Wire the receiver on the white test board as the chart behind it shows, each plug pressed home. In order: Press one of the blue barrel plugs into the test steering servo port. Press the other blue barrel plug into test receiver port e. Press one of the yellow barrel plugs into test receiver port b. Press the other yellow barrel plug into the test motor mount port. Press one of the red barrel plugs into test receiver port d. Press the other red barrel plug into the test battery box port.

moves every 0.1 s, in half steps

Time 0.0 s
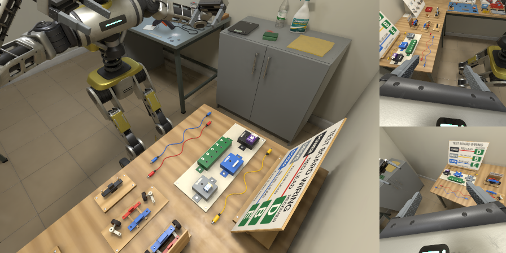C547 R437550396584553486484498401110e356567361 L509581463450554432427517567110e510602545

hold
B504500497
B514500489
B529499478
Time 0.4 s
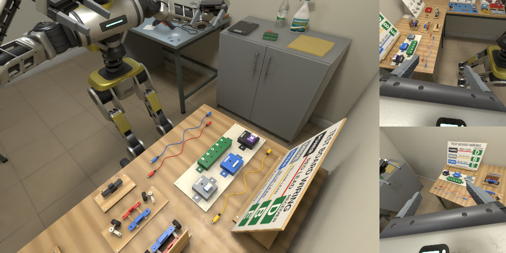C547 R437550394584552484482498402110e356567360 L511581458449554433429517568110e512602542

B542499468
L503502495 B552498461
B558498456
R498500498 B561498453
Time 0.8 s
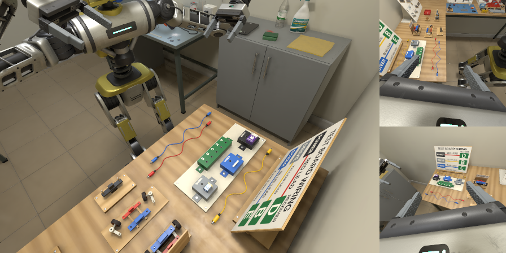C547 R442550372581553474470498405110e357567350 L523581428441554440438517576110e533602513

B560498454
L498500500 B555497458
B546498465
B534499474
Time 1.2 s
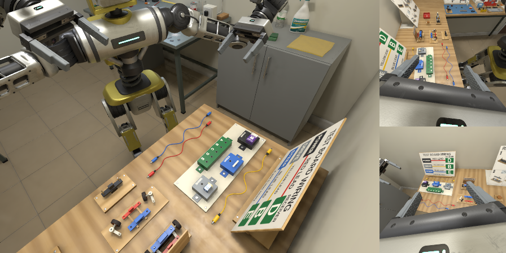C547 R443550351577553465459498409110e357567339 L530581396434554448447516583110e551602479

B520500484
R501498506 L501498506
hold
hold
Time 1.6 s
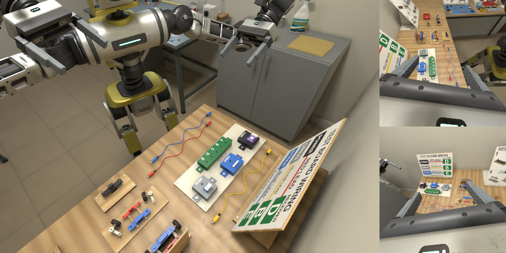C547 R443550349577553463458498409110e357567336 L531581393433554449449517584110e555602471

hold
R501502496
hold
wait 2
R502502500
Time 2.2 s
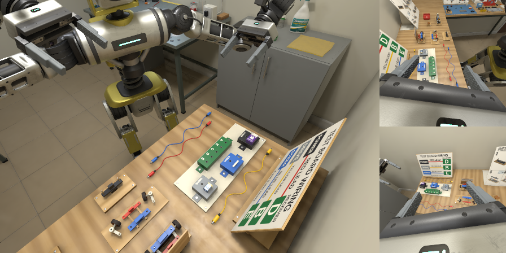C547 R444550349577553463458498409110e356567336 L531581393433554449449517584110e555602471

R506508499501498504500
R517520497502494511500
R528532494501490516500
R536546493501486523500
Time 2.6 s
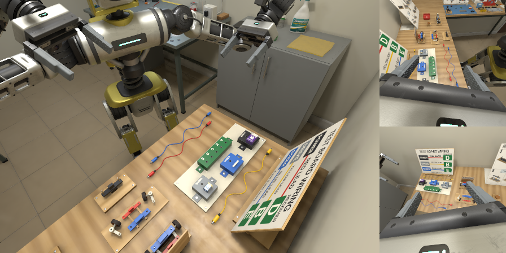C547 R446553348575557466460497408110e360568335 L531581393433554449449517584110e555602471

R544560497502482529500e542504482
R549576500501478535500e553504482
R553590503498474540500e563504482
R553602509497470544500e571504484
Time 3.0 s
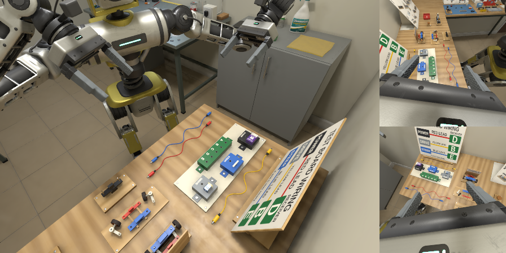C547 R456567347564574477476490403110e372569330 L531581393433554449449517584110e555602471

R550612514496466548500e575510485
R541622519493464552500e582510490
R532628523491462553500e583510495
R521626525491460553500e580514498
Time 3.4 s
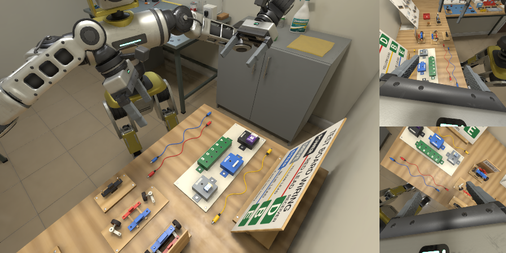C547 R467596351532594488511483402110e389571328 L531581393433554449449517584110e555602471

R511624525489458551500e579514504
R499620522487458551500e578514510
R492608519488460549500e575510513
R485594515487464544500e566512516
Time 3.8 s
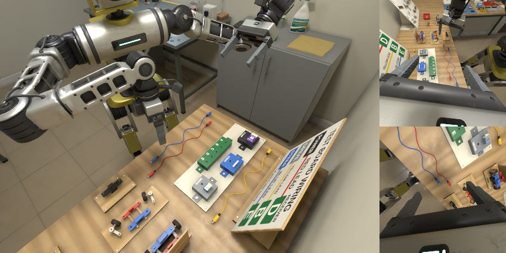C547 R467622356498599485547488412110e406574329 L531581393433554449449517584110e555602471

R480582510488466540500e558508516
R480568506489470534500e550510516
R484554501490474529500e540508514
R484538499491480523500e532504513
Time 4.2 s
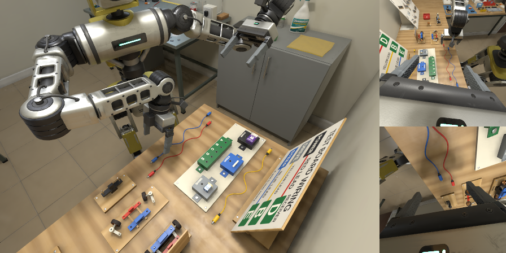C547 R464636357478594475566496425110e417576332 L531581393433554449449517584110e555602471

R488526498493486515500
R494514499496492507500
R498506500499498504500
hold
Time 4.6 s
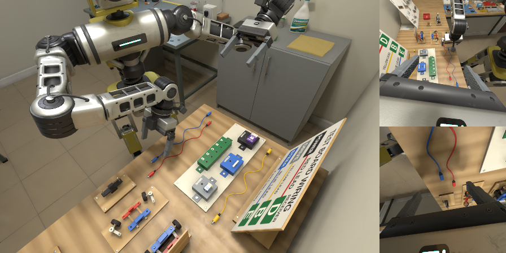C547 R462641357471591469573500431110e420577334 L531581393433554449449517584110e555602471

hold
hold
R498504500500500500460e500496500
R498512500500500500460e502492500
R496522497500500500460e504486501
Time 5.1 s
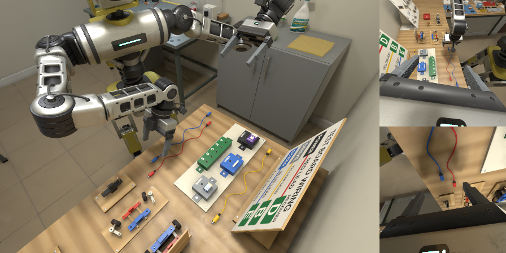C547 R461642357471591469573500431080e420576334 L531581393433554449449517584110e555602471

R495532495500500500460e500500500
R493540493500500500460e498512500
R493544493500500500486e496520499
R495542495
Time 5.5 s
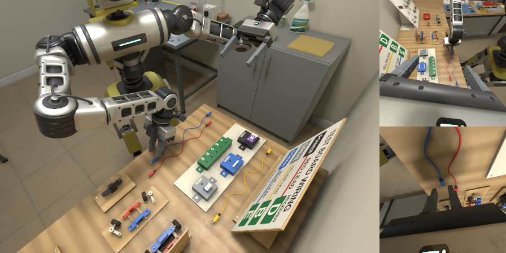C547 R460650356471590469573500431027e420578334 L531581393433554449449517584110e555602471

R495538495
R495532497
R496526497
hold
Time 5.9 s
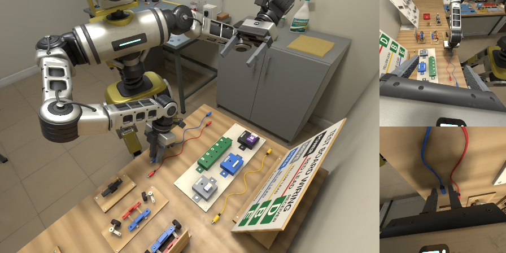C547 R459657355471590469573500431027e420581334 L531581393433554449449517584110e555602471

R500506500
R500502500500500498493
hold
hold
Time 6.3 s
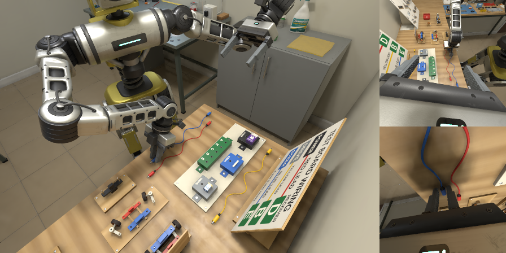C547 R459658355471591469573500431020e419582334 L531581393433554449449517584110e555602471

hold
R500502500500500500480
hold
hold
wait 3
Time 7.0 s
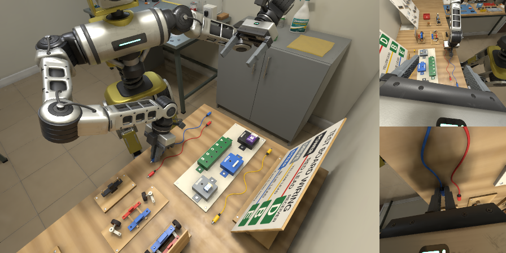C547 R459658355471591469573500431011e419582334 L531581393433554449449517584110e555602471

R502486498501500496500
R504472499502502490500
R509470498506504481500
R513476497510506471500
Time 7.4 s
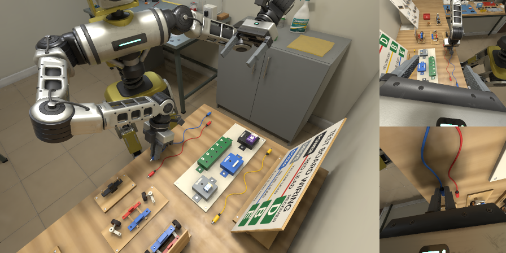C547 R460653355478593471571496430011e416579332 L531581393433554449449517584110e555602471

R522480494511508466500
R528482492512510464500
R535482491514508464500
R539482490514508464500
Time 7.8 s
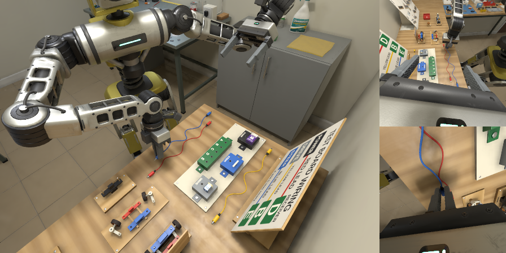C547 R465650353498598479565485425011e404578329 L531581393433554449449517584110e555602471

R543482489516508464500
R548482487515510466500
R550482486517510467500
R554484487517508467500
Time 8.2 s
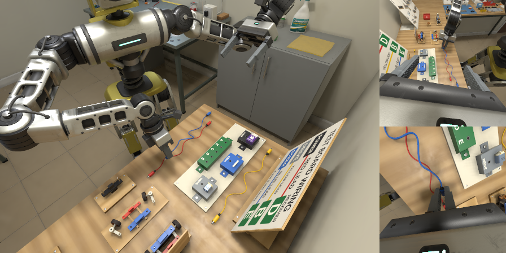C547 R476645350526596490553478418011e396581328 L531581393433554449449517584110e555602471

R556484487519508465500
R558486487519508465500
R558488485519506467500
R558488485521506468500
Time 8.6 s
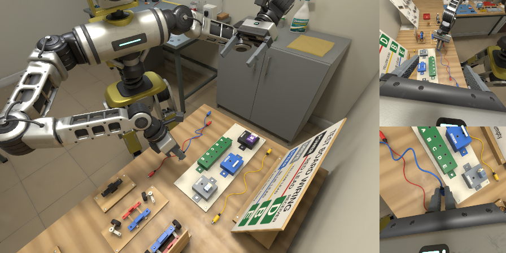C547 R488642347549587501543477413011e392586329 L531581393433554449449517584110e555602471

R558490487523506468500
R555492489523506468500
R555494491523506470500
R553496491525504470500e506530509
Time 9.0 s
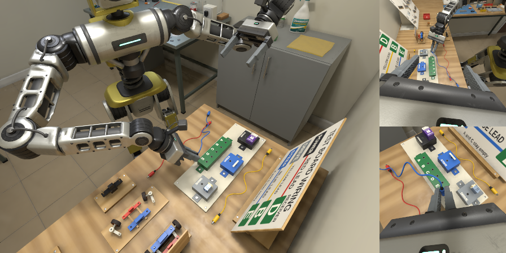C547 R499641344566575511535482408011e392593331 L531581393433554449449517584110e555602471

R549498492526504471500
R544500493525504470500
R540504496525502470500
R535506497524502472500
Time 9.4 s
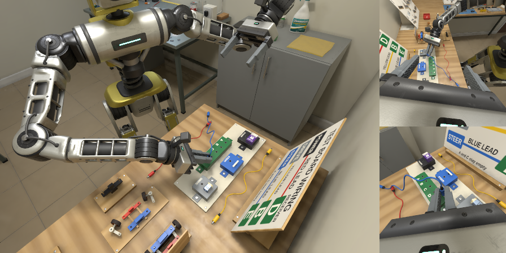C547 R510641343582553522530494405011e394602334 L531581393433554449449517584110e555602471

R531510498519502479500
R524512501511502488500
R514508503505500495500
R506502501
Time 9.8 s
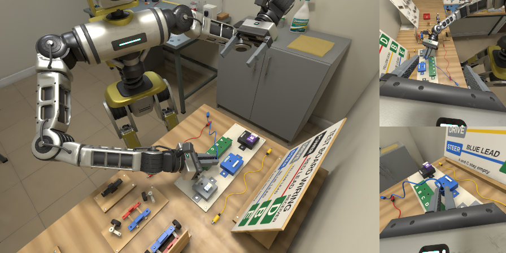C547 R515643342587541526529500404011e397611339 L531581393433554449449517584110e555602471

hold
R500500500500500500500
hold
hold
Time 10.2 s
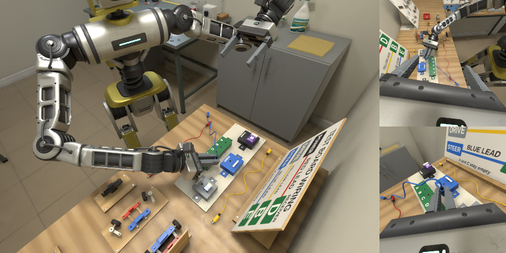C547 R516643343587541526529500404011e397611339 L531581393433554449449517584110e555602471

hold
hold
hold
R521500506500500498500
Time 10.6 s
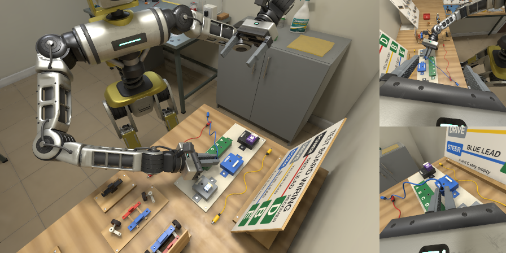C547 R516643343587541526529500404011e397611339 L531581393433554449449517584110e555602471

R542500513501500496500
R554502517
R549504512
R535502509
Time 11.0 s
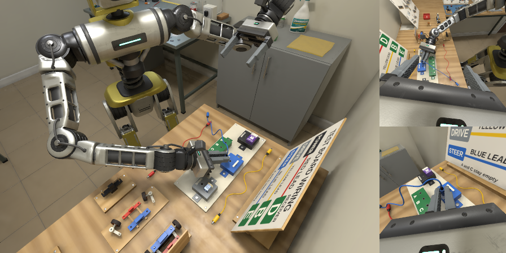C547 R525643345588540527529500404011e406612341 L531581393433554449449517584110e555602471

R519504506
R510506502
R502510500
R500510500
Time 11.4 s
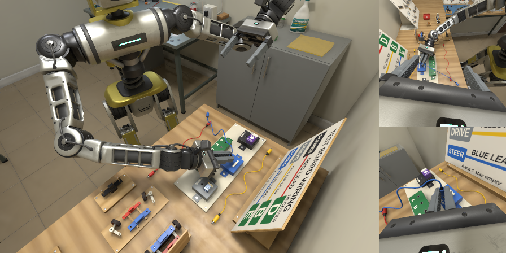C547 R528644346588540527529500404011e409613342 L531581393433554449449517584110e555602471

R500512500
R500514500
R498518498
R498522498
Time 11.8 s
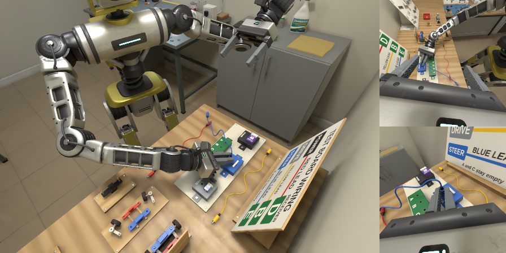C547 R528646346588539527529500404011e410615344 L531581393433554448449517584110e555602471

R500524498
R500526498
R500528498
hold
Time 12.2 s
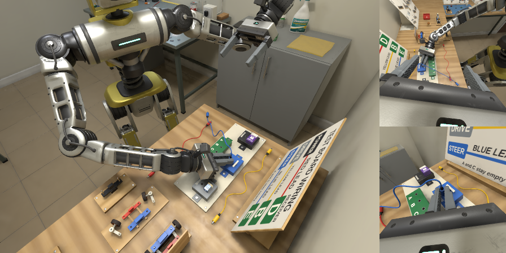C547 R528648346589538527529500404011e410616345 L531581393433554448449517584110e555602471

hold
R498512498
R498504498
R498500498
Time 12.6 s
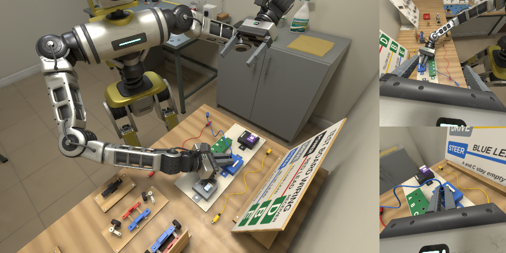C547 R528648346588538527529500404011e410615344 L531581393433554448449517584110e555602471

R498496498
R498494498
hold
hold
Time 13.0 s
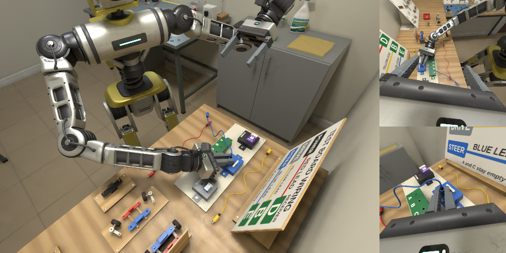C547 R528648346588540527529500404011e410615344 L531581393433554449449517584110e555602471

R498494498500500500510
R498494498500500500507
hold
hold
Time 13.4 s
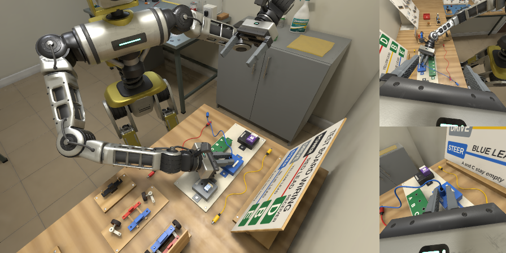C547 R528647346588540527529500404018e410614343 L531581393433554449449517584110e555602471

R492496498
R475490493
R465484491504502501500
R467480493509502506500
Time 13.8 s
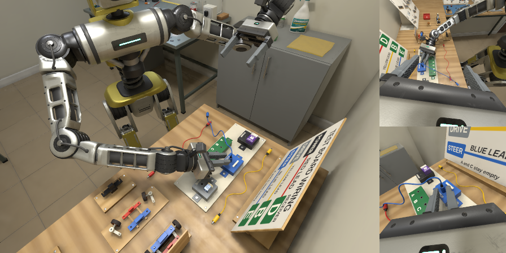C547 R524645345588540526528501404018e405613341 L531581393433554449449517584110e555602471

R475482501518502512500
R482486507525504517500
R487490514530504523500
R489490516530506523500
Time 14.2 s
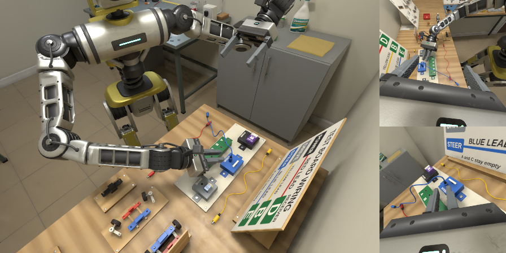C547 R519642346584545531524521405018e402608338 L531581393433554449449517584110e555602471

R489492522530506525500
R489492524530506525500
R490492529528508524503
R491494533528508524500
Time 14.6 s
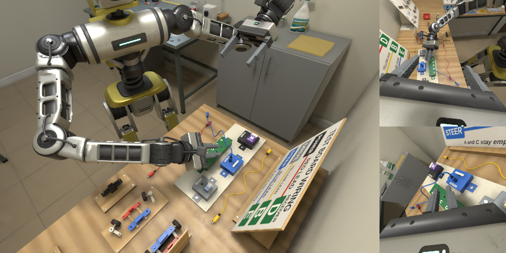C547 R517640351577551538513545412021e403603335 L531581393433554449449517584110e555602471

R491494535527508526500
R492496537527508528500
R494496540525510528500
R493498543525510528500
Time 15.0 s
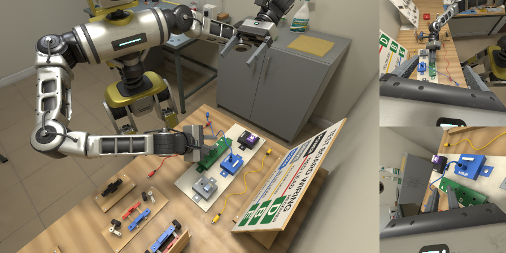C547 R516639359569558544497563422021e406598334 L531581393433554449449517584110e555602471

R493498543525510528503e517474495
R493498545525512528500
R495500546523512529500
R494502548521512529500
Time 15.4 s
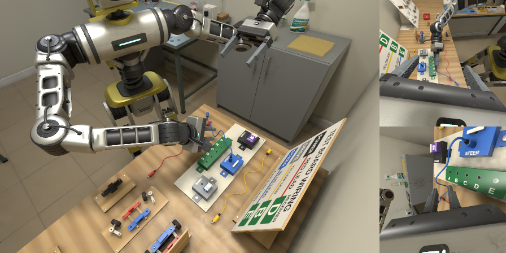C547 R514639369561562549477573436024e410593333 L531581393433554449449517584110e555602471

R494502548521512529500
R497502546521512529500
R497502546520512531503
R496504548518514532500
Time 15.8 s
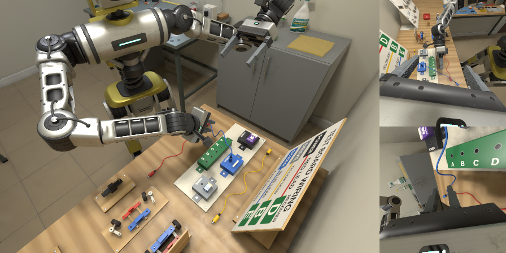C547 R513639379551566555455575451027e416590334 L531581393433554449449517584110e555602471

R497504546518514532500
R497506546518514530500
R497506544516514532500
R497506542514514531500
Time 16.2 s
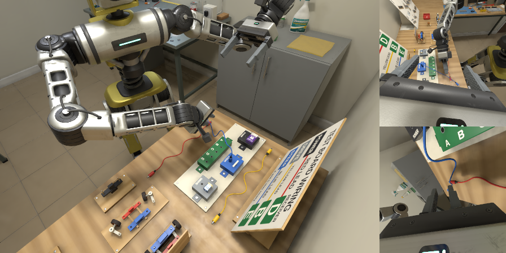C547 R513641389541570559434567467027e423587336 L531581393433554449449517584110e555602471

R498506540514514531500
R498508538513516533500
R499510536512516533500
R499510535512516533500
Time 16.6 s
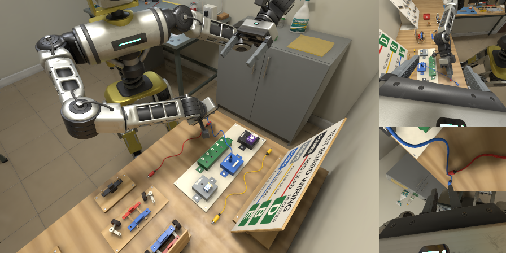C547 R513642397532572561418553480027e430585340 L531581393433554449449517584110e555602471

R498510530510514533500
R498510528510514533500
R499512524509516535500
R498514520507516534500
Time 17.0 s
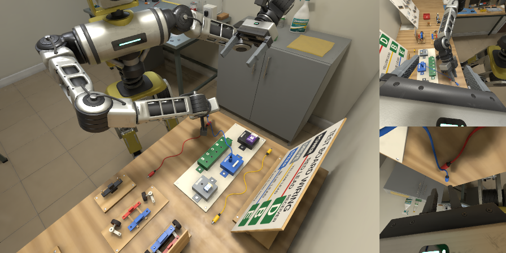C547 R513645404520574565404529496027e437584344 L531581393433554449449517584110e555602471

R499512516505516534500
R500512512506516532500
R500510508505514527500
R499510504502510521500
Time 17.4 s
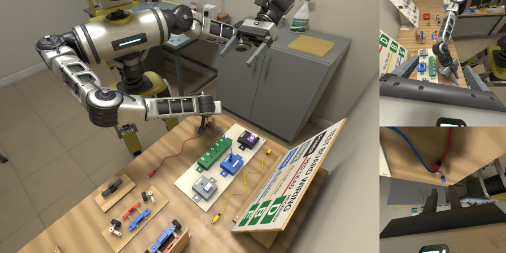C547 R512647406511574566401508507027e442585349 L531581393433554449449517584110e555602471

R500506502501506515500
hold
hold
hold
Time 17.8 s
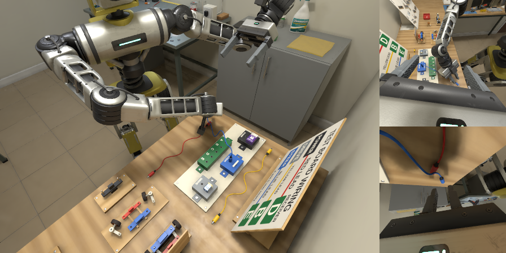C547 R512648407507574567401499511027e443585350 L531581393433554449449517584110e555602471

R500514510
R500528520
R501534523
R503532517
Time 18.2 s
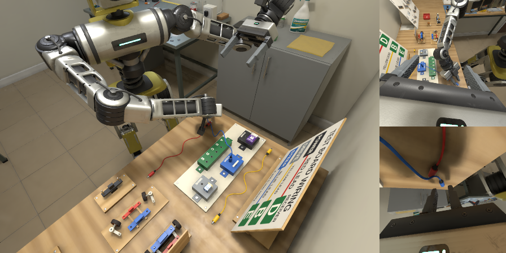C547 R512652410507574567401500510027e444588352 L531581393433554449449517584110e555602471

R501528513
R500522508
R499514504
hold
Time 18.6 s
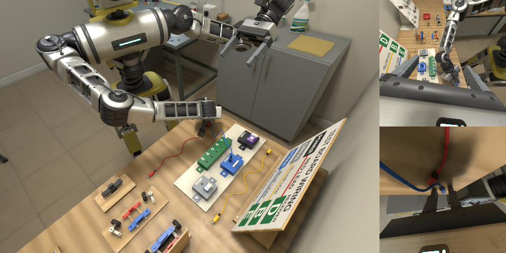C547 R513657412507574567401500510026e445591354 L531581393433554449449517584110e555602471

R500504500500500498494
hold
hold
hold
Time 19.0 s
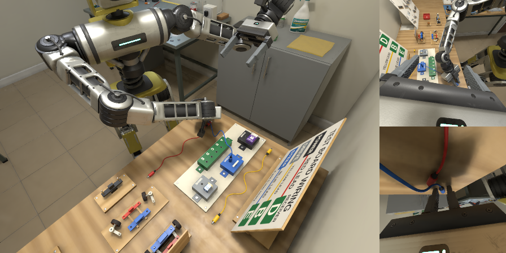C547 R512657412507574567401500510021e445591354 L531581393433554449449517584110e555602471

hold
R502504500498500500479
hold
hold
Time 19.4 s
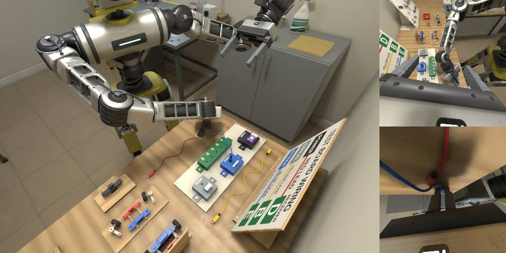C547 R513657412507574567401500510011e445591354 L531581393433554449449517584110e555602471

hold
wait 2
R500486500498500498500
R500468498498498491500
R499460494495492483500
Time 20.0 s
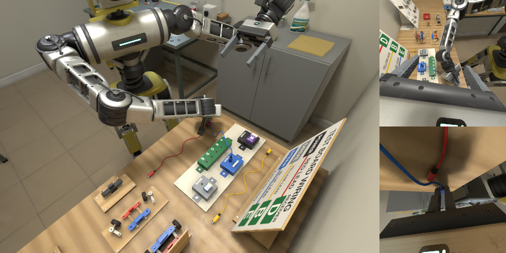C547 R513654412509575566400503509011e444588352 L531581393433554449449517584110e555602471

R498464489491486474500
R497468485490484471500
R498470481490484469500
R497472475488484469500
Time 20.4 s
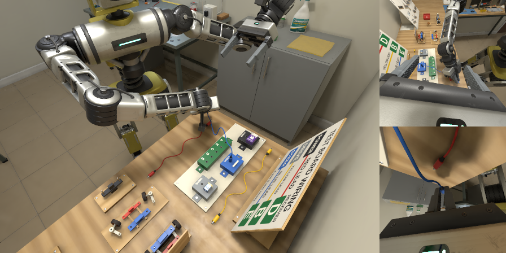C547 R512647409517577561403524498011e440582347 L531581393433554449449517584110e555602471

R496474471486482470500
R494474468486482470500
R493476466486482470500
R492478462485484472500
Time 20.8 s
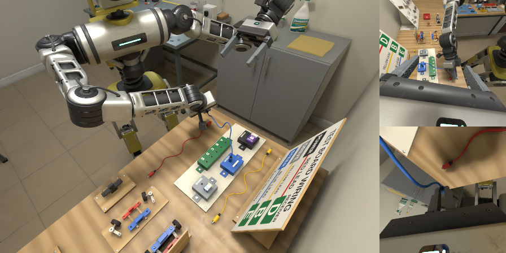C547 R511642403526578556411542484011e434577341 L531581393433554449449517584110e555602471

R492480458483484472500
R493482456481482472500
R493484456481482474500
R491484453481484476500
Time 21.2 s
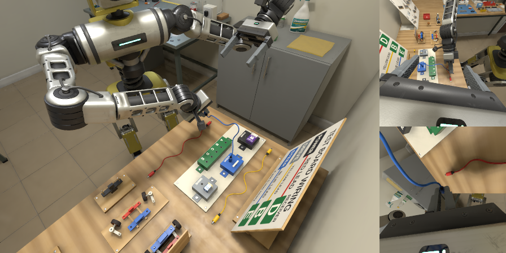C547 R509637393537579549426557464011e426574336 L531581393433554449449517584110e555602471

R490486451481484476500
R490488449479482475500
R492488449479482475500
R493490447479484475500
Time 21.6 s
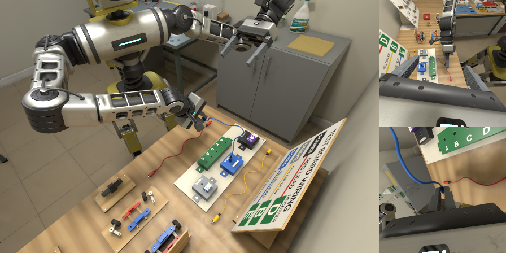C547 R507634382546579542443562446011e417571333 L531581393433554449449517584110e555602471

R490492449476484477500
R490496449476482477500
R490498449476482479500
R490500449476484479500
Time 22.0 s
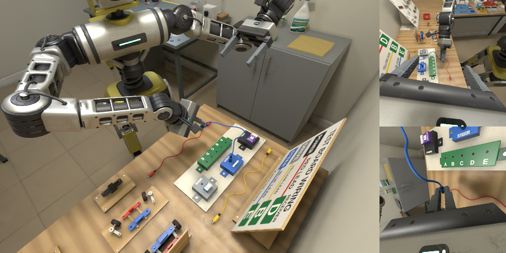C547 R504633371554577534462558428011e409571330 L531581393433554449449517584110e555602471

R492500451474484478500
R491502453473484480500
R491504453473486482500
R492506458471486482500e475498495
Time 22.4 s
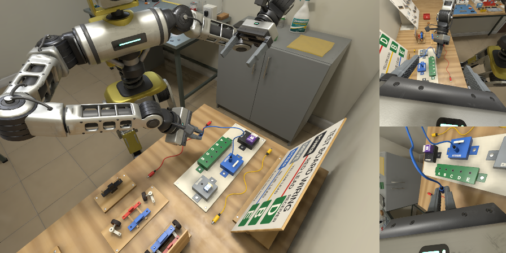C547 R502633360562574525479547414011e402572328 L531581393433554449449517584110e555602471

R494508460471484482500e476496497
R494510462471484482500
R494512462471486484500
R494514468470486486500
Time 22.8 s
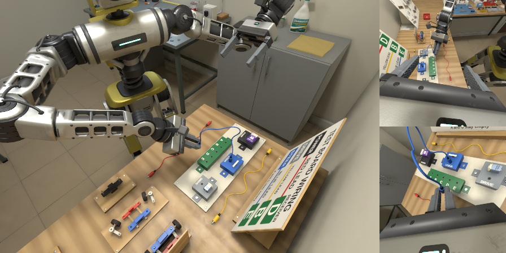C547 R501635352569571517494528404011e397572328 L531581393433554449449517584110e555602471

R495518473470486486500
R497520477470488486500
R496520481470490486500
R497526487480492490500
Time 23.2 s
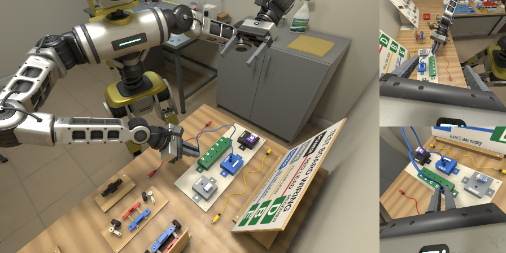C547 R500640347575566508506506400011e393577328 L531581393433554449449517584110e555602471

R498530489489494496500
R500522492494498499500
hold
hold
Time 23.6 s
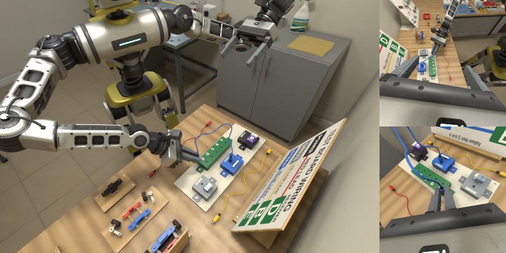C547 R499644345576565506508500400011e392581328 L531581393433554449449517584110e555602471

hold
R514500503
R526500503e533490501
R532502505e538490502
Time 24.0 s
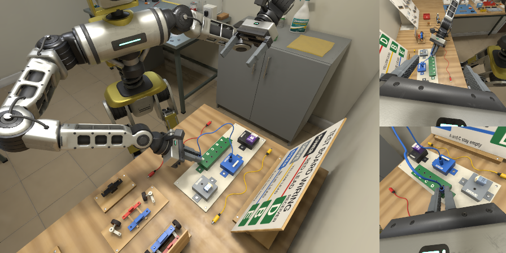C547 R502644346576565506508500400011e396580328 L531581393433554449449517584110e555602471

R530502502e530502504
R522502503
R512502500
R506504499
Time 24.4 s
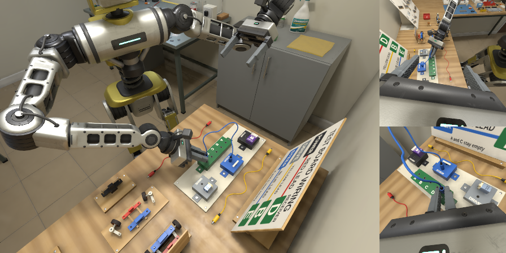C547 R507644346576565506508500400011e400581329 L531581393433554449449517584110e555602471

R502508500
R500512502
R500512500
R500514500
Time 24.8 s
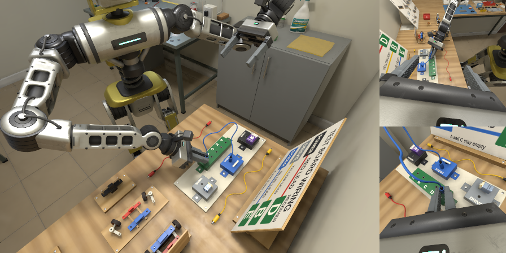C547 R507646346576565506508500400011e401583329 L531581393433554449449517584110e555602471

R500516502
R500514500
hold
hold
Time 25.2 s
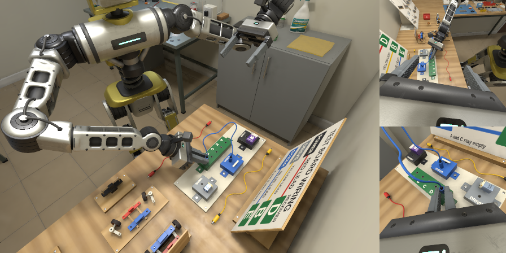C547 R507647346576564506508500400011e400584329 L531581393433554449449517584110e555602471

hold
R500516500
R500522500
R500524500
R500526500
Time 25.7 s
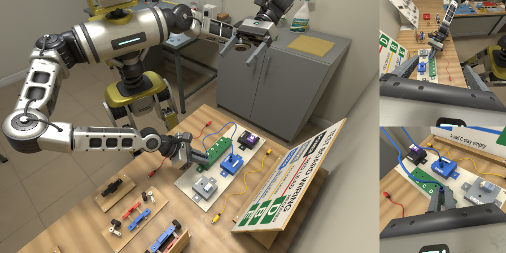C547 R507648346577564506508500400011e400585329 L531581393433554448449517584110e555602471

hold
hold
R500510500
R500504500
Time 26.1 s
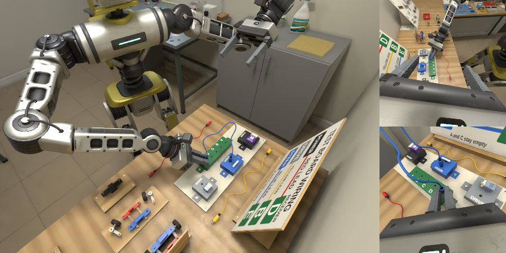C547 R507649346576564506508500400011e400585330 L531581393433554449449517584110e555602471

R500498500
R500494500
hold
hold
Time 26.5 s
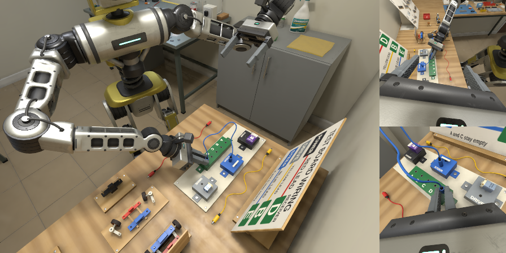C547 R507649346575566506508500400011e401584329 L531581393433554449449517584110e555602471

R500494500500500500510
R500494500500500500507
R498496502
hold
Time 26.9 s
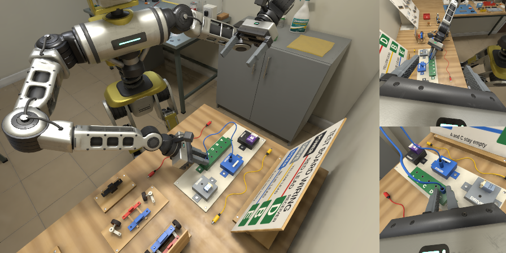C547 R507648346575566506508500400018e401583329 L531581393433554449449517584110e555602471

R492496498 L500502498503500496483
R478484497 L503506496507500493500
R464470495500500502500e469466492 L506512493513498486489
R455462491501502504500 L511520488520496482500
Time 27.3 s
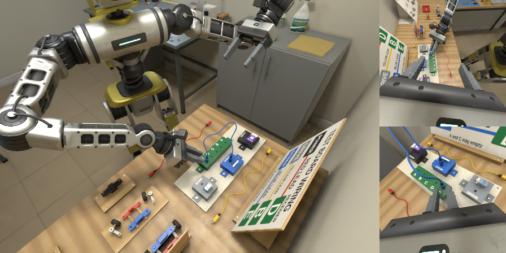C547 R502643345575566506508500400018e397580328 L532583391438562452449514585084e556599470

R442460486502504511504 L518530481525496479490
R423458478501504515500 L524538474525496477500
R408460471501506516508e429428506 L527548469526496475490e513472466
R402464470501506516500e420436512 L532554466524496472500e512468470
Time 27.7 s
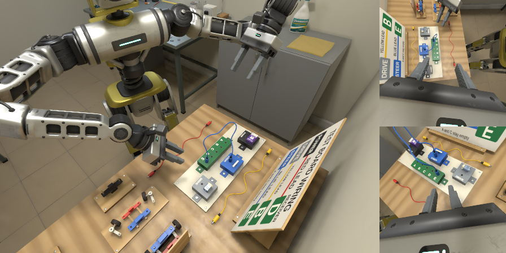C547 R484634341568573503503501400028e384567328 L537592386452580464449507586064e559593463

R401468467501506515506e414452519 L536560465524496472491e508478461
R401470465501504513500 L537566461524494474500e505484456
R399472463501504515505 L538570457524494474490e502490449
R399474465501504515500 L540574455524494472500e501488447
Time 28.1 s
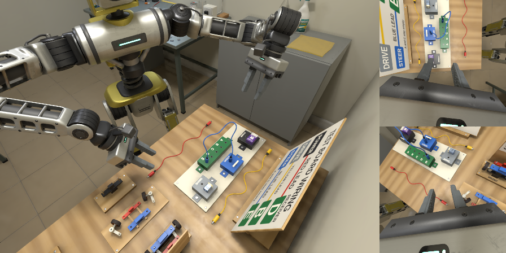C547 R463628334561580501499502400039e364559334 L545607377470593479447502585045e560589454

R399476465501504513505 L540576453524494472490e498492442
R399476463500504512500 L540576453522494472500
R397476464500506512505 L540576455522494472493
R397478462501506515500 L538574457522494472500
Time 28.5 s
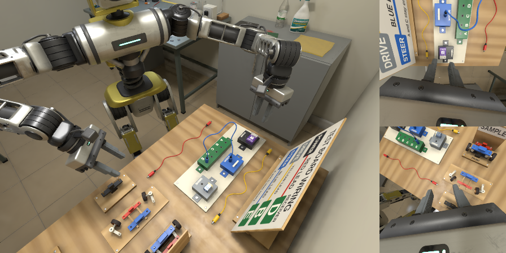C547 R441622327554584499495502400049e345562345 L554623367491599495443499582028e559589440

R397478462501506515500 L535572460522496472500
R398480460501506515500 L532570462522496472500
R398480460499506516500 L530566465520494472500
R400480461498508520500 L525560470520494472500
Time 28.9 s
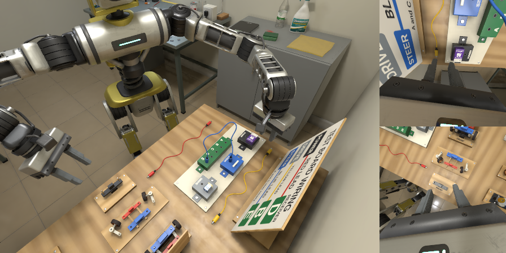C547 R419618319545589497490502400049e333568356 L561637359512599512440498580028e553591426

R419484469500510520500 L519554477520494472500
R447492479500510518500 L514546482518496473500
R472496488499506514500 L509536488515496477500
R489498494 L505524495512498482500
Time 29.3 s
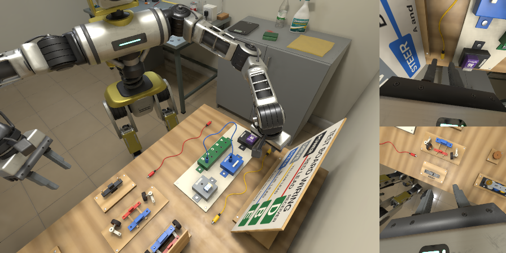C547 R409616316534594495485500401049e331570359 L563646356529592525437499577028e546592415

L500512498506498489500
L500504500503500495500
hold
L498500500500500500500
hold
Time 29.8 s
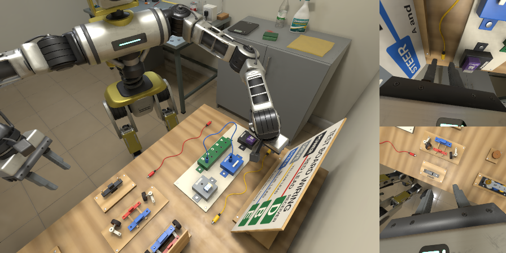C547 R409616315534594495485500401049e331570358 L563647356533590527436500577028e544593413

hold
hold
L505518505
L512534509
L514540511
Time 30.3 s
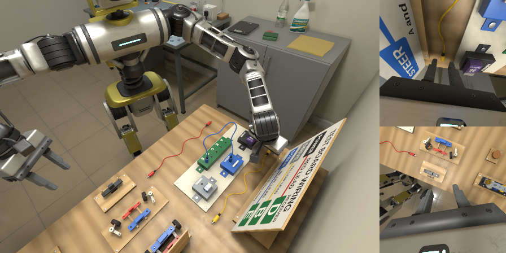C547 R409616315534594495485500401049e331570358 L564650357533591527436500577028e544594414

L509536508500500500497
L505530505
L504524503
L502516502
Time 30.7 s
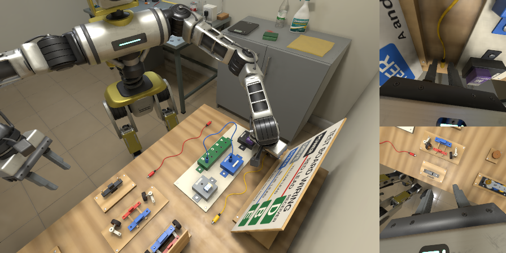C547 R409616315534594495485500401049e331570358 L566657358533591527436500577025e544597414

hold
hold
L500502500500500502495
hold
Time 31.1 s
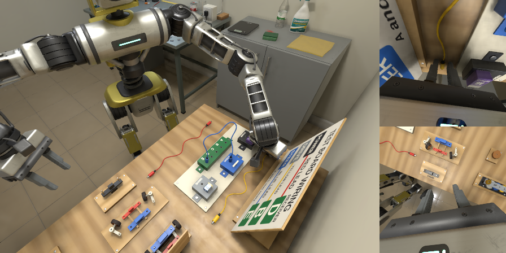C547 R409616315534594495485500401049e331570358 L566658358532591527436500577020e544597414

hold
L500502500500500500480
hold
hold
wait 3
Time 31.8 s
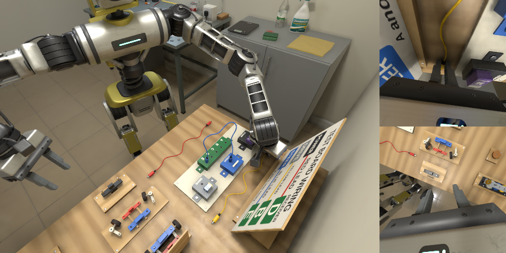C547 R409616315534594495485500401049e331570358 L566658358532591527436500577010e544597415

L500480502498500502500
L498460502494500507500
L496452501487498516500
L489458502481498523500
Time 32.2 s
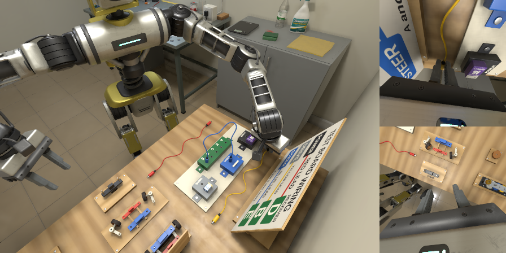C547 R409616315534594495485500401049e331570358 L565651358527594522436500577010e547595418

L487460503478500526500
L480462506476500528500
L476464507476500528500
L474466509475500530500
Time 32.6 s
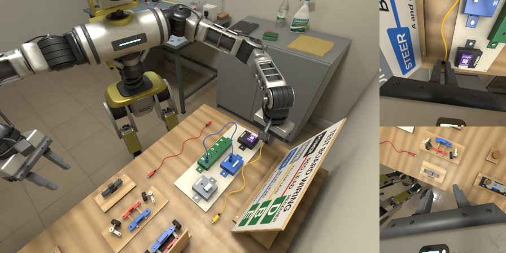C547 R409616315534594495485500401049e331570358 L562644359510599508436501577010e553593428

L470468508475500530500
L467470510476500528500
L465474511476500528500
L465478513475500530500
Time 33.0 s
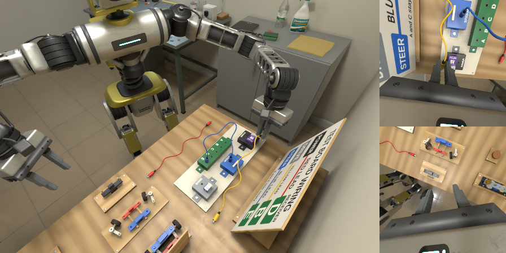C547 R409616315534594495485500401049e331570358 L555636362486598487436501577010e557594440

L463482513475500530500
L461484512475500530500
L461488512476500528500
L463492513476500528500
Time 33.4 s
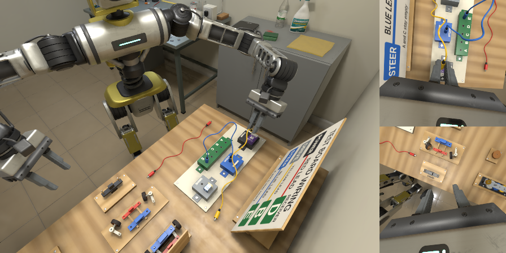C547 R409616315534594495485500401049e331570358 L546633365466589470436501577010e558597452

L463496511475500530500
L463500511475500530500
L465504511475500530500
L469508510476500528500
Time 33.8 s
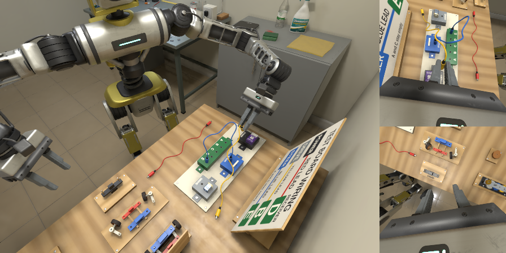C547 R409616315534594495485500401049e331570358 L538633367448573456435500576010e557599463

L474514509476500528500
L476518507476500528500
L480522506478500528500
L485526505478500526500
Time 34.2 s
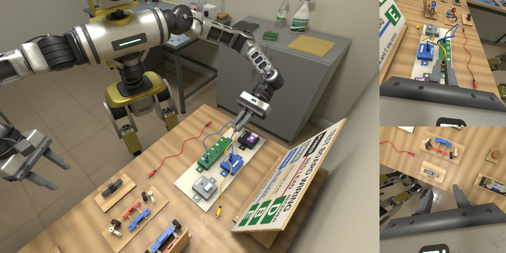C547 R409616315534594495485500401049e331570358 L533636369435552445435500576010e554604470

L489532504484500519500
L491534502492498511500
L496522501
hold
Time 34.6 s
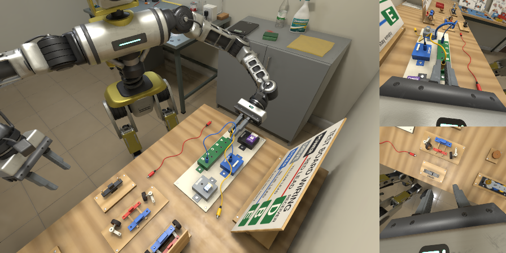C547 R409616315534594495485500401049e331570358 L531642370431541440435500576010e551610471

hold
hold
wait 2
L483500484500502498500
L465502470501502496500
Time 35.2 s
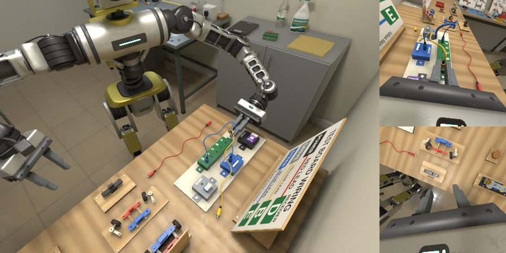C547 R409616315534594495485500401049e331570358 L530642369431542441435500576010e551610470

L457502462
L460502467
L472502476
L484502487
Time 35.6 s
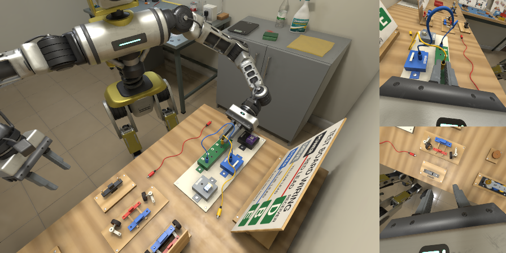C547 R409616315534594495485500401049e331570358 L522643362431543441435500576010e550613465

L493504493
L498508498
L500512500
L500514502
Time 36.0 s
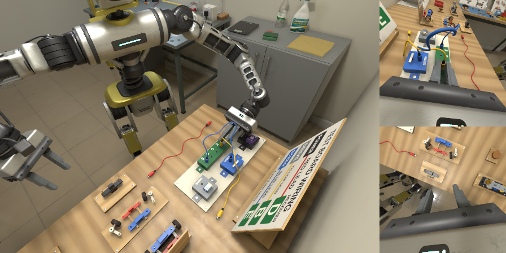C547 R409616315534594495485500401049e331570358 L521644361431543441435500576010e549614464

L500516500
L500518500
L500520500
L498522500
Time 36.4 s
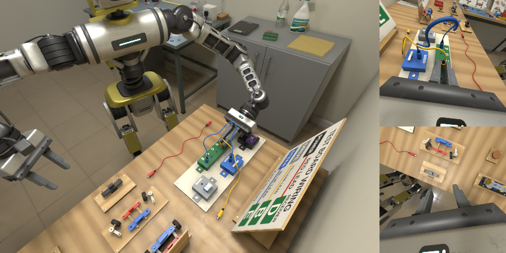C547 R409615315534594495485500401049e331570358 L521646361431541441435501576010e549615464

L498524500
L498526500
hold
hold
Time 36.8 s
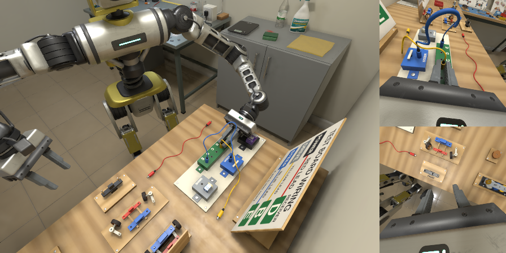C547 R409616316534594495485500401049e331570358 L521647361431541441435501576010e548616464

L498512500
L498504500
L498500500
L498496500
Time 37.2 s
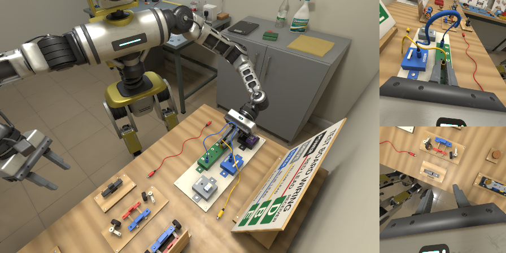C547 R409616315534594495485500401049e331570358 L521647361431542441435500576010e549615464

L498494500
hold
hold
L498494500500500502510
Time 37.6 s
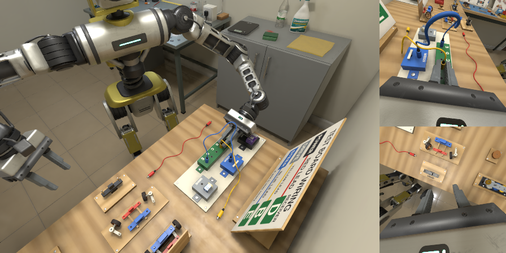C547 R409616315534594495485500401049e331570358 L521647361432543441435500576010e549615464

L500494500500500502507
hold
hold
L507498506
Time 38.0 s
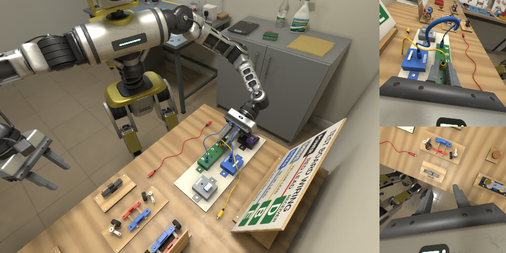C547 R409616315534594495485500401049e331570358 L521646361431543441435500576017e549615464

L519490516
L524474521502500500500
L523456519505498503500
L516446511511494506500
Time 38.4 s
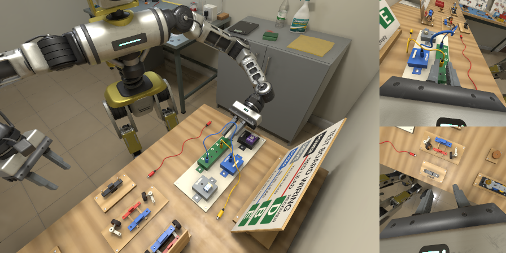C547 R409616315534594495485500401049e331570358 L526641365431543442435498576017e551611467

L509446504520488512500
L506450499527484516500
L505454495529482516500
L504458493527482516500
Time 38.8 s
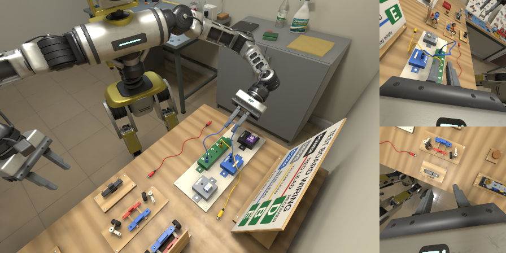C547 R409616315534594495485500401049e331570358 L527629364433548442427476564017e555604468

L502458490527480516500
L501460486527480516500
L501464484527480516500
L502468482527480516503
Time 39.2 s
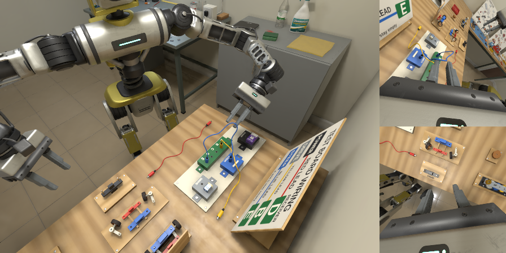C547 R409616315534594495485500401049e331570358 L528621361436552443423456546017e557600465

L500468482527480516503
L498470479527480518500
L499474477527478516500
L499476475527478516500
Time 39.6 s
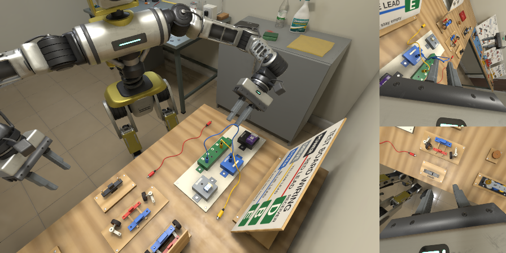C547 R409616315534594495485500401049e331570358 L527614357439557445424439522020e558597459

L497478473525478515500
L498480471525476515500
L496482471525476515500
L496484471525476515503
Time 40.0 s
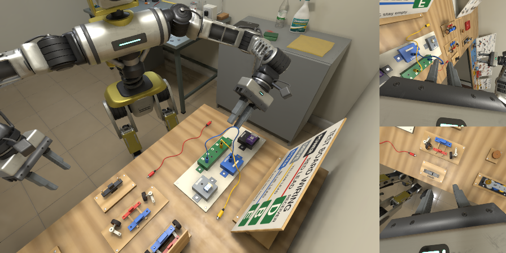C547 R409616315534594495485500401049e331570358 L527610351442560446430429497020e559595452

L496486469525476515500
L496490469524476513500
L494492468524476513500
L495496466523476515500
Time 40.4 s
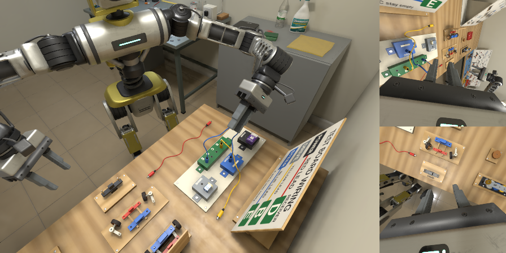C547 R409616315534594495485500401049e331570358 L525608344445564447440425471023e558593443

L493496466523474515500
L493500466524474513500
L495502466524474513500
L495504466524474513503
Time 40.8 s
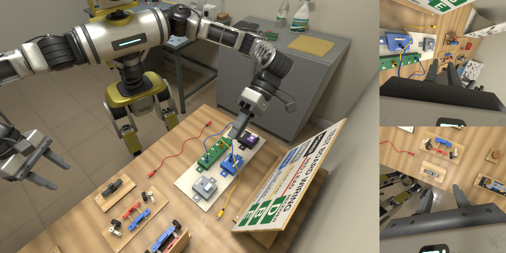C547 R409616315534594495485500401049e331570358 L524608336448568449456427447023e557591435

L493506466522474513500
L493508466522472513500
L493510466521472515500
L495512466522472513500
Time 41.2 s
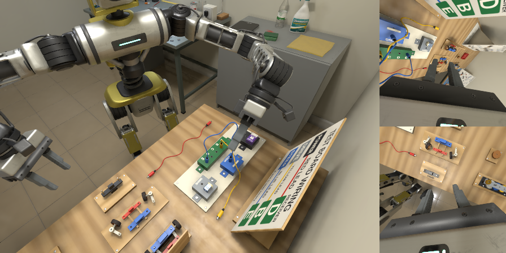C547 R409616315534594495485500401049e331570358 L522610329451572450476434429026e554589427

L493516466522472513500
L492518468520472512500
L494520468520472512500
L494520470520470512500
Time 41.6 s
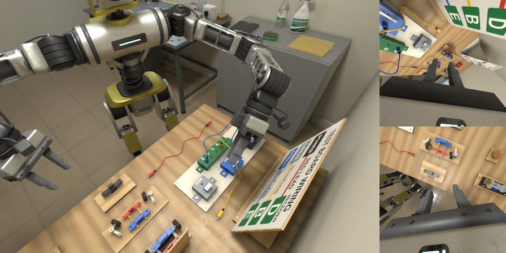C547 R409616315534594495485500401049e331570358 L521614322455575452498446416026e550588419

L494524470520470512500
L494526472518470512500
L495528473518470512500
L495532474518470510500
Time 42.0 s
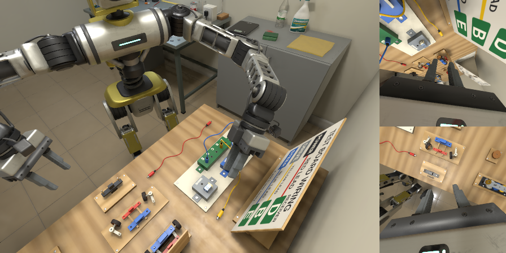C547 R409616315534594495485500401049e331570358 L520619317458578454519458411026e546588413

L495534474518470510500
L495536476518470512500
L496538481518470512500
L495540483518468510500
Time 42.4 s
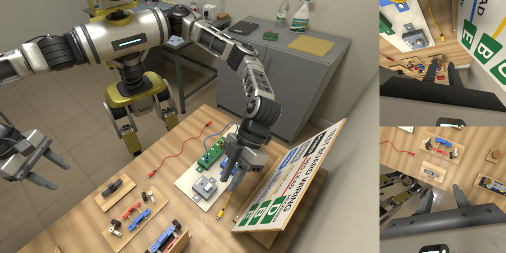C547 R409616315534594495485500401049e331570358 L518628311462582456545475414026e541589408

L495542483518468510500
L497544485516468510500
L498548489516468510500
L498550491516470510500
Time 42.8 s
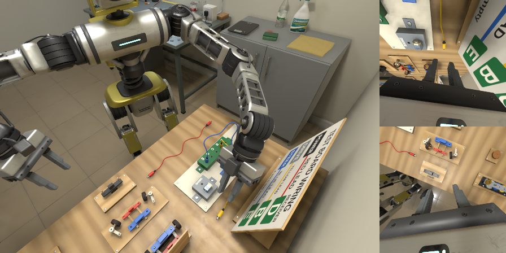C547 R409616315534594495485500401049e331570358 L518637309466584458563488423026e537591404

L499550494514470509500
L501542496512472509500
L500532498509480506500
L500520498505488503500
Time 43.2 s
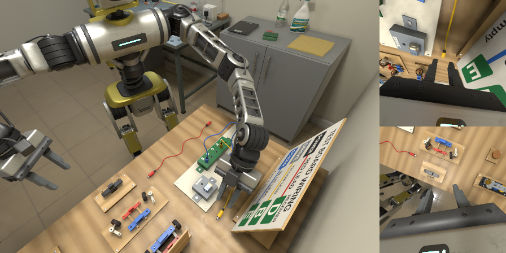C547 R409616315534594495485500401049e331570358 L517646307469586460578499437026e533594401

hold
L500502500
hold
hold
L495516493
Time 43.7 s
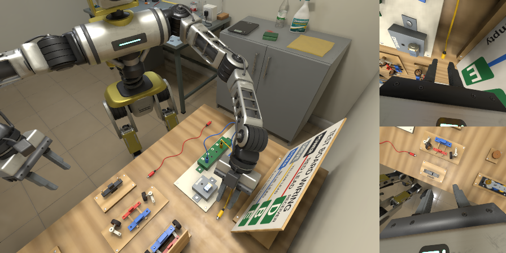C547 R409616315534594495485500401049e331570358 L517647307469586460579500438026e532594401

L493532486
L491538486
L494534489500500500500
L495532493
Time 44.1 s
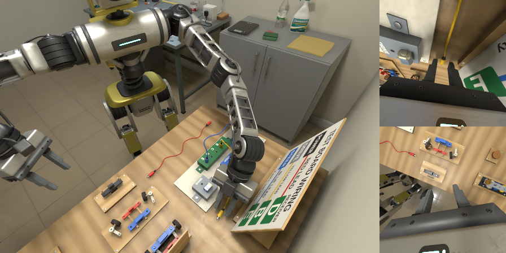C547 R409616315534594495485500401049e331570358 L516655305469586461578500438026e526596398

L495526495
L498514498
L500504500
hold
L502502500502500500494
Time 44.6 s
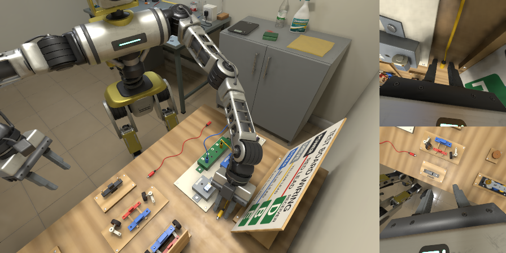C547 R409616315534594495485500401049e331570358 L515658304469586460578500438026e524597396

hold
hold
hold
L500502502500500498480
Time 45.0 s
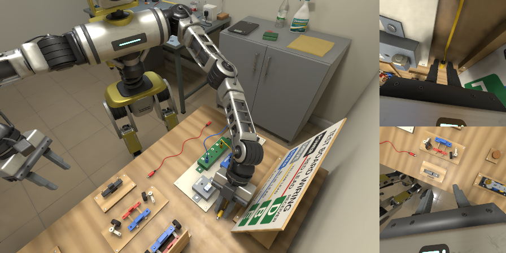C547 R409616315534594495485500401049e331570358 L515658304469587461578500438020e523597396

hold
L498502500
hold
hold
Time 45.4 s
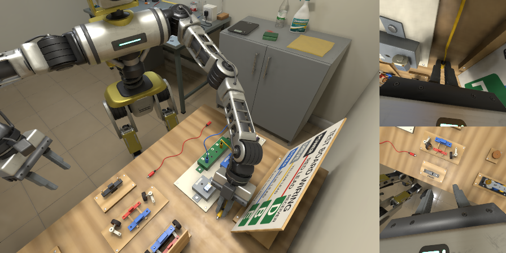C547 R409616315534594495485500401049e331570358 L515658304469587461578500438010e523597396

hold
L498482500498502498500
L498464500497504495500
L500458500493508486500
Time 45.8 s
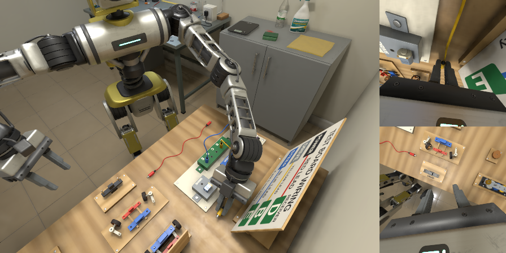C547 R409616315534594495485500401049e331570358 L515653304471587460577497436010e526596397

L497464504491514476500
L495466505490518471500
L492468509490518469500
L489472512492518470500
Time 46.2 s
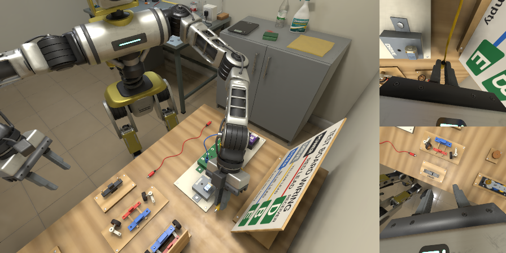C547 R409616315534594495485500401049e331570358 L514647306483588456567478429010e533592401

L489472512492518470500
L489474514494516468500
L487474516494516468500
L484476517496518469500
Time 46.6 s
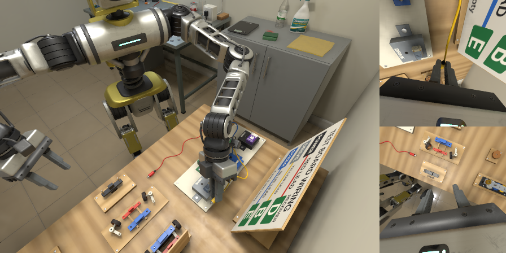C547 R409616315534594495485500401049e331570358 L511640309500588452548458423010e536588403

L484478517498518469500
L484480519499516467500
L482482519501516467500
L481482521501516467500
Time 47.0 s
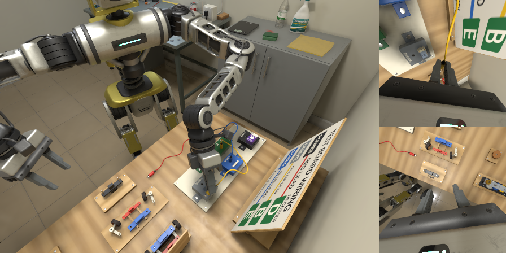C547 R409616315534594495485500401049e331570358 L508636313515585450526448419010e537583402

L479486520503518468500
L481488521503516468500
L481490523505516466500e487474485
L479490522505516466500
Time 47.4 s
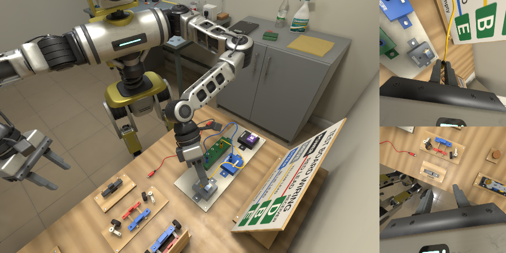C547 R409616315534594495485500401049e331570358 L504633318530581449502446416010e535578400

L479492520507514467500
L481496521509514467500
L481496521509514467500
L481500521509512467500
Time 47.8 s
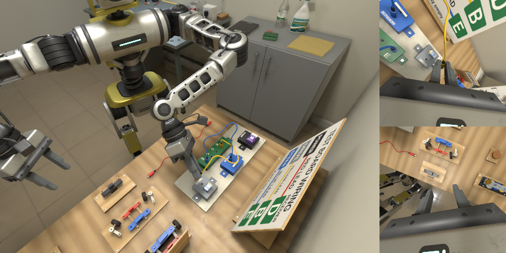C547 R409616315534594495485500401049e331570358 L500632323544574449480453414010e530575396

L481502521511512468500
L484504519511512468500
L484506517511512468500
L486510518513510468500
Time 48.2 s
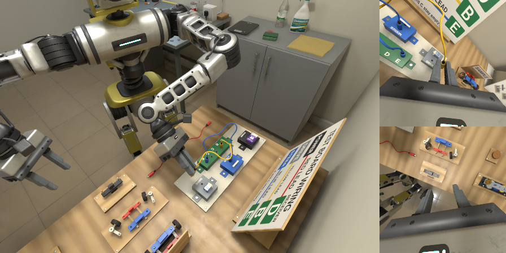C547 R409616315534594495485500401049e331570358 L496633327556566450462466414010e523573391

L487512516515508466500
L487514514517508467500e453498478
L487516512517508469500e453500480
L492518511516508471500
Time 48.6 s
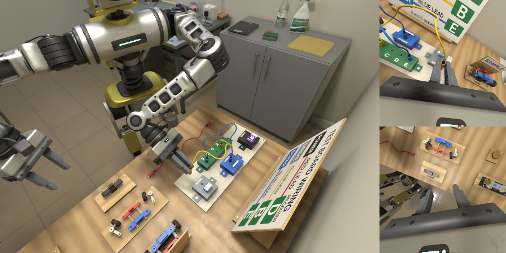C547 R409616315534594495485500401049e331570358 L493636330568556453451487414010e514573387

L494522509516506473500
L494528507510504480500
L495530505506502489500
L498520502503502495500
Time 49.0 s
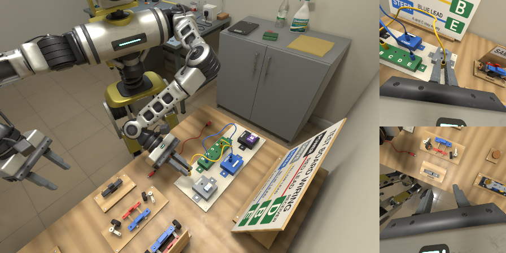C547 R409616315534594495485500401049e331570358 L492642331574550455448500415010e507577385

hold
hold
L500500500
L502500498
L517502489500500502500
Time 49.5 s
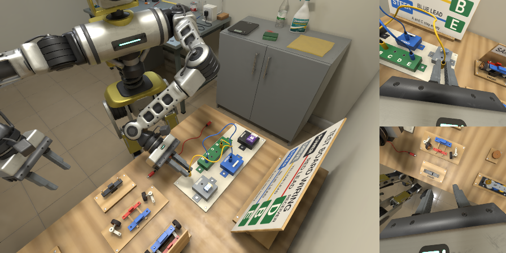C547 R409616315534594495485500401049e331570358 L493643331574550455448500415010e506578385

L535502481
R500500500 L541502478
L537504479
L528504485
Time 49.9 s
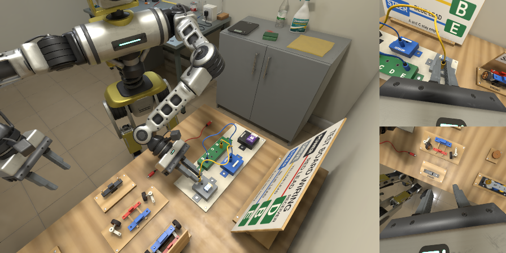C547 R409616315534594495485500401049e331570358 L501643326574550455448500415010e510578386

L516504491
L507506495
L502508498
L500512500
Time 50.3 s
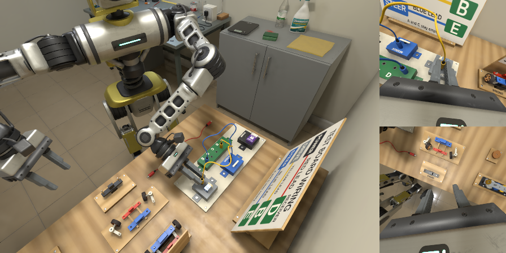C547 R409616315534594495485500401049e331570358 L503644325574550455448500415010e511578386

L500514500
L500514500
L500518500
L500522500
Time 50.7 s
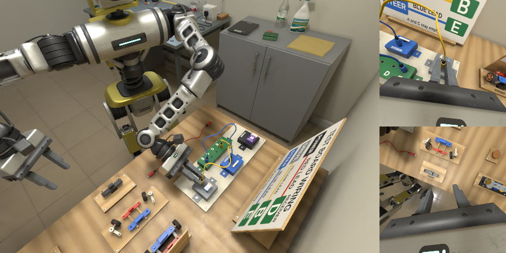C547 R409615316534594495485500401049e331570358 L502646325575549454448500415010e510580386

L500526500502500502500
L500528500
L500522500
hold
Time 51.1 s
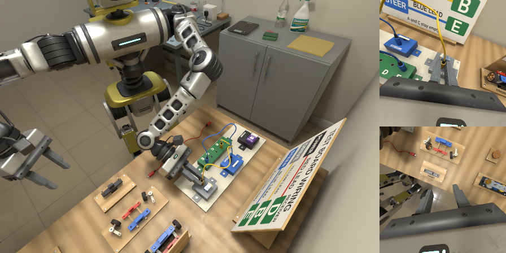C547 R409615316534594495485500401049e331570358 L502647325575548454448499414010e509581386

hold
L500516500
L500508500
L500502500
L500498500
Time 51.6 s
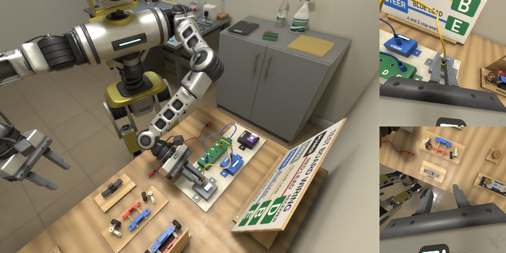C547 R409616315534594495485500401049e331570358 L502647325574549455448500414010e510581386

hold
hold
L500498500500500500510
L500498500500500500507
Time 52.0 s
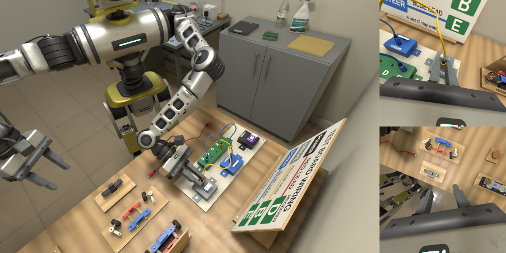C547 R409616315534594495485500401049e331570358 L503647325574550455448500415020e510580386

hold
hold
R502502502497498504497 L491496504
R505504503494494507500 L477486512
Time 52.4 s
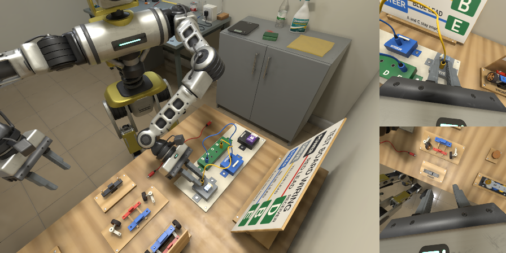C547 R409616315533594494485499401046e331570358 L502647325574550455448500415017e510580386

R513506507489488512497 L472470517
R520510512484482517500 L476452517502502500500
R531514519484478519497e528470471 L488434520508506502500
R542518523483478521500 L499416524517514506500
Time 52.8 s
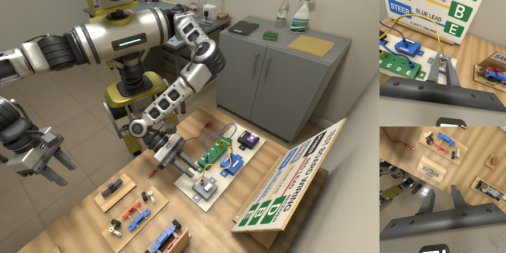C547 R412617317524596489496490401040e335566354 L497639329573551454447500415017e512573386

R550522527483478523497 L512406533525520509504e559414531
R557526532485476525500 L520406541527524510500e566412544
R562528535486476526500 L529412549525526507505e575418561
R566532538486476526500 L537420557525526507500
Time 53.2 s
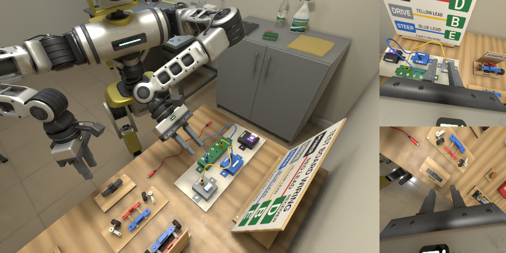C547 R426623324507598480519479404037e351556342 L501617338561564453432512428026e526555395

R570534539489478524495 L546428563523526509505
R572536539489478524500 L552436566523526509500
R570538537490476527497e649482472 L557444571523526509505
R568538537492476527500 L560452574521528508500
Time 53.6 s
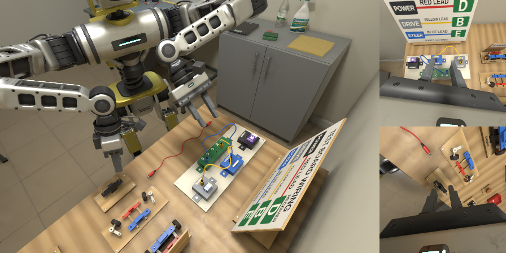C547 R441631332492596472539477411029e381550332 L511603352548575454418518445036e544545416

R566536536492478527500 L564460575519528508505
R560538535492478529500 L566468577519530508500
R555538532494478529500 L568476577518530510505
R549536529496478530500 L570484578516532510500
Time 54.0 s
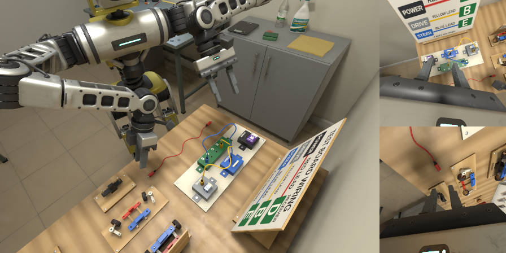C547 R454639339476591465557484420029e410554333 L526595368533584456407519467046e557548445

R538534522498480528500 L568492577516532510503
R527532516498480528500 L566502575514534509500
R518526510499482524500 L563512568514534509500
R509518504498488518500 L560524564514534509500
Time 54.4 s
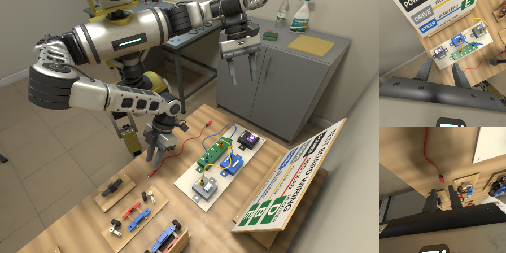C547 R460646343465585460569495428029e427560338 L539595382518589458402515490049e560560471

R504510501500494510500 L554536556512536511500
R500506500499496504500 L545546550510536510500
R500502500500498502500 L537556540508536510500
L526564530506534509500
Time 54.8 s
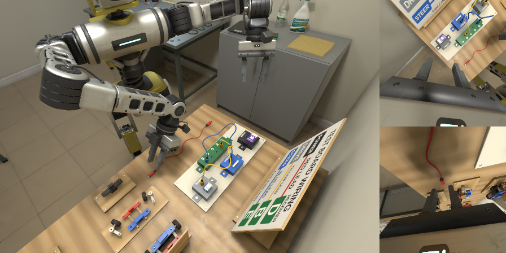C547 R461648343461582458573500432029e430562339 L551605395498593464402506520049e557569485

L517562518504530509500
L508550510503522507500
L503534505501514504500
hold
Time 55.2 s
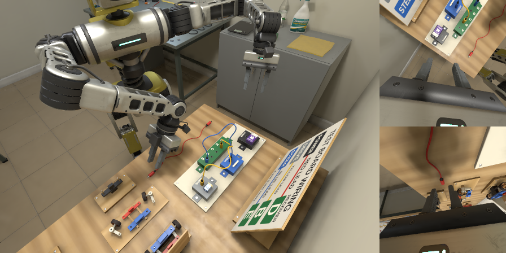C547 R461648343460582458573500432029e430562339 L553616397487594468407500537049e556571487

hold
L500500500
hold
R495508495
R488522487
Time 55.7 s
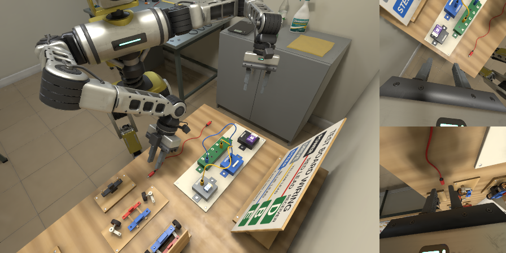C547 R461648343460582458573500432029e429562339 L553616397487594468407500537049e556571487

R487534485
R488534487
R490532490500502500496
R493528493
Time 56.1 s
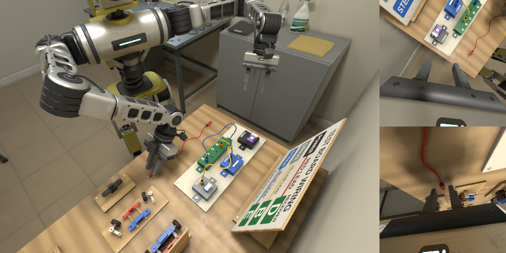C547 R458655340460582458573500431029e428566338 L553616397487594468407500537049e556571487

R496520497
hold
hold
hold
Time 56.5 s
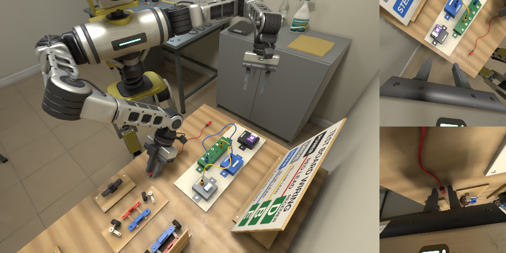C547 R458657339460582458572500431024e428568338 L553616397487594468407500537049e556571487

R500502500500498498496
hold
hold
hold
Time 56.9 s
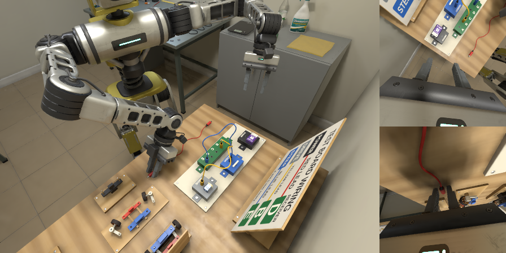C547 R458657339461582458573499431020e428568338 L553616397487594468407500537049e556571487

R498502500500500500480
hold
R500502498
hold
hold
R500502498500500500500
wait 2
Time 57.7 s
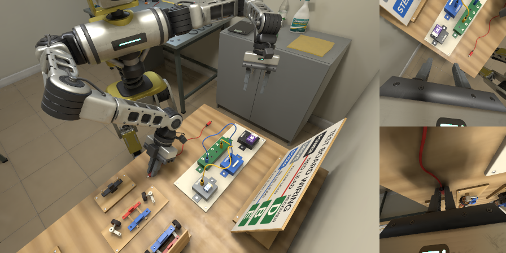C547 R458657339461582458573500431011e428568338 L553616397487594468407500537049e556571487

R500484500498502498500
R502466500495504493500
R506460501491510486500
R508466502486516479500e492468500
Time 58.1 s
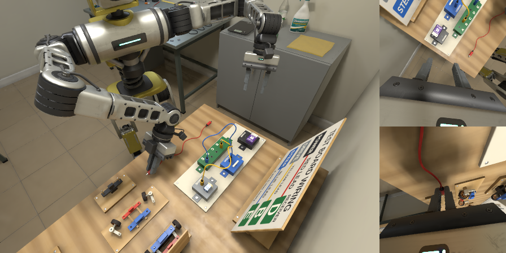C547 R458652340464582457570493429011e427563337 L553616397487594468407500537049e556571487

R511470504485518474500
R513470505483520474500
R517472508485520472500
R521474508485520472500
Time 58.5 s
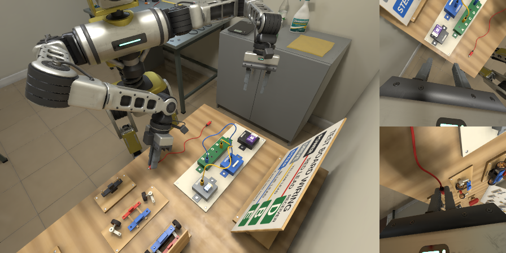C547 R461646341473583451556472422011e425558338 L553616397487594468407500537049e556571487

R524476511486520470500
R526476512488518471500
R528478512488518471500
R530478512488518469500
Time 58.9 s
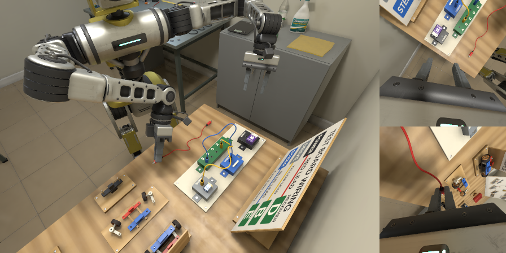C547 R467640343484582446536453419011e426555339 L553616397487594468407500537049e556571487

R532480515490518469500
R534482513492518470500
R536484514492520470500
R536486516492520468500
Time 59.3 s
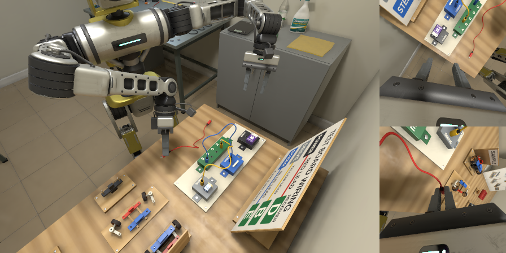C547 R473637345494581442515443419011e428554340 L553616397487594468407500537049e556571487

R536488516494518468500
R538488516495516466500
R538490516495518466500
R538492516497518467500
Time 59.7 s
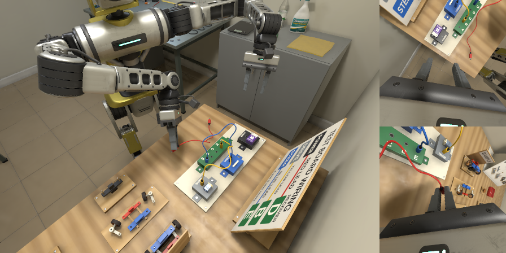C547 R482634349506578437486438422011e432556342 L553616397487594468407500537049e556571487

R538494516499516467500
R536496516499516467500
R536498516499516467500
R536498516501516465500
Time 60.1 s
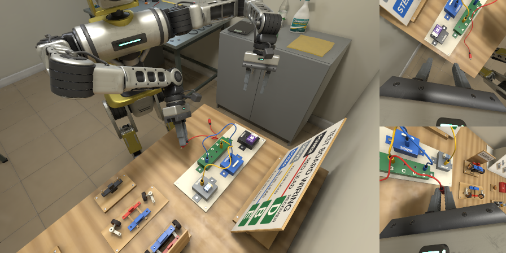C547 R490633352517574435462444427011e435558344 L553616397487594468407500537049e556571487

R536502516501516465500e518512512
R534504515501514465500
R532506515503514466500
R528506512505514466500
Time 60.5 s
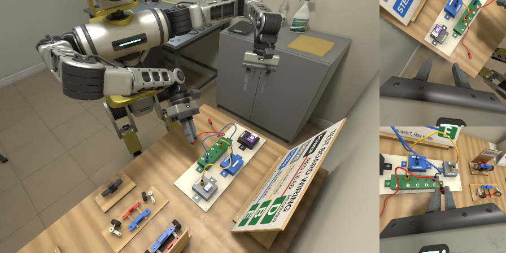C547 R497633356528569433441457432011e438562346 L553616397487594468407500537049e556571487

R528508512505514466500
R526512512505512466500
R523516509505512464500
R519518508507512465500
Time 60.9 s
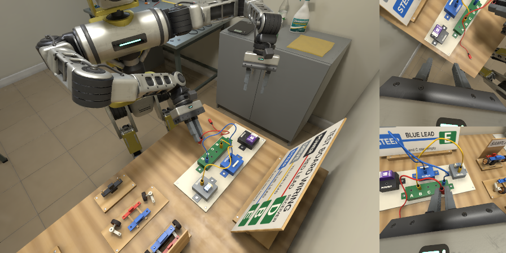C547 R503636358538563432425477437011e440568346 L553616397487594468407500537049e556571487

R517518508509512467500
R515520507508510469500
R511526504505506476500
R507530504503504486500
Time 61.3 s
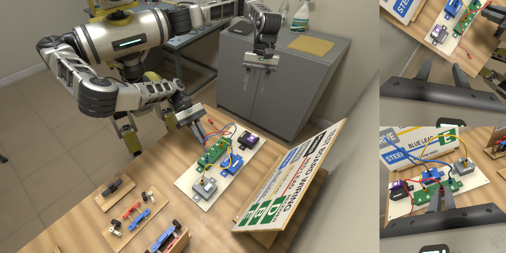C547 R506640359546557432418496442011e441576347 L553616397487594468407500537049e556571487

R504522503
hold
hold
hold
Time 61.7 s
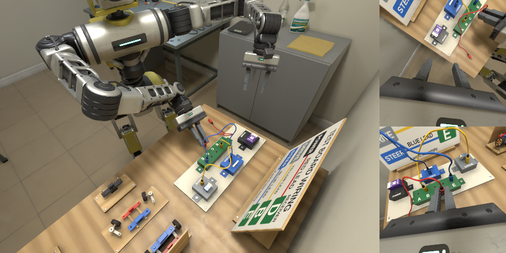C547 R507643359547556432418500443011e441578347 L553616397487594468407500537049e556571487

R509500486
R520500472498500500500
R523500466e498490498
R521502470
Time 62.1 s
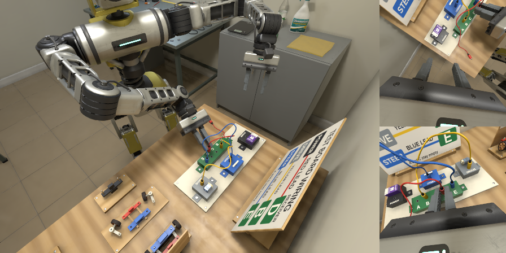C547 R510643354547555431417500444011e441578347 L553616397487594468407500537049e556571487

R515502479
R509504488
R503506495
R500508498
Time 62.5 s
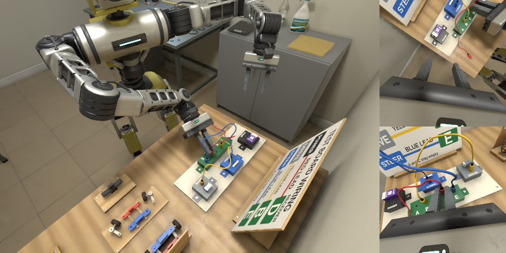C547 R512644351547555431418500443011e440578347 L553616397487594468407500537049e556571487

R500510500
R500514500
R500516500
R498516500500500500500
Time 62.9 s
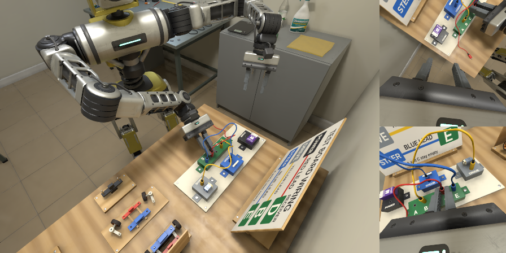C547 R512647351547555431418500443011e441579347 L553616397487594468407500537049e556571487

R500518500
R500522500
R500524500
R500524500
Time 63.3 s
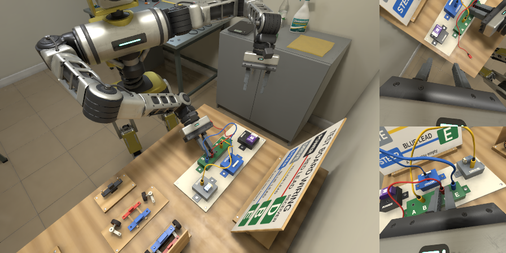C547 R512648351548554430418500443011e441581348 L553616397487594468407500537049e556571487

R498518500
hold
R498510500
R500504500
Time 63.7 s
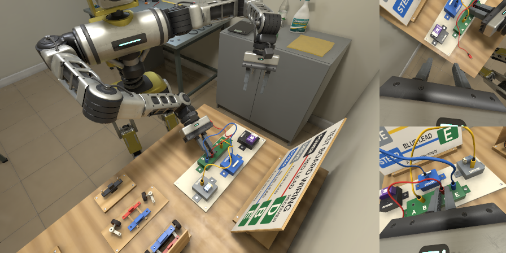C547 R512648351548554431418500443011e441581347 L553616397487594468407500537049e556571487

R500498500
R500494500
hold
hold
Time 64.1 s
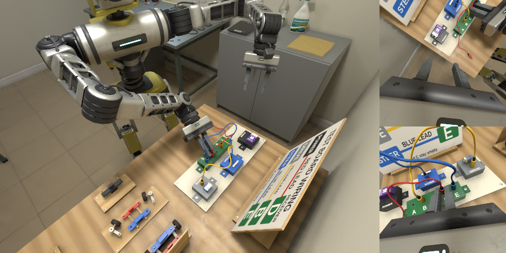C547 R512648351547556432418500443011e440580347 L553616397487594468407499537049e556571487

R498492500498500500510
R498492500498500500507
R497498504 L500500500502500500496
R491492514 L498502500507496504500
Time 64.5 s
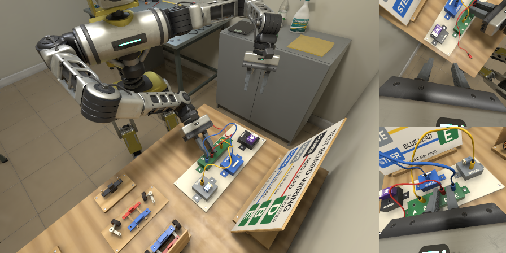C547 R512647351547555431418499443018e440580347 L553616397486594468407499537045e556571486

R483480525 L494504499511490506497
R481462523 L486510499517484508500
R480446516501496504500e492456490 L478514499525478509497e511482466
R474426509504490511500e476432479 L467520499527476510500e512478460
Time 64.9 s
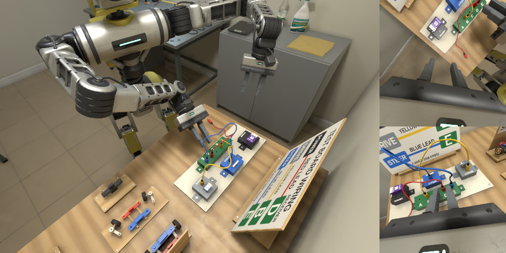C547 R507637356548557433419498441018e440574346 L549619397484597481403488523039e558569481

R465412501504484519503 L462522498527476510496
R455410493503478523500 L455528501529476510500
R446414487505476524504 L451532500529474508497
R435420478506476522500 L447536499527474506500
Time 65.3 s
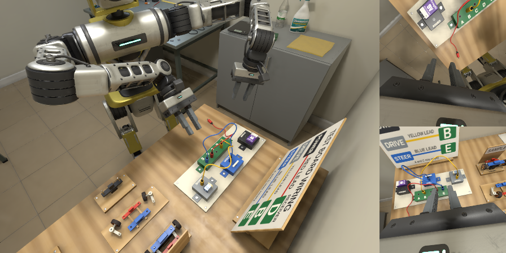C547 R497618355548567443431489429025e427558338 L539625397480598498402480501032e561566471

R428426475506476522505e390432469 L445538499528476504497
R422436472506476520500e378442477 L445540499528476504500
R417442466506476520504e368456485 L447540497528476502500
R414448464506476520500e359476489 L449542498530474502500
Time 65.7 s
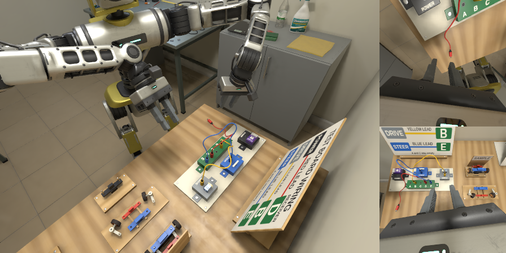C547 R480604348547576454447483417034e401545334 L528634397477596515404481479029e562564458

R412454461505476517504e359490499 L451542498531476500500
R409462459505474515500e355504511 L457542499529476498500
R407468456507474516505e359518522 L464538499529476498500
R405474456507474516500e369530530 L471536500529478496500
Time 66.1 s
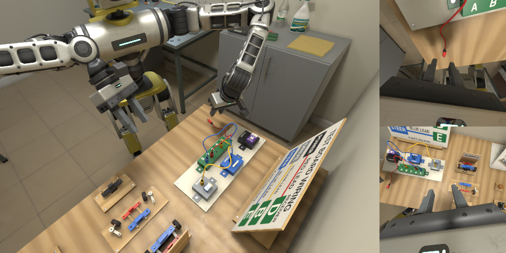C547 R460596340545583467466482408043e370546336 L519643397474591532410489459029e561566442

R405478454505474515504 L480534500527480495500
R405484454505472513500 L488524500521484496500
R403492453507472514503 L494516501515488497500
R401502453507470516500 L498508502507494497500
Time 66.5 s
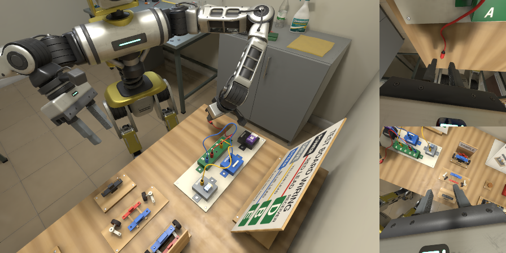C547 R439593331542588480487484402050e346556345 L517647397473586543415499448029e558569433

R404510451507468514500
R408520452508466512500
R413530455508466512500
R424542462508464512500
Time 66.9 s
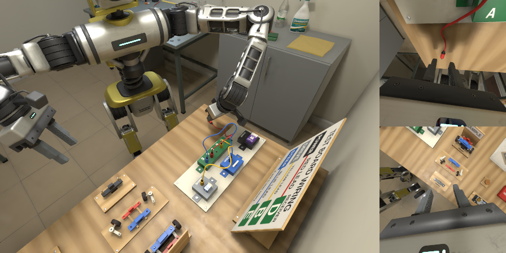C547 R419598321538592496513490401050e336565353 L517647397473587542415499448029e558569433

R435552468510464510500
R450560475511466508500
R465564482509468508500
R480558490505474505500
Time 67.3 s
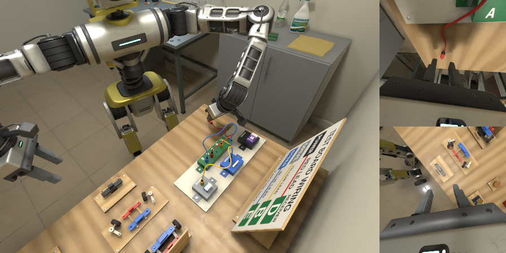C547 R410610317533594510535498406050e334568354 L517647397473587542415499448029e558569433

R491544496504482503500
R496524499502490502500
hold
R500500500500500500500
hold
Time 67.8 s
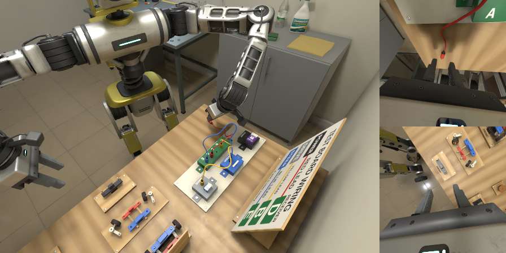C547 R409616317530594515543500410050e335569353 L517647397473587542415499448029e558569433

L500504500
L497516505
L493530513502500498497
L493536515
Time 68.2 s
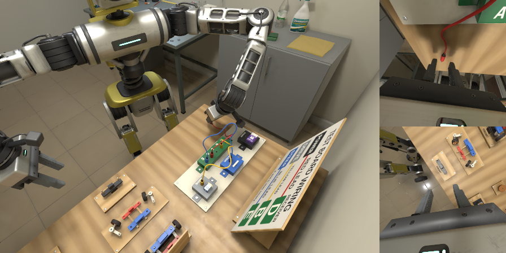C547 R409616317531594515543500410050e335569353 L516652399474586543415500448026e558570433

L494534511
L496530507
L497524504
L500514502
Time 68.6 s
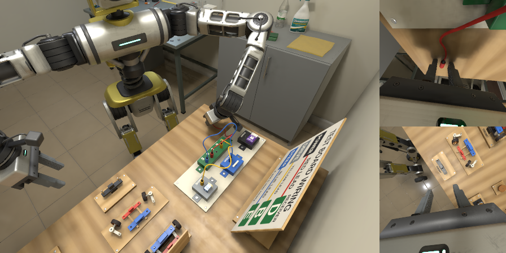C547 R409616317531594515543500410050e335569353 L515658400474586543415500448026e558574432

hold
hold
L502502500500500500494
hold
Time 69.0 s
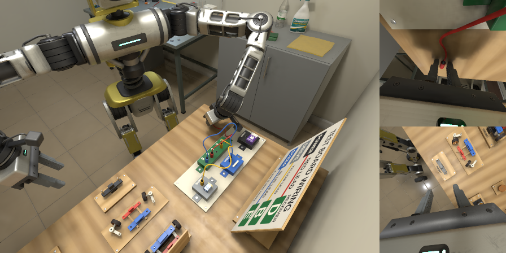C547 R409616317531594515543500410050e335569353 L515658400474586543414500448020e558574432

hold
L500502500500500500480
hold
hold
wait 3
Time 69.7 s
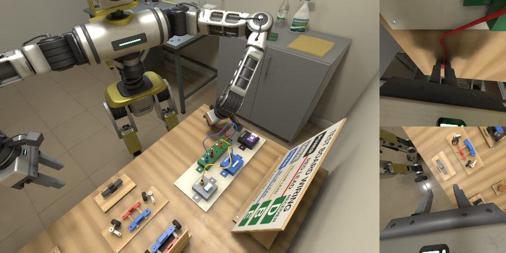C547 R409616317531594515543500410050e335569353 L515658400474586543414500448010e558574432

L500486500496500501500
L502472500491502502500
L505470497481504504500
L509478498472508506500
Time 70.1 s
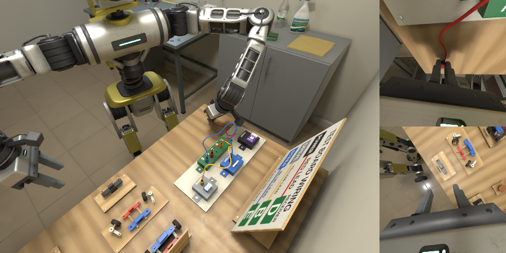C547 R409616317531594515543500410050e335569353 L516653400473589537414495450010e560571437

L513482497466510507500
L515482495464510507500
L520482494464510505500
L524484493464512505500
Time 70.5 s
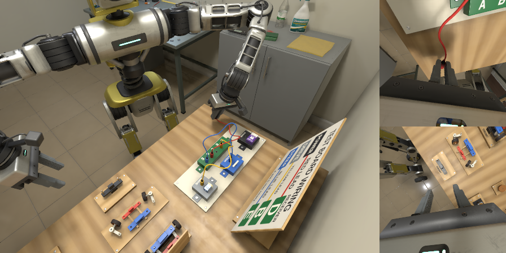C547 R409616317531594515543500410050e335569353 L520649399470595513411477462010e562570452

L528484492465512503500
L530484492465510501500
L533484490463510501500
L535486491464512499500
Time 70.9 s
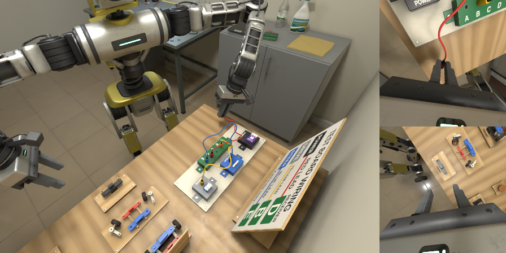C547 R409616317531594515543500410050e335569353 L526645397469594489408467477010e562571467

L535486491464512497500
L535486489464510497500
L535488487464510495500
L535490487464510495500
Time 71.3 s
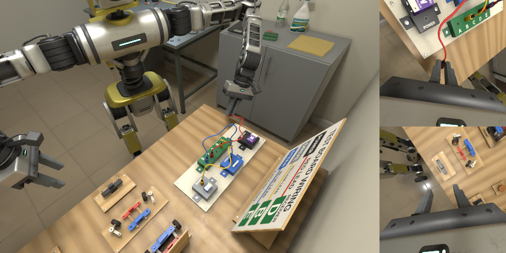C547 R409616317531594515543500410050e335569353 L534643394470589467406466494010e559573480

L535490487465508493500
L535492487463508490500
L533494487463508490500
L533496487465508491500
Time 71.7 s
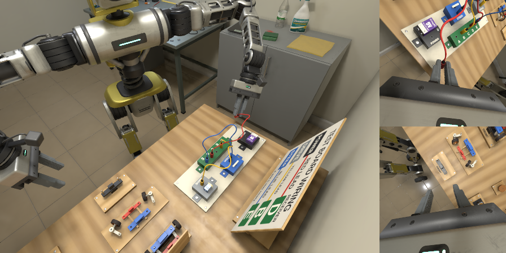C547 R409616317531594515543500410050e335569353 L541641391472579446404472509010e555574489

L532496484466508489500
L528498485464508486500
L522498484464506486500
L519500486466504485500
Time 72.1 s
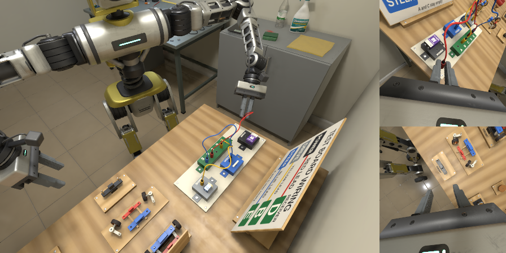C547 R409616317531594515543500410050e335569353 L547640388475565428403484519010e553575492

L515504487470504486500
L513504488472504486500
L509504488476502489500
L505508485482502490500
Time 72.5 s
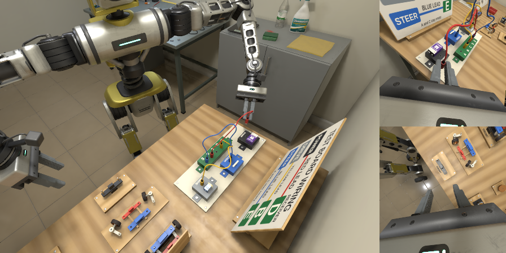C547 R409616317531594515543500410050e335569353 L549642385479552417403497523010e554575492

L505510485489500494500
L504506493
hold
hold
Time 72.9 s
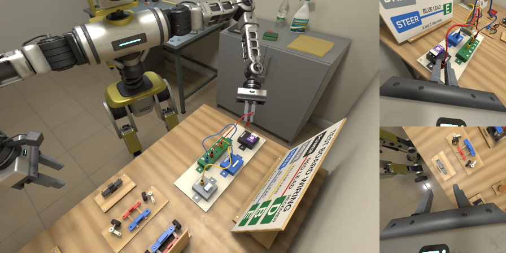C547 R409616317531594515543500410050e335569353 L550643384480550415403499523010e555576490

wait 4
L498500500
hold
hold
L495502483500502498500
L491504463
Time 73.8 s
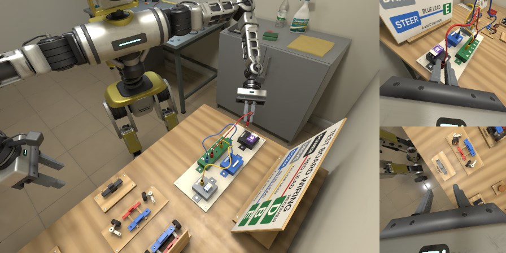C547 R409616317531594515543500410050e335569353 L549643382480550416403500523010e555576488

R500500498 L491504453
L492504458
L494502470
L495502483
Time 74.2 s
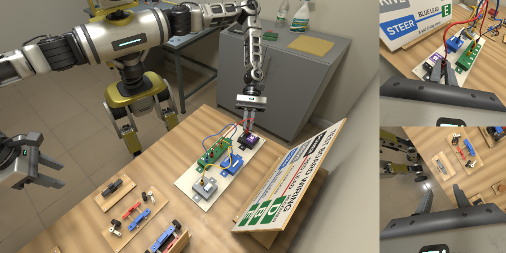C547 R409616317531594515543500410050e335569353 L547644374479550416403500524010e559576480

L500506492
L500508498
L500510500
L500512500
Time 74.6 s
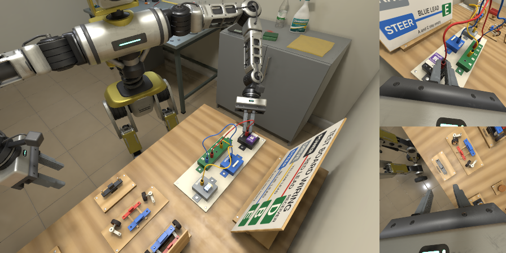C547 R409616317531594515543500410050e335569353 L547645373480550416403500524010e559578479

L500516500
L500522500
L500526500
L500530500
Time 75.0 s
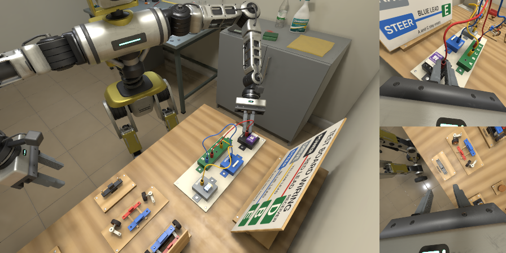C547 R408615317531594515543500410050e335569353 L547646373480548415403501524010e559579479

L500532498
L500534498
hold
hold
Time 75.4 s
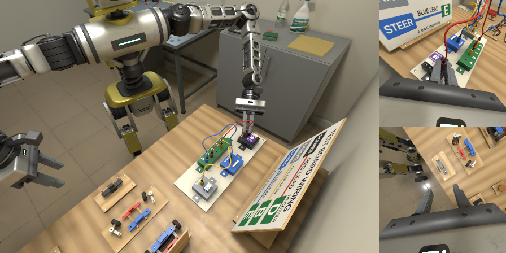C547 R408615317531594515543500410050e335569353 L547647373480547414403502524010e558581479

L500522498
L500516498
L500510498
L500506498
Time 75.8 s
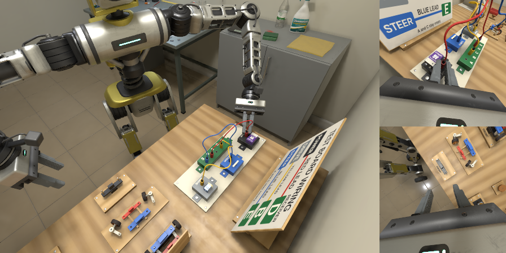C547 R408616317531594515543500410050e335569353 L547647373480549415403502524010e559580479

hold
hold
L500492498
L500482500502498502500
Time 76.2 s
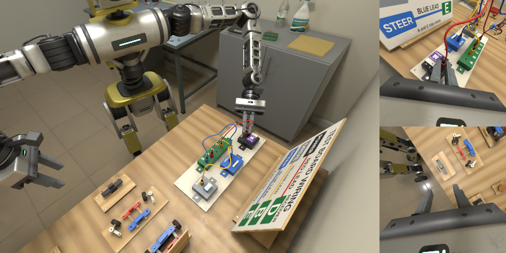C547 R408615317531594515543500410050e335569353 L547647373480549415403502524010e559579479

L500476498500492502500
L499474496496486501500
L498490498498482502500
L502500500500482500500
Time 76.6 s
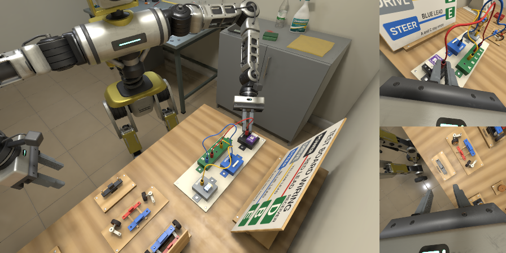C547 R409615316531594515543500410050e335569353 L547643372487549414401500515010e558579482

L502500500500484500500
L500498500500482500500
L500498500500474500500
L500498498500468500500
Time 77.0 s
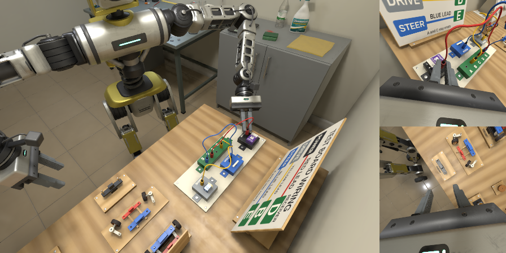C547 R409616317531594515543500410050e335569353 L547643373501550413400500499010e557583484

L500498498500466500500
L500498500500466500500e500524492
L500500500498468500500
L502500500500472500500
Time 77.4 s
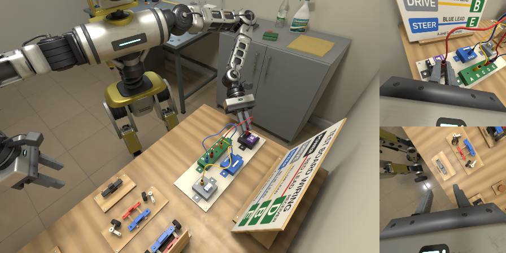C547 R409616317531594515543500410050e335569353 L547643373522549416403500475010e557588482

L500498500500476500500
L500500500500482500500
L500502500500490500500
hold
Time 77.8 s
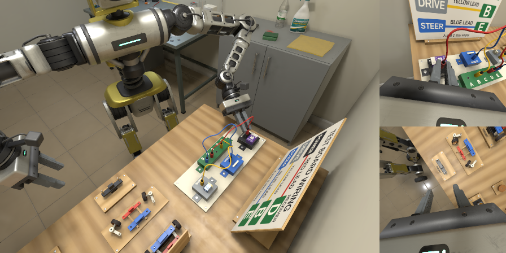C547 R409616317531594515543500410050e335569353 L547643372533549420408500462010e557591479

hold
L500506500
L502512500
L502516502
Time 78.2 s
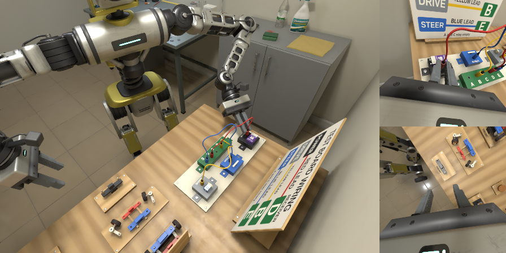C547 R409616317531594515543500410050e335569353 L547644373533549420408500462010e556592479

L500516500
L498516500
L500518500
L500518500502500500500
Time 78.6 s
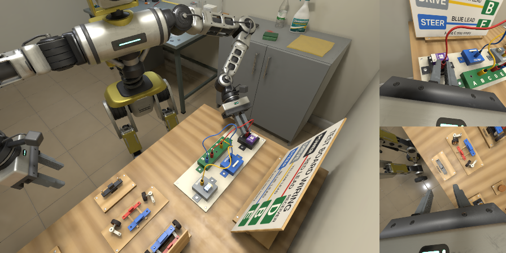C547 R408615317531594515543500410050e335569353 L547646373534548419408500462010e556593478

hold
hold
L500518500
L500524500
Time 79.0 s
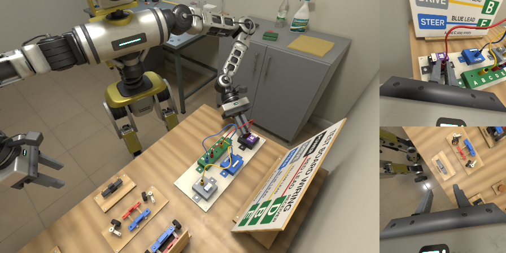C547 R408616317531594515543500410050e335569353 L547646373534548419408501462010e556594478

L500528500
L500524500
hold
hold
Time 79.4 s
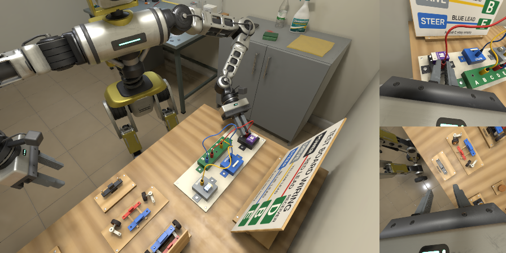C547 R408615317531594515543500410050e335569353 L547648373534547419408501462010e556595478

L500516502
L500508502
L500504500
L500500500
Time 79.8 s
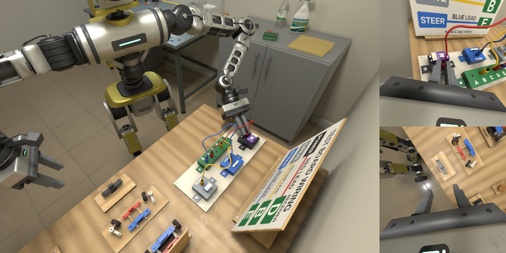C547 R409616317531594515543500410050e335569353 L547648373534549419408501462010e556594478

L500498500
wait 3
L500496502
hold
hold
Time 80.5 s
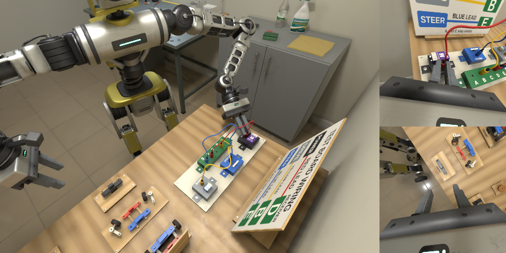C547 R409616316530594515543500410050e335569353 L547648373533550420408500462010e556594478

L500496502500500500510
L500496502500500500507
hold
hold
L500500502
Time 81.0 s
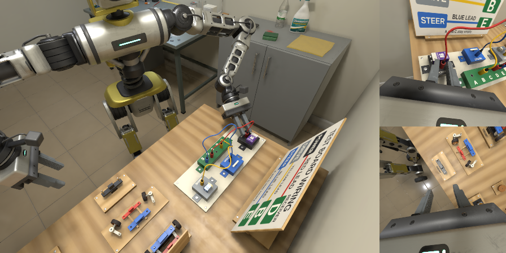C547 R409616317531594515543500410050e335569353 L547647373533550420408500462017e556593478

L493492513
L488484526
L486474536
L491466543502502500500
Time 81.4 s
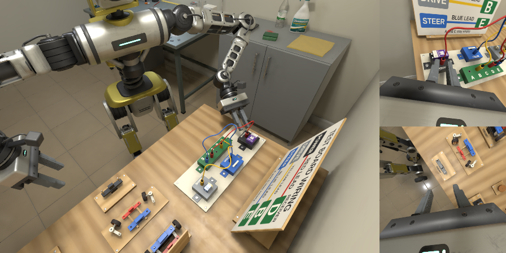C547 R409616317531594515543500410050e335569353 L545644378533550420408500462017e556589482

L501458553510510502500
L515452564518518502516
L530454574524522503500
L539458576524524505540
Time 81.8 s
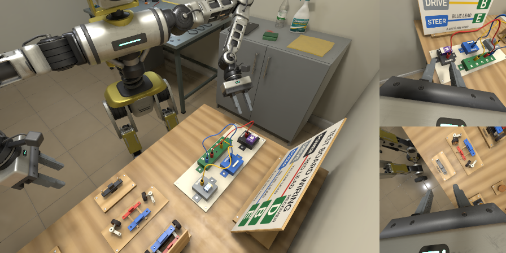C547 R409616317531594515543500410050e335569353 L548634391524559423404503472033e552567495

L544462572521524506534
L548466565521524506535
L540474551519524506500
L528482534517524506513
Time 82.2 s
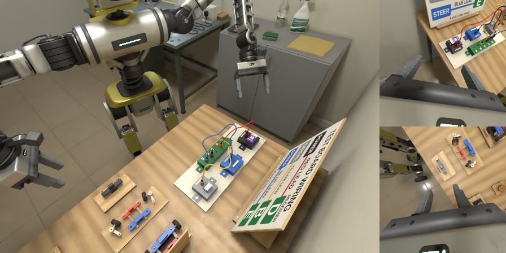C547 R409616317531594515543500410050e335569353 L558627405508572431400502490097e542536493

L516492520513518505500
L507498507509512504500
L502500502506506501500
hold
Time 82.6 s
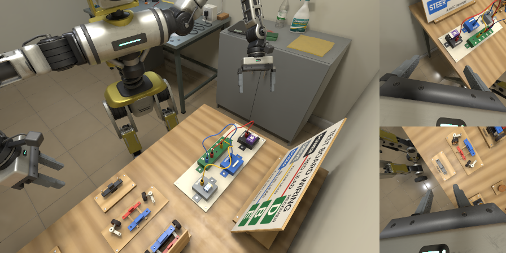C547 R409616317530594515543500410050e335569353 L560626408500577436400500500110e541526482

hold
hold
hold
hold
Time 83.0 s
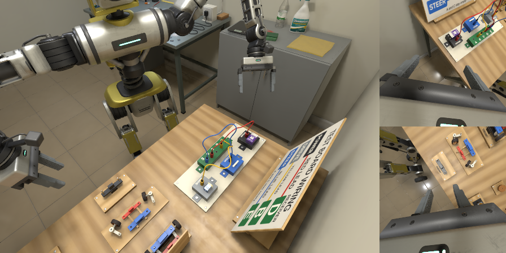C547 R409616317531594515543500410050e335569353 L560626408500577436400500501110e540526482

hold
hold
hold
hold
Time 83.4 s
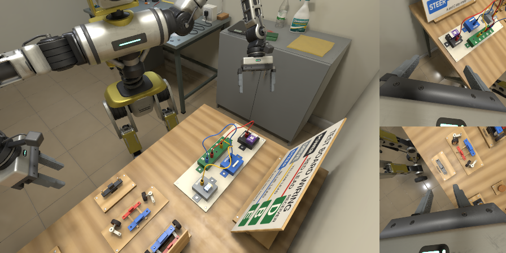C547 R409616317531594515543500410050e335569353 L560626408500577436400500501110e540526482

done
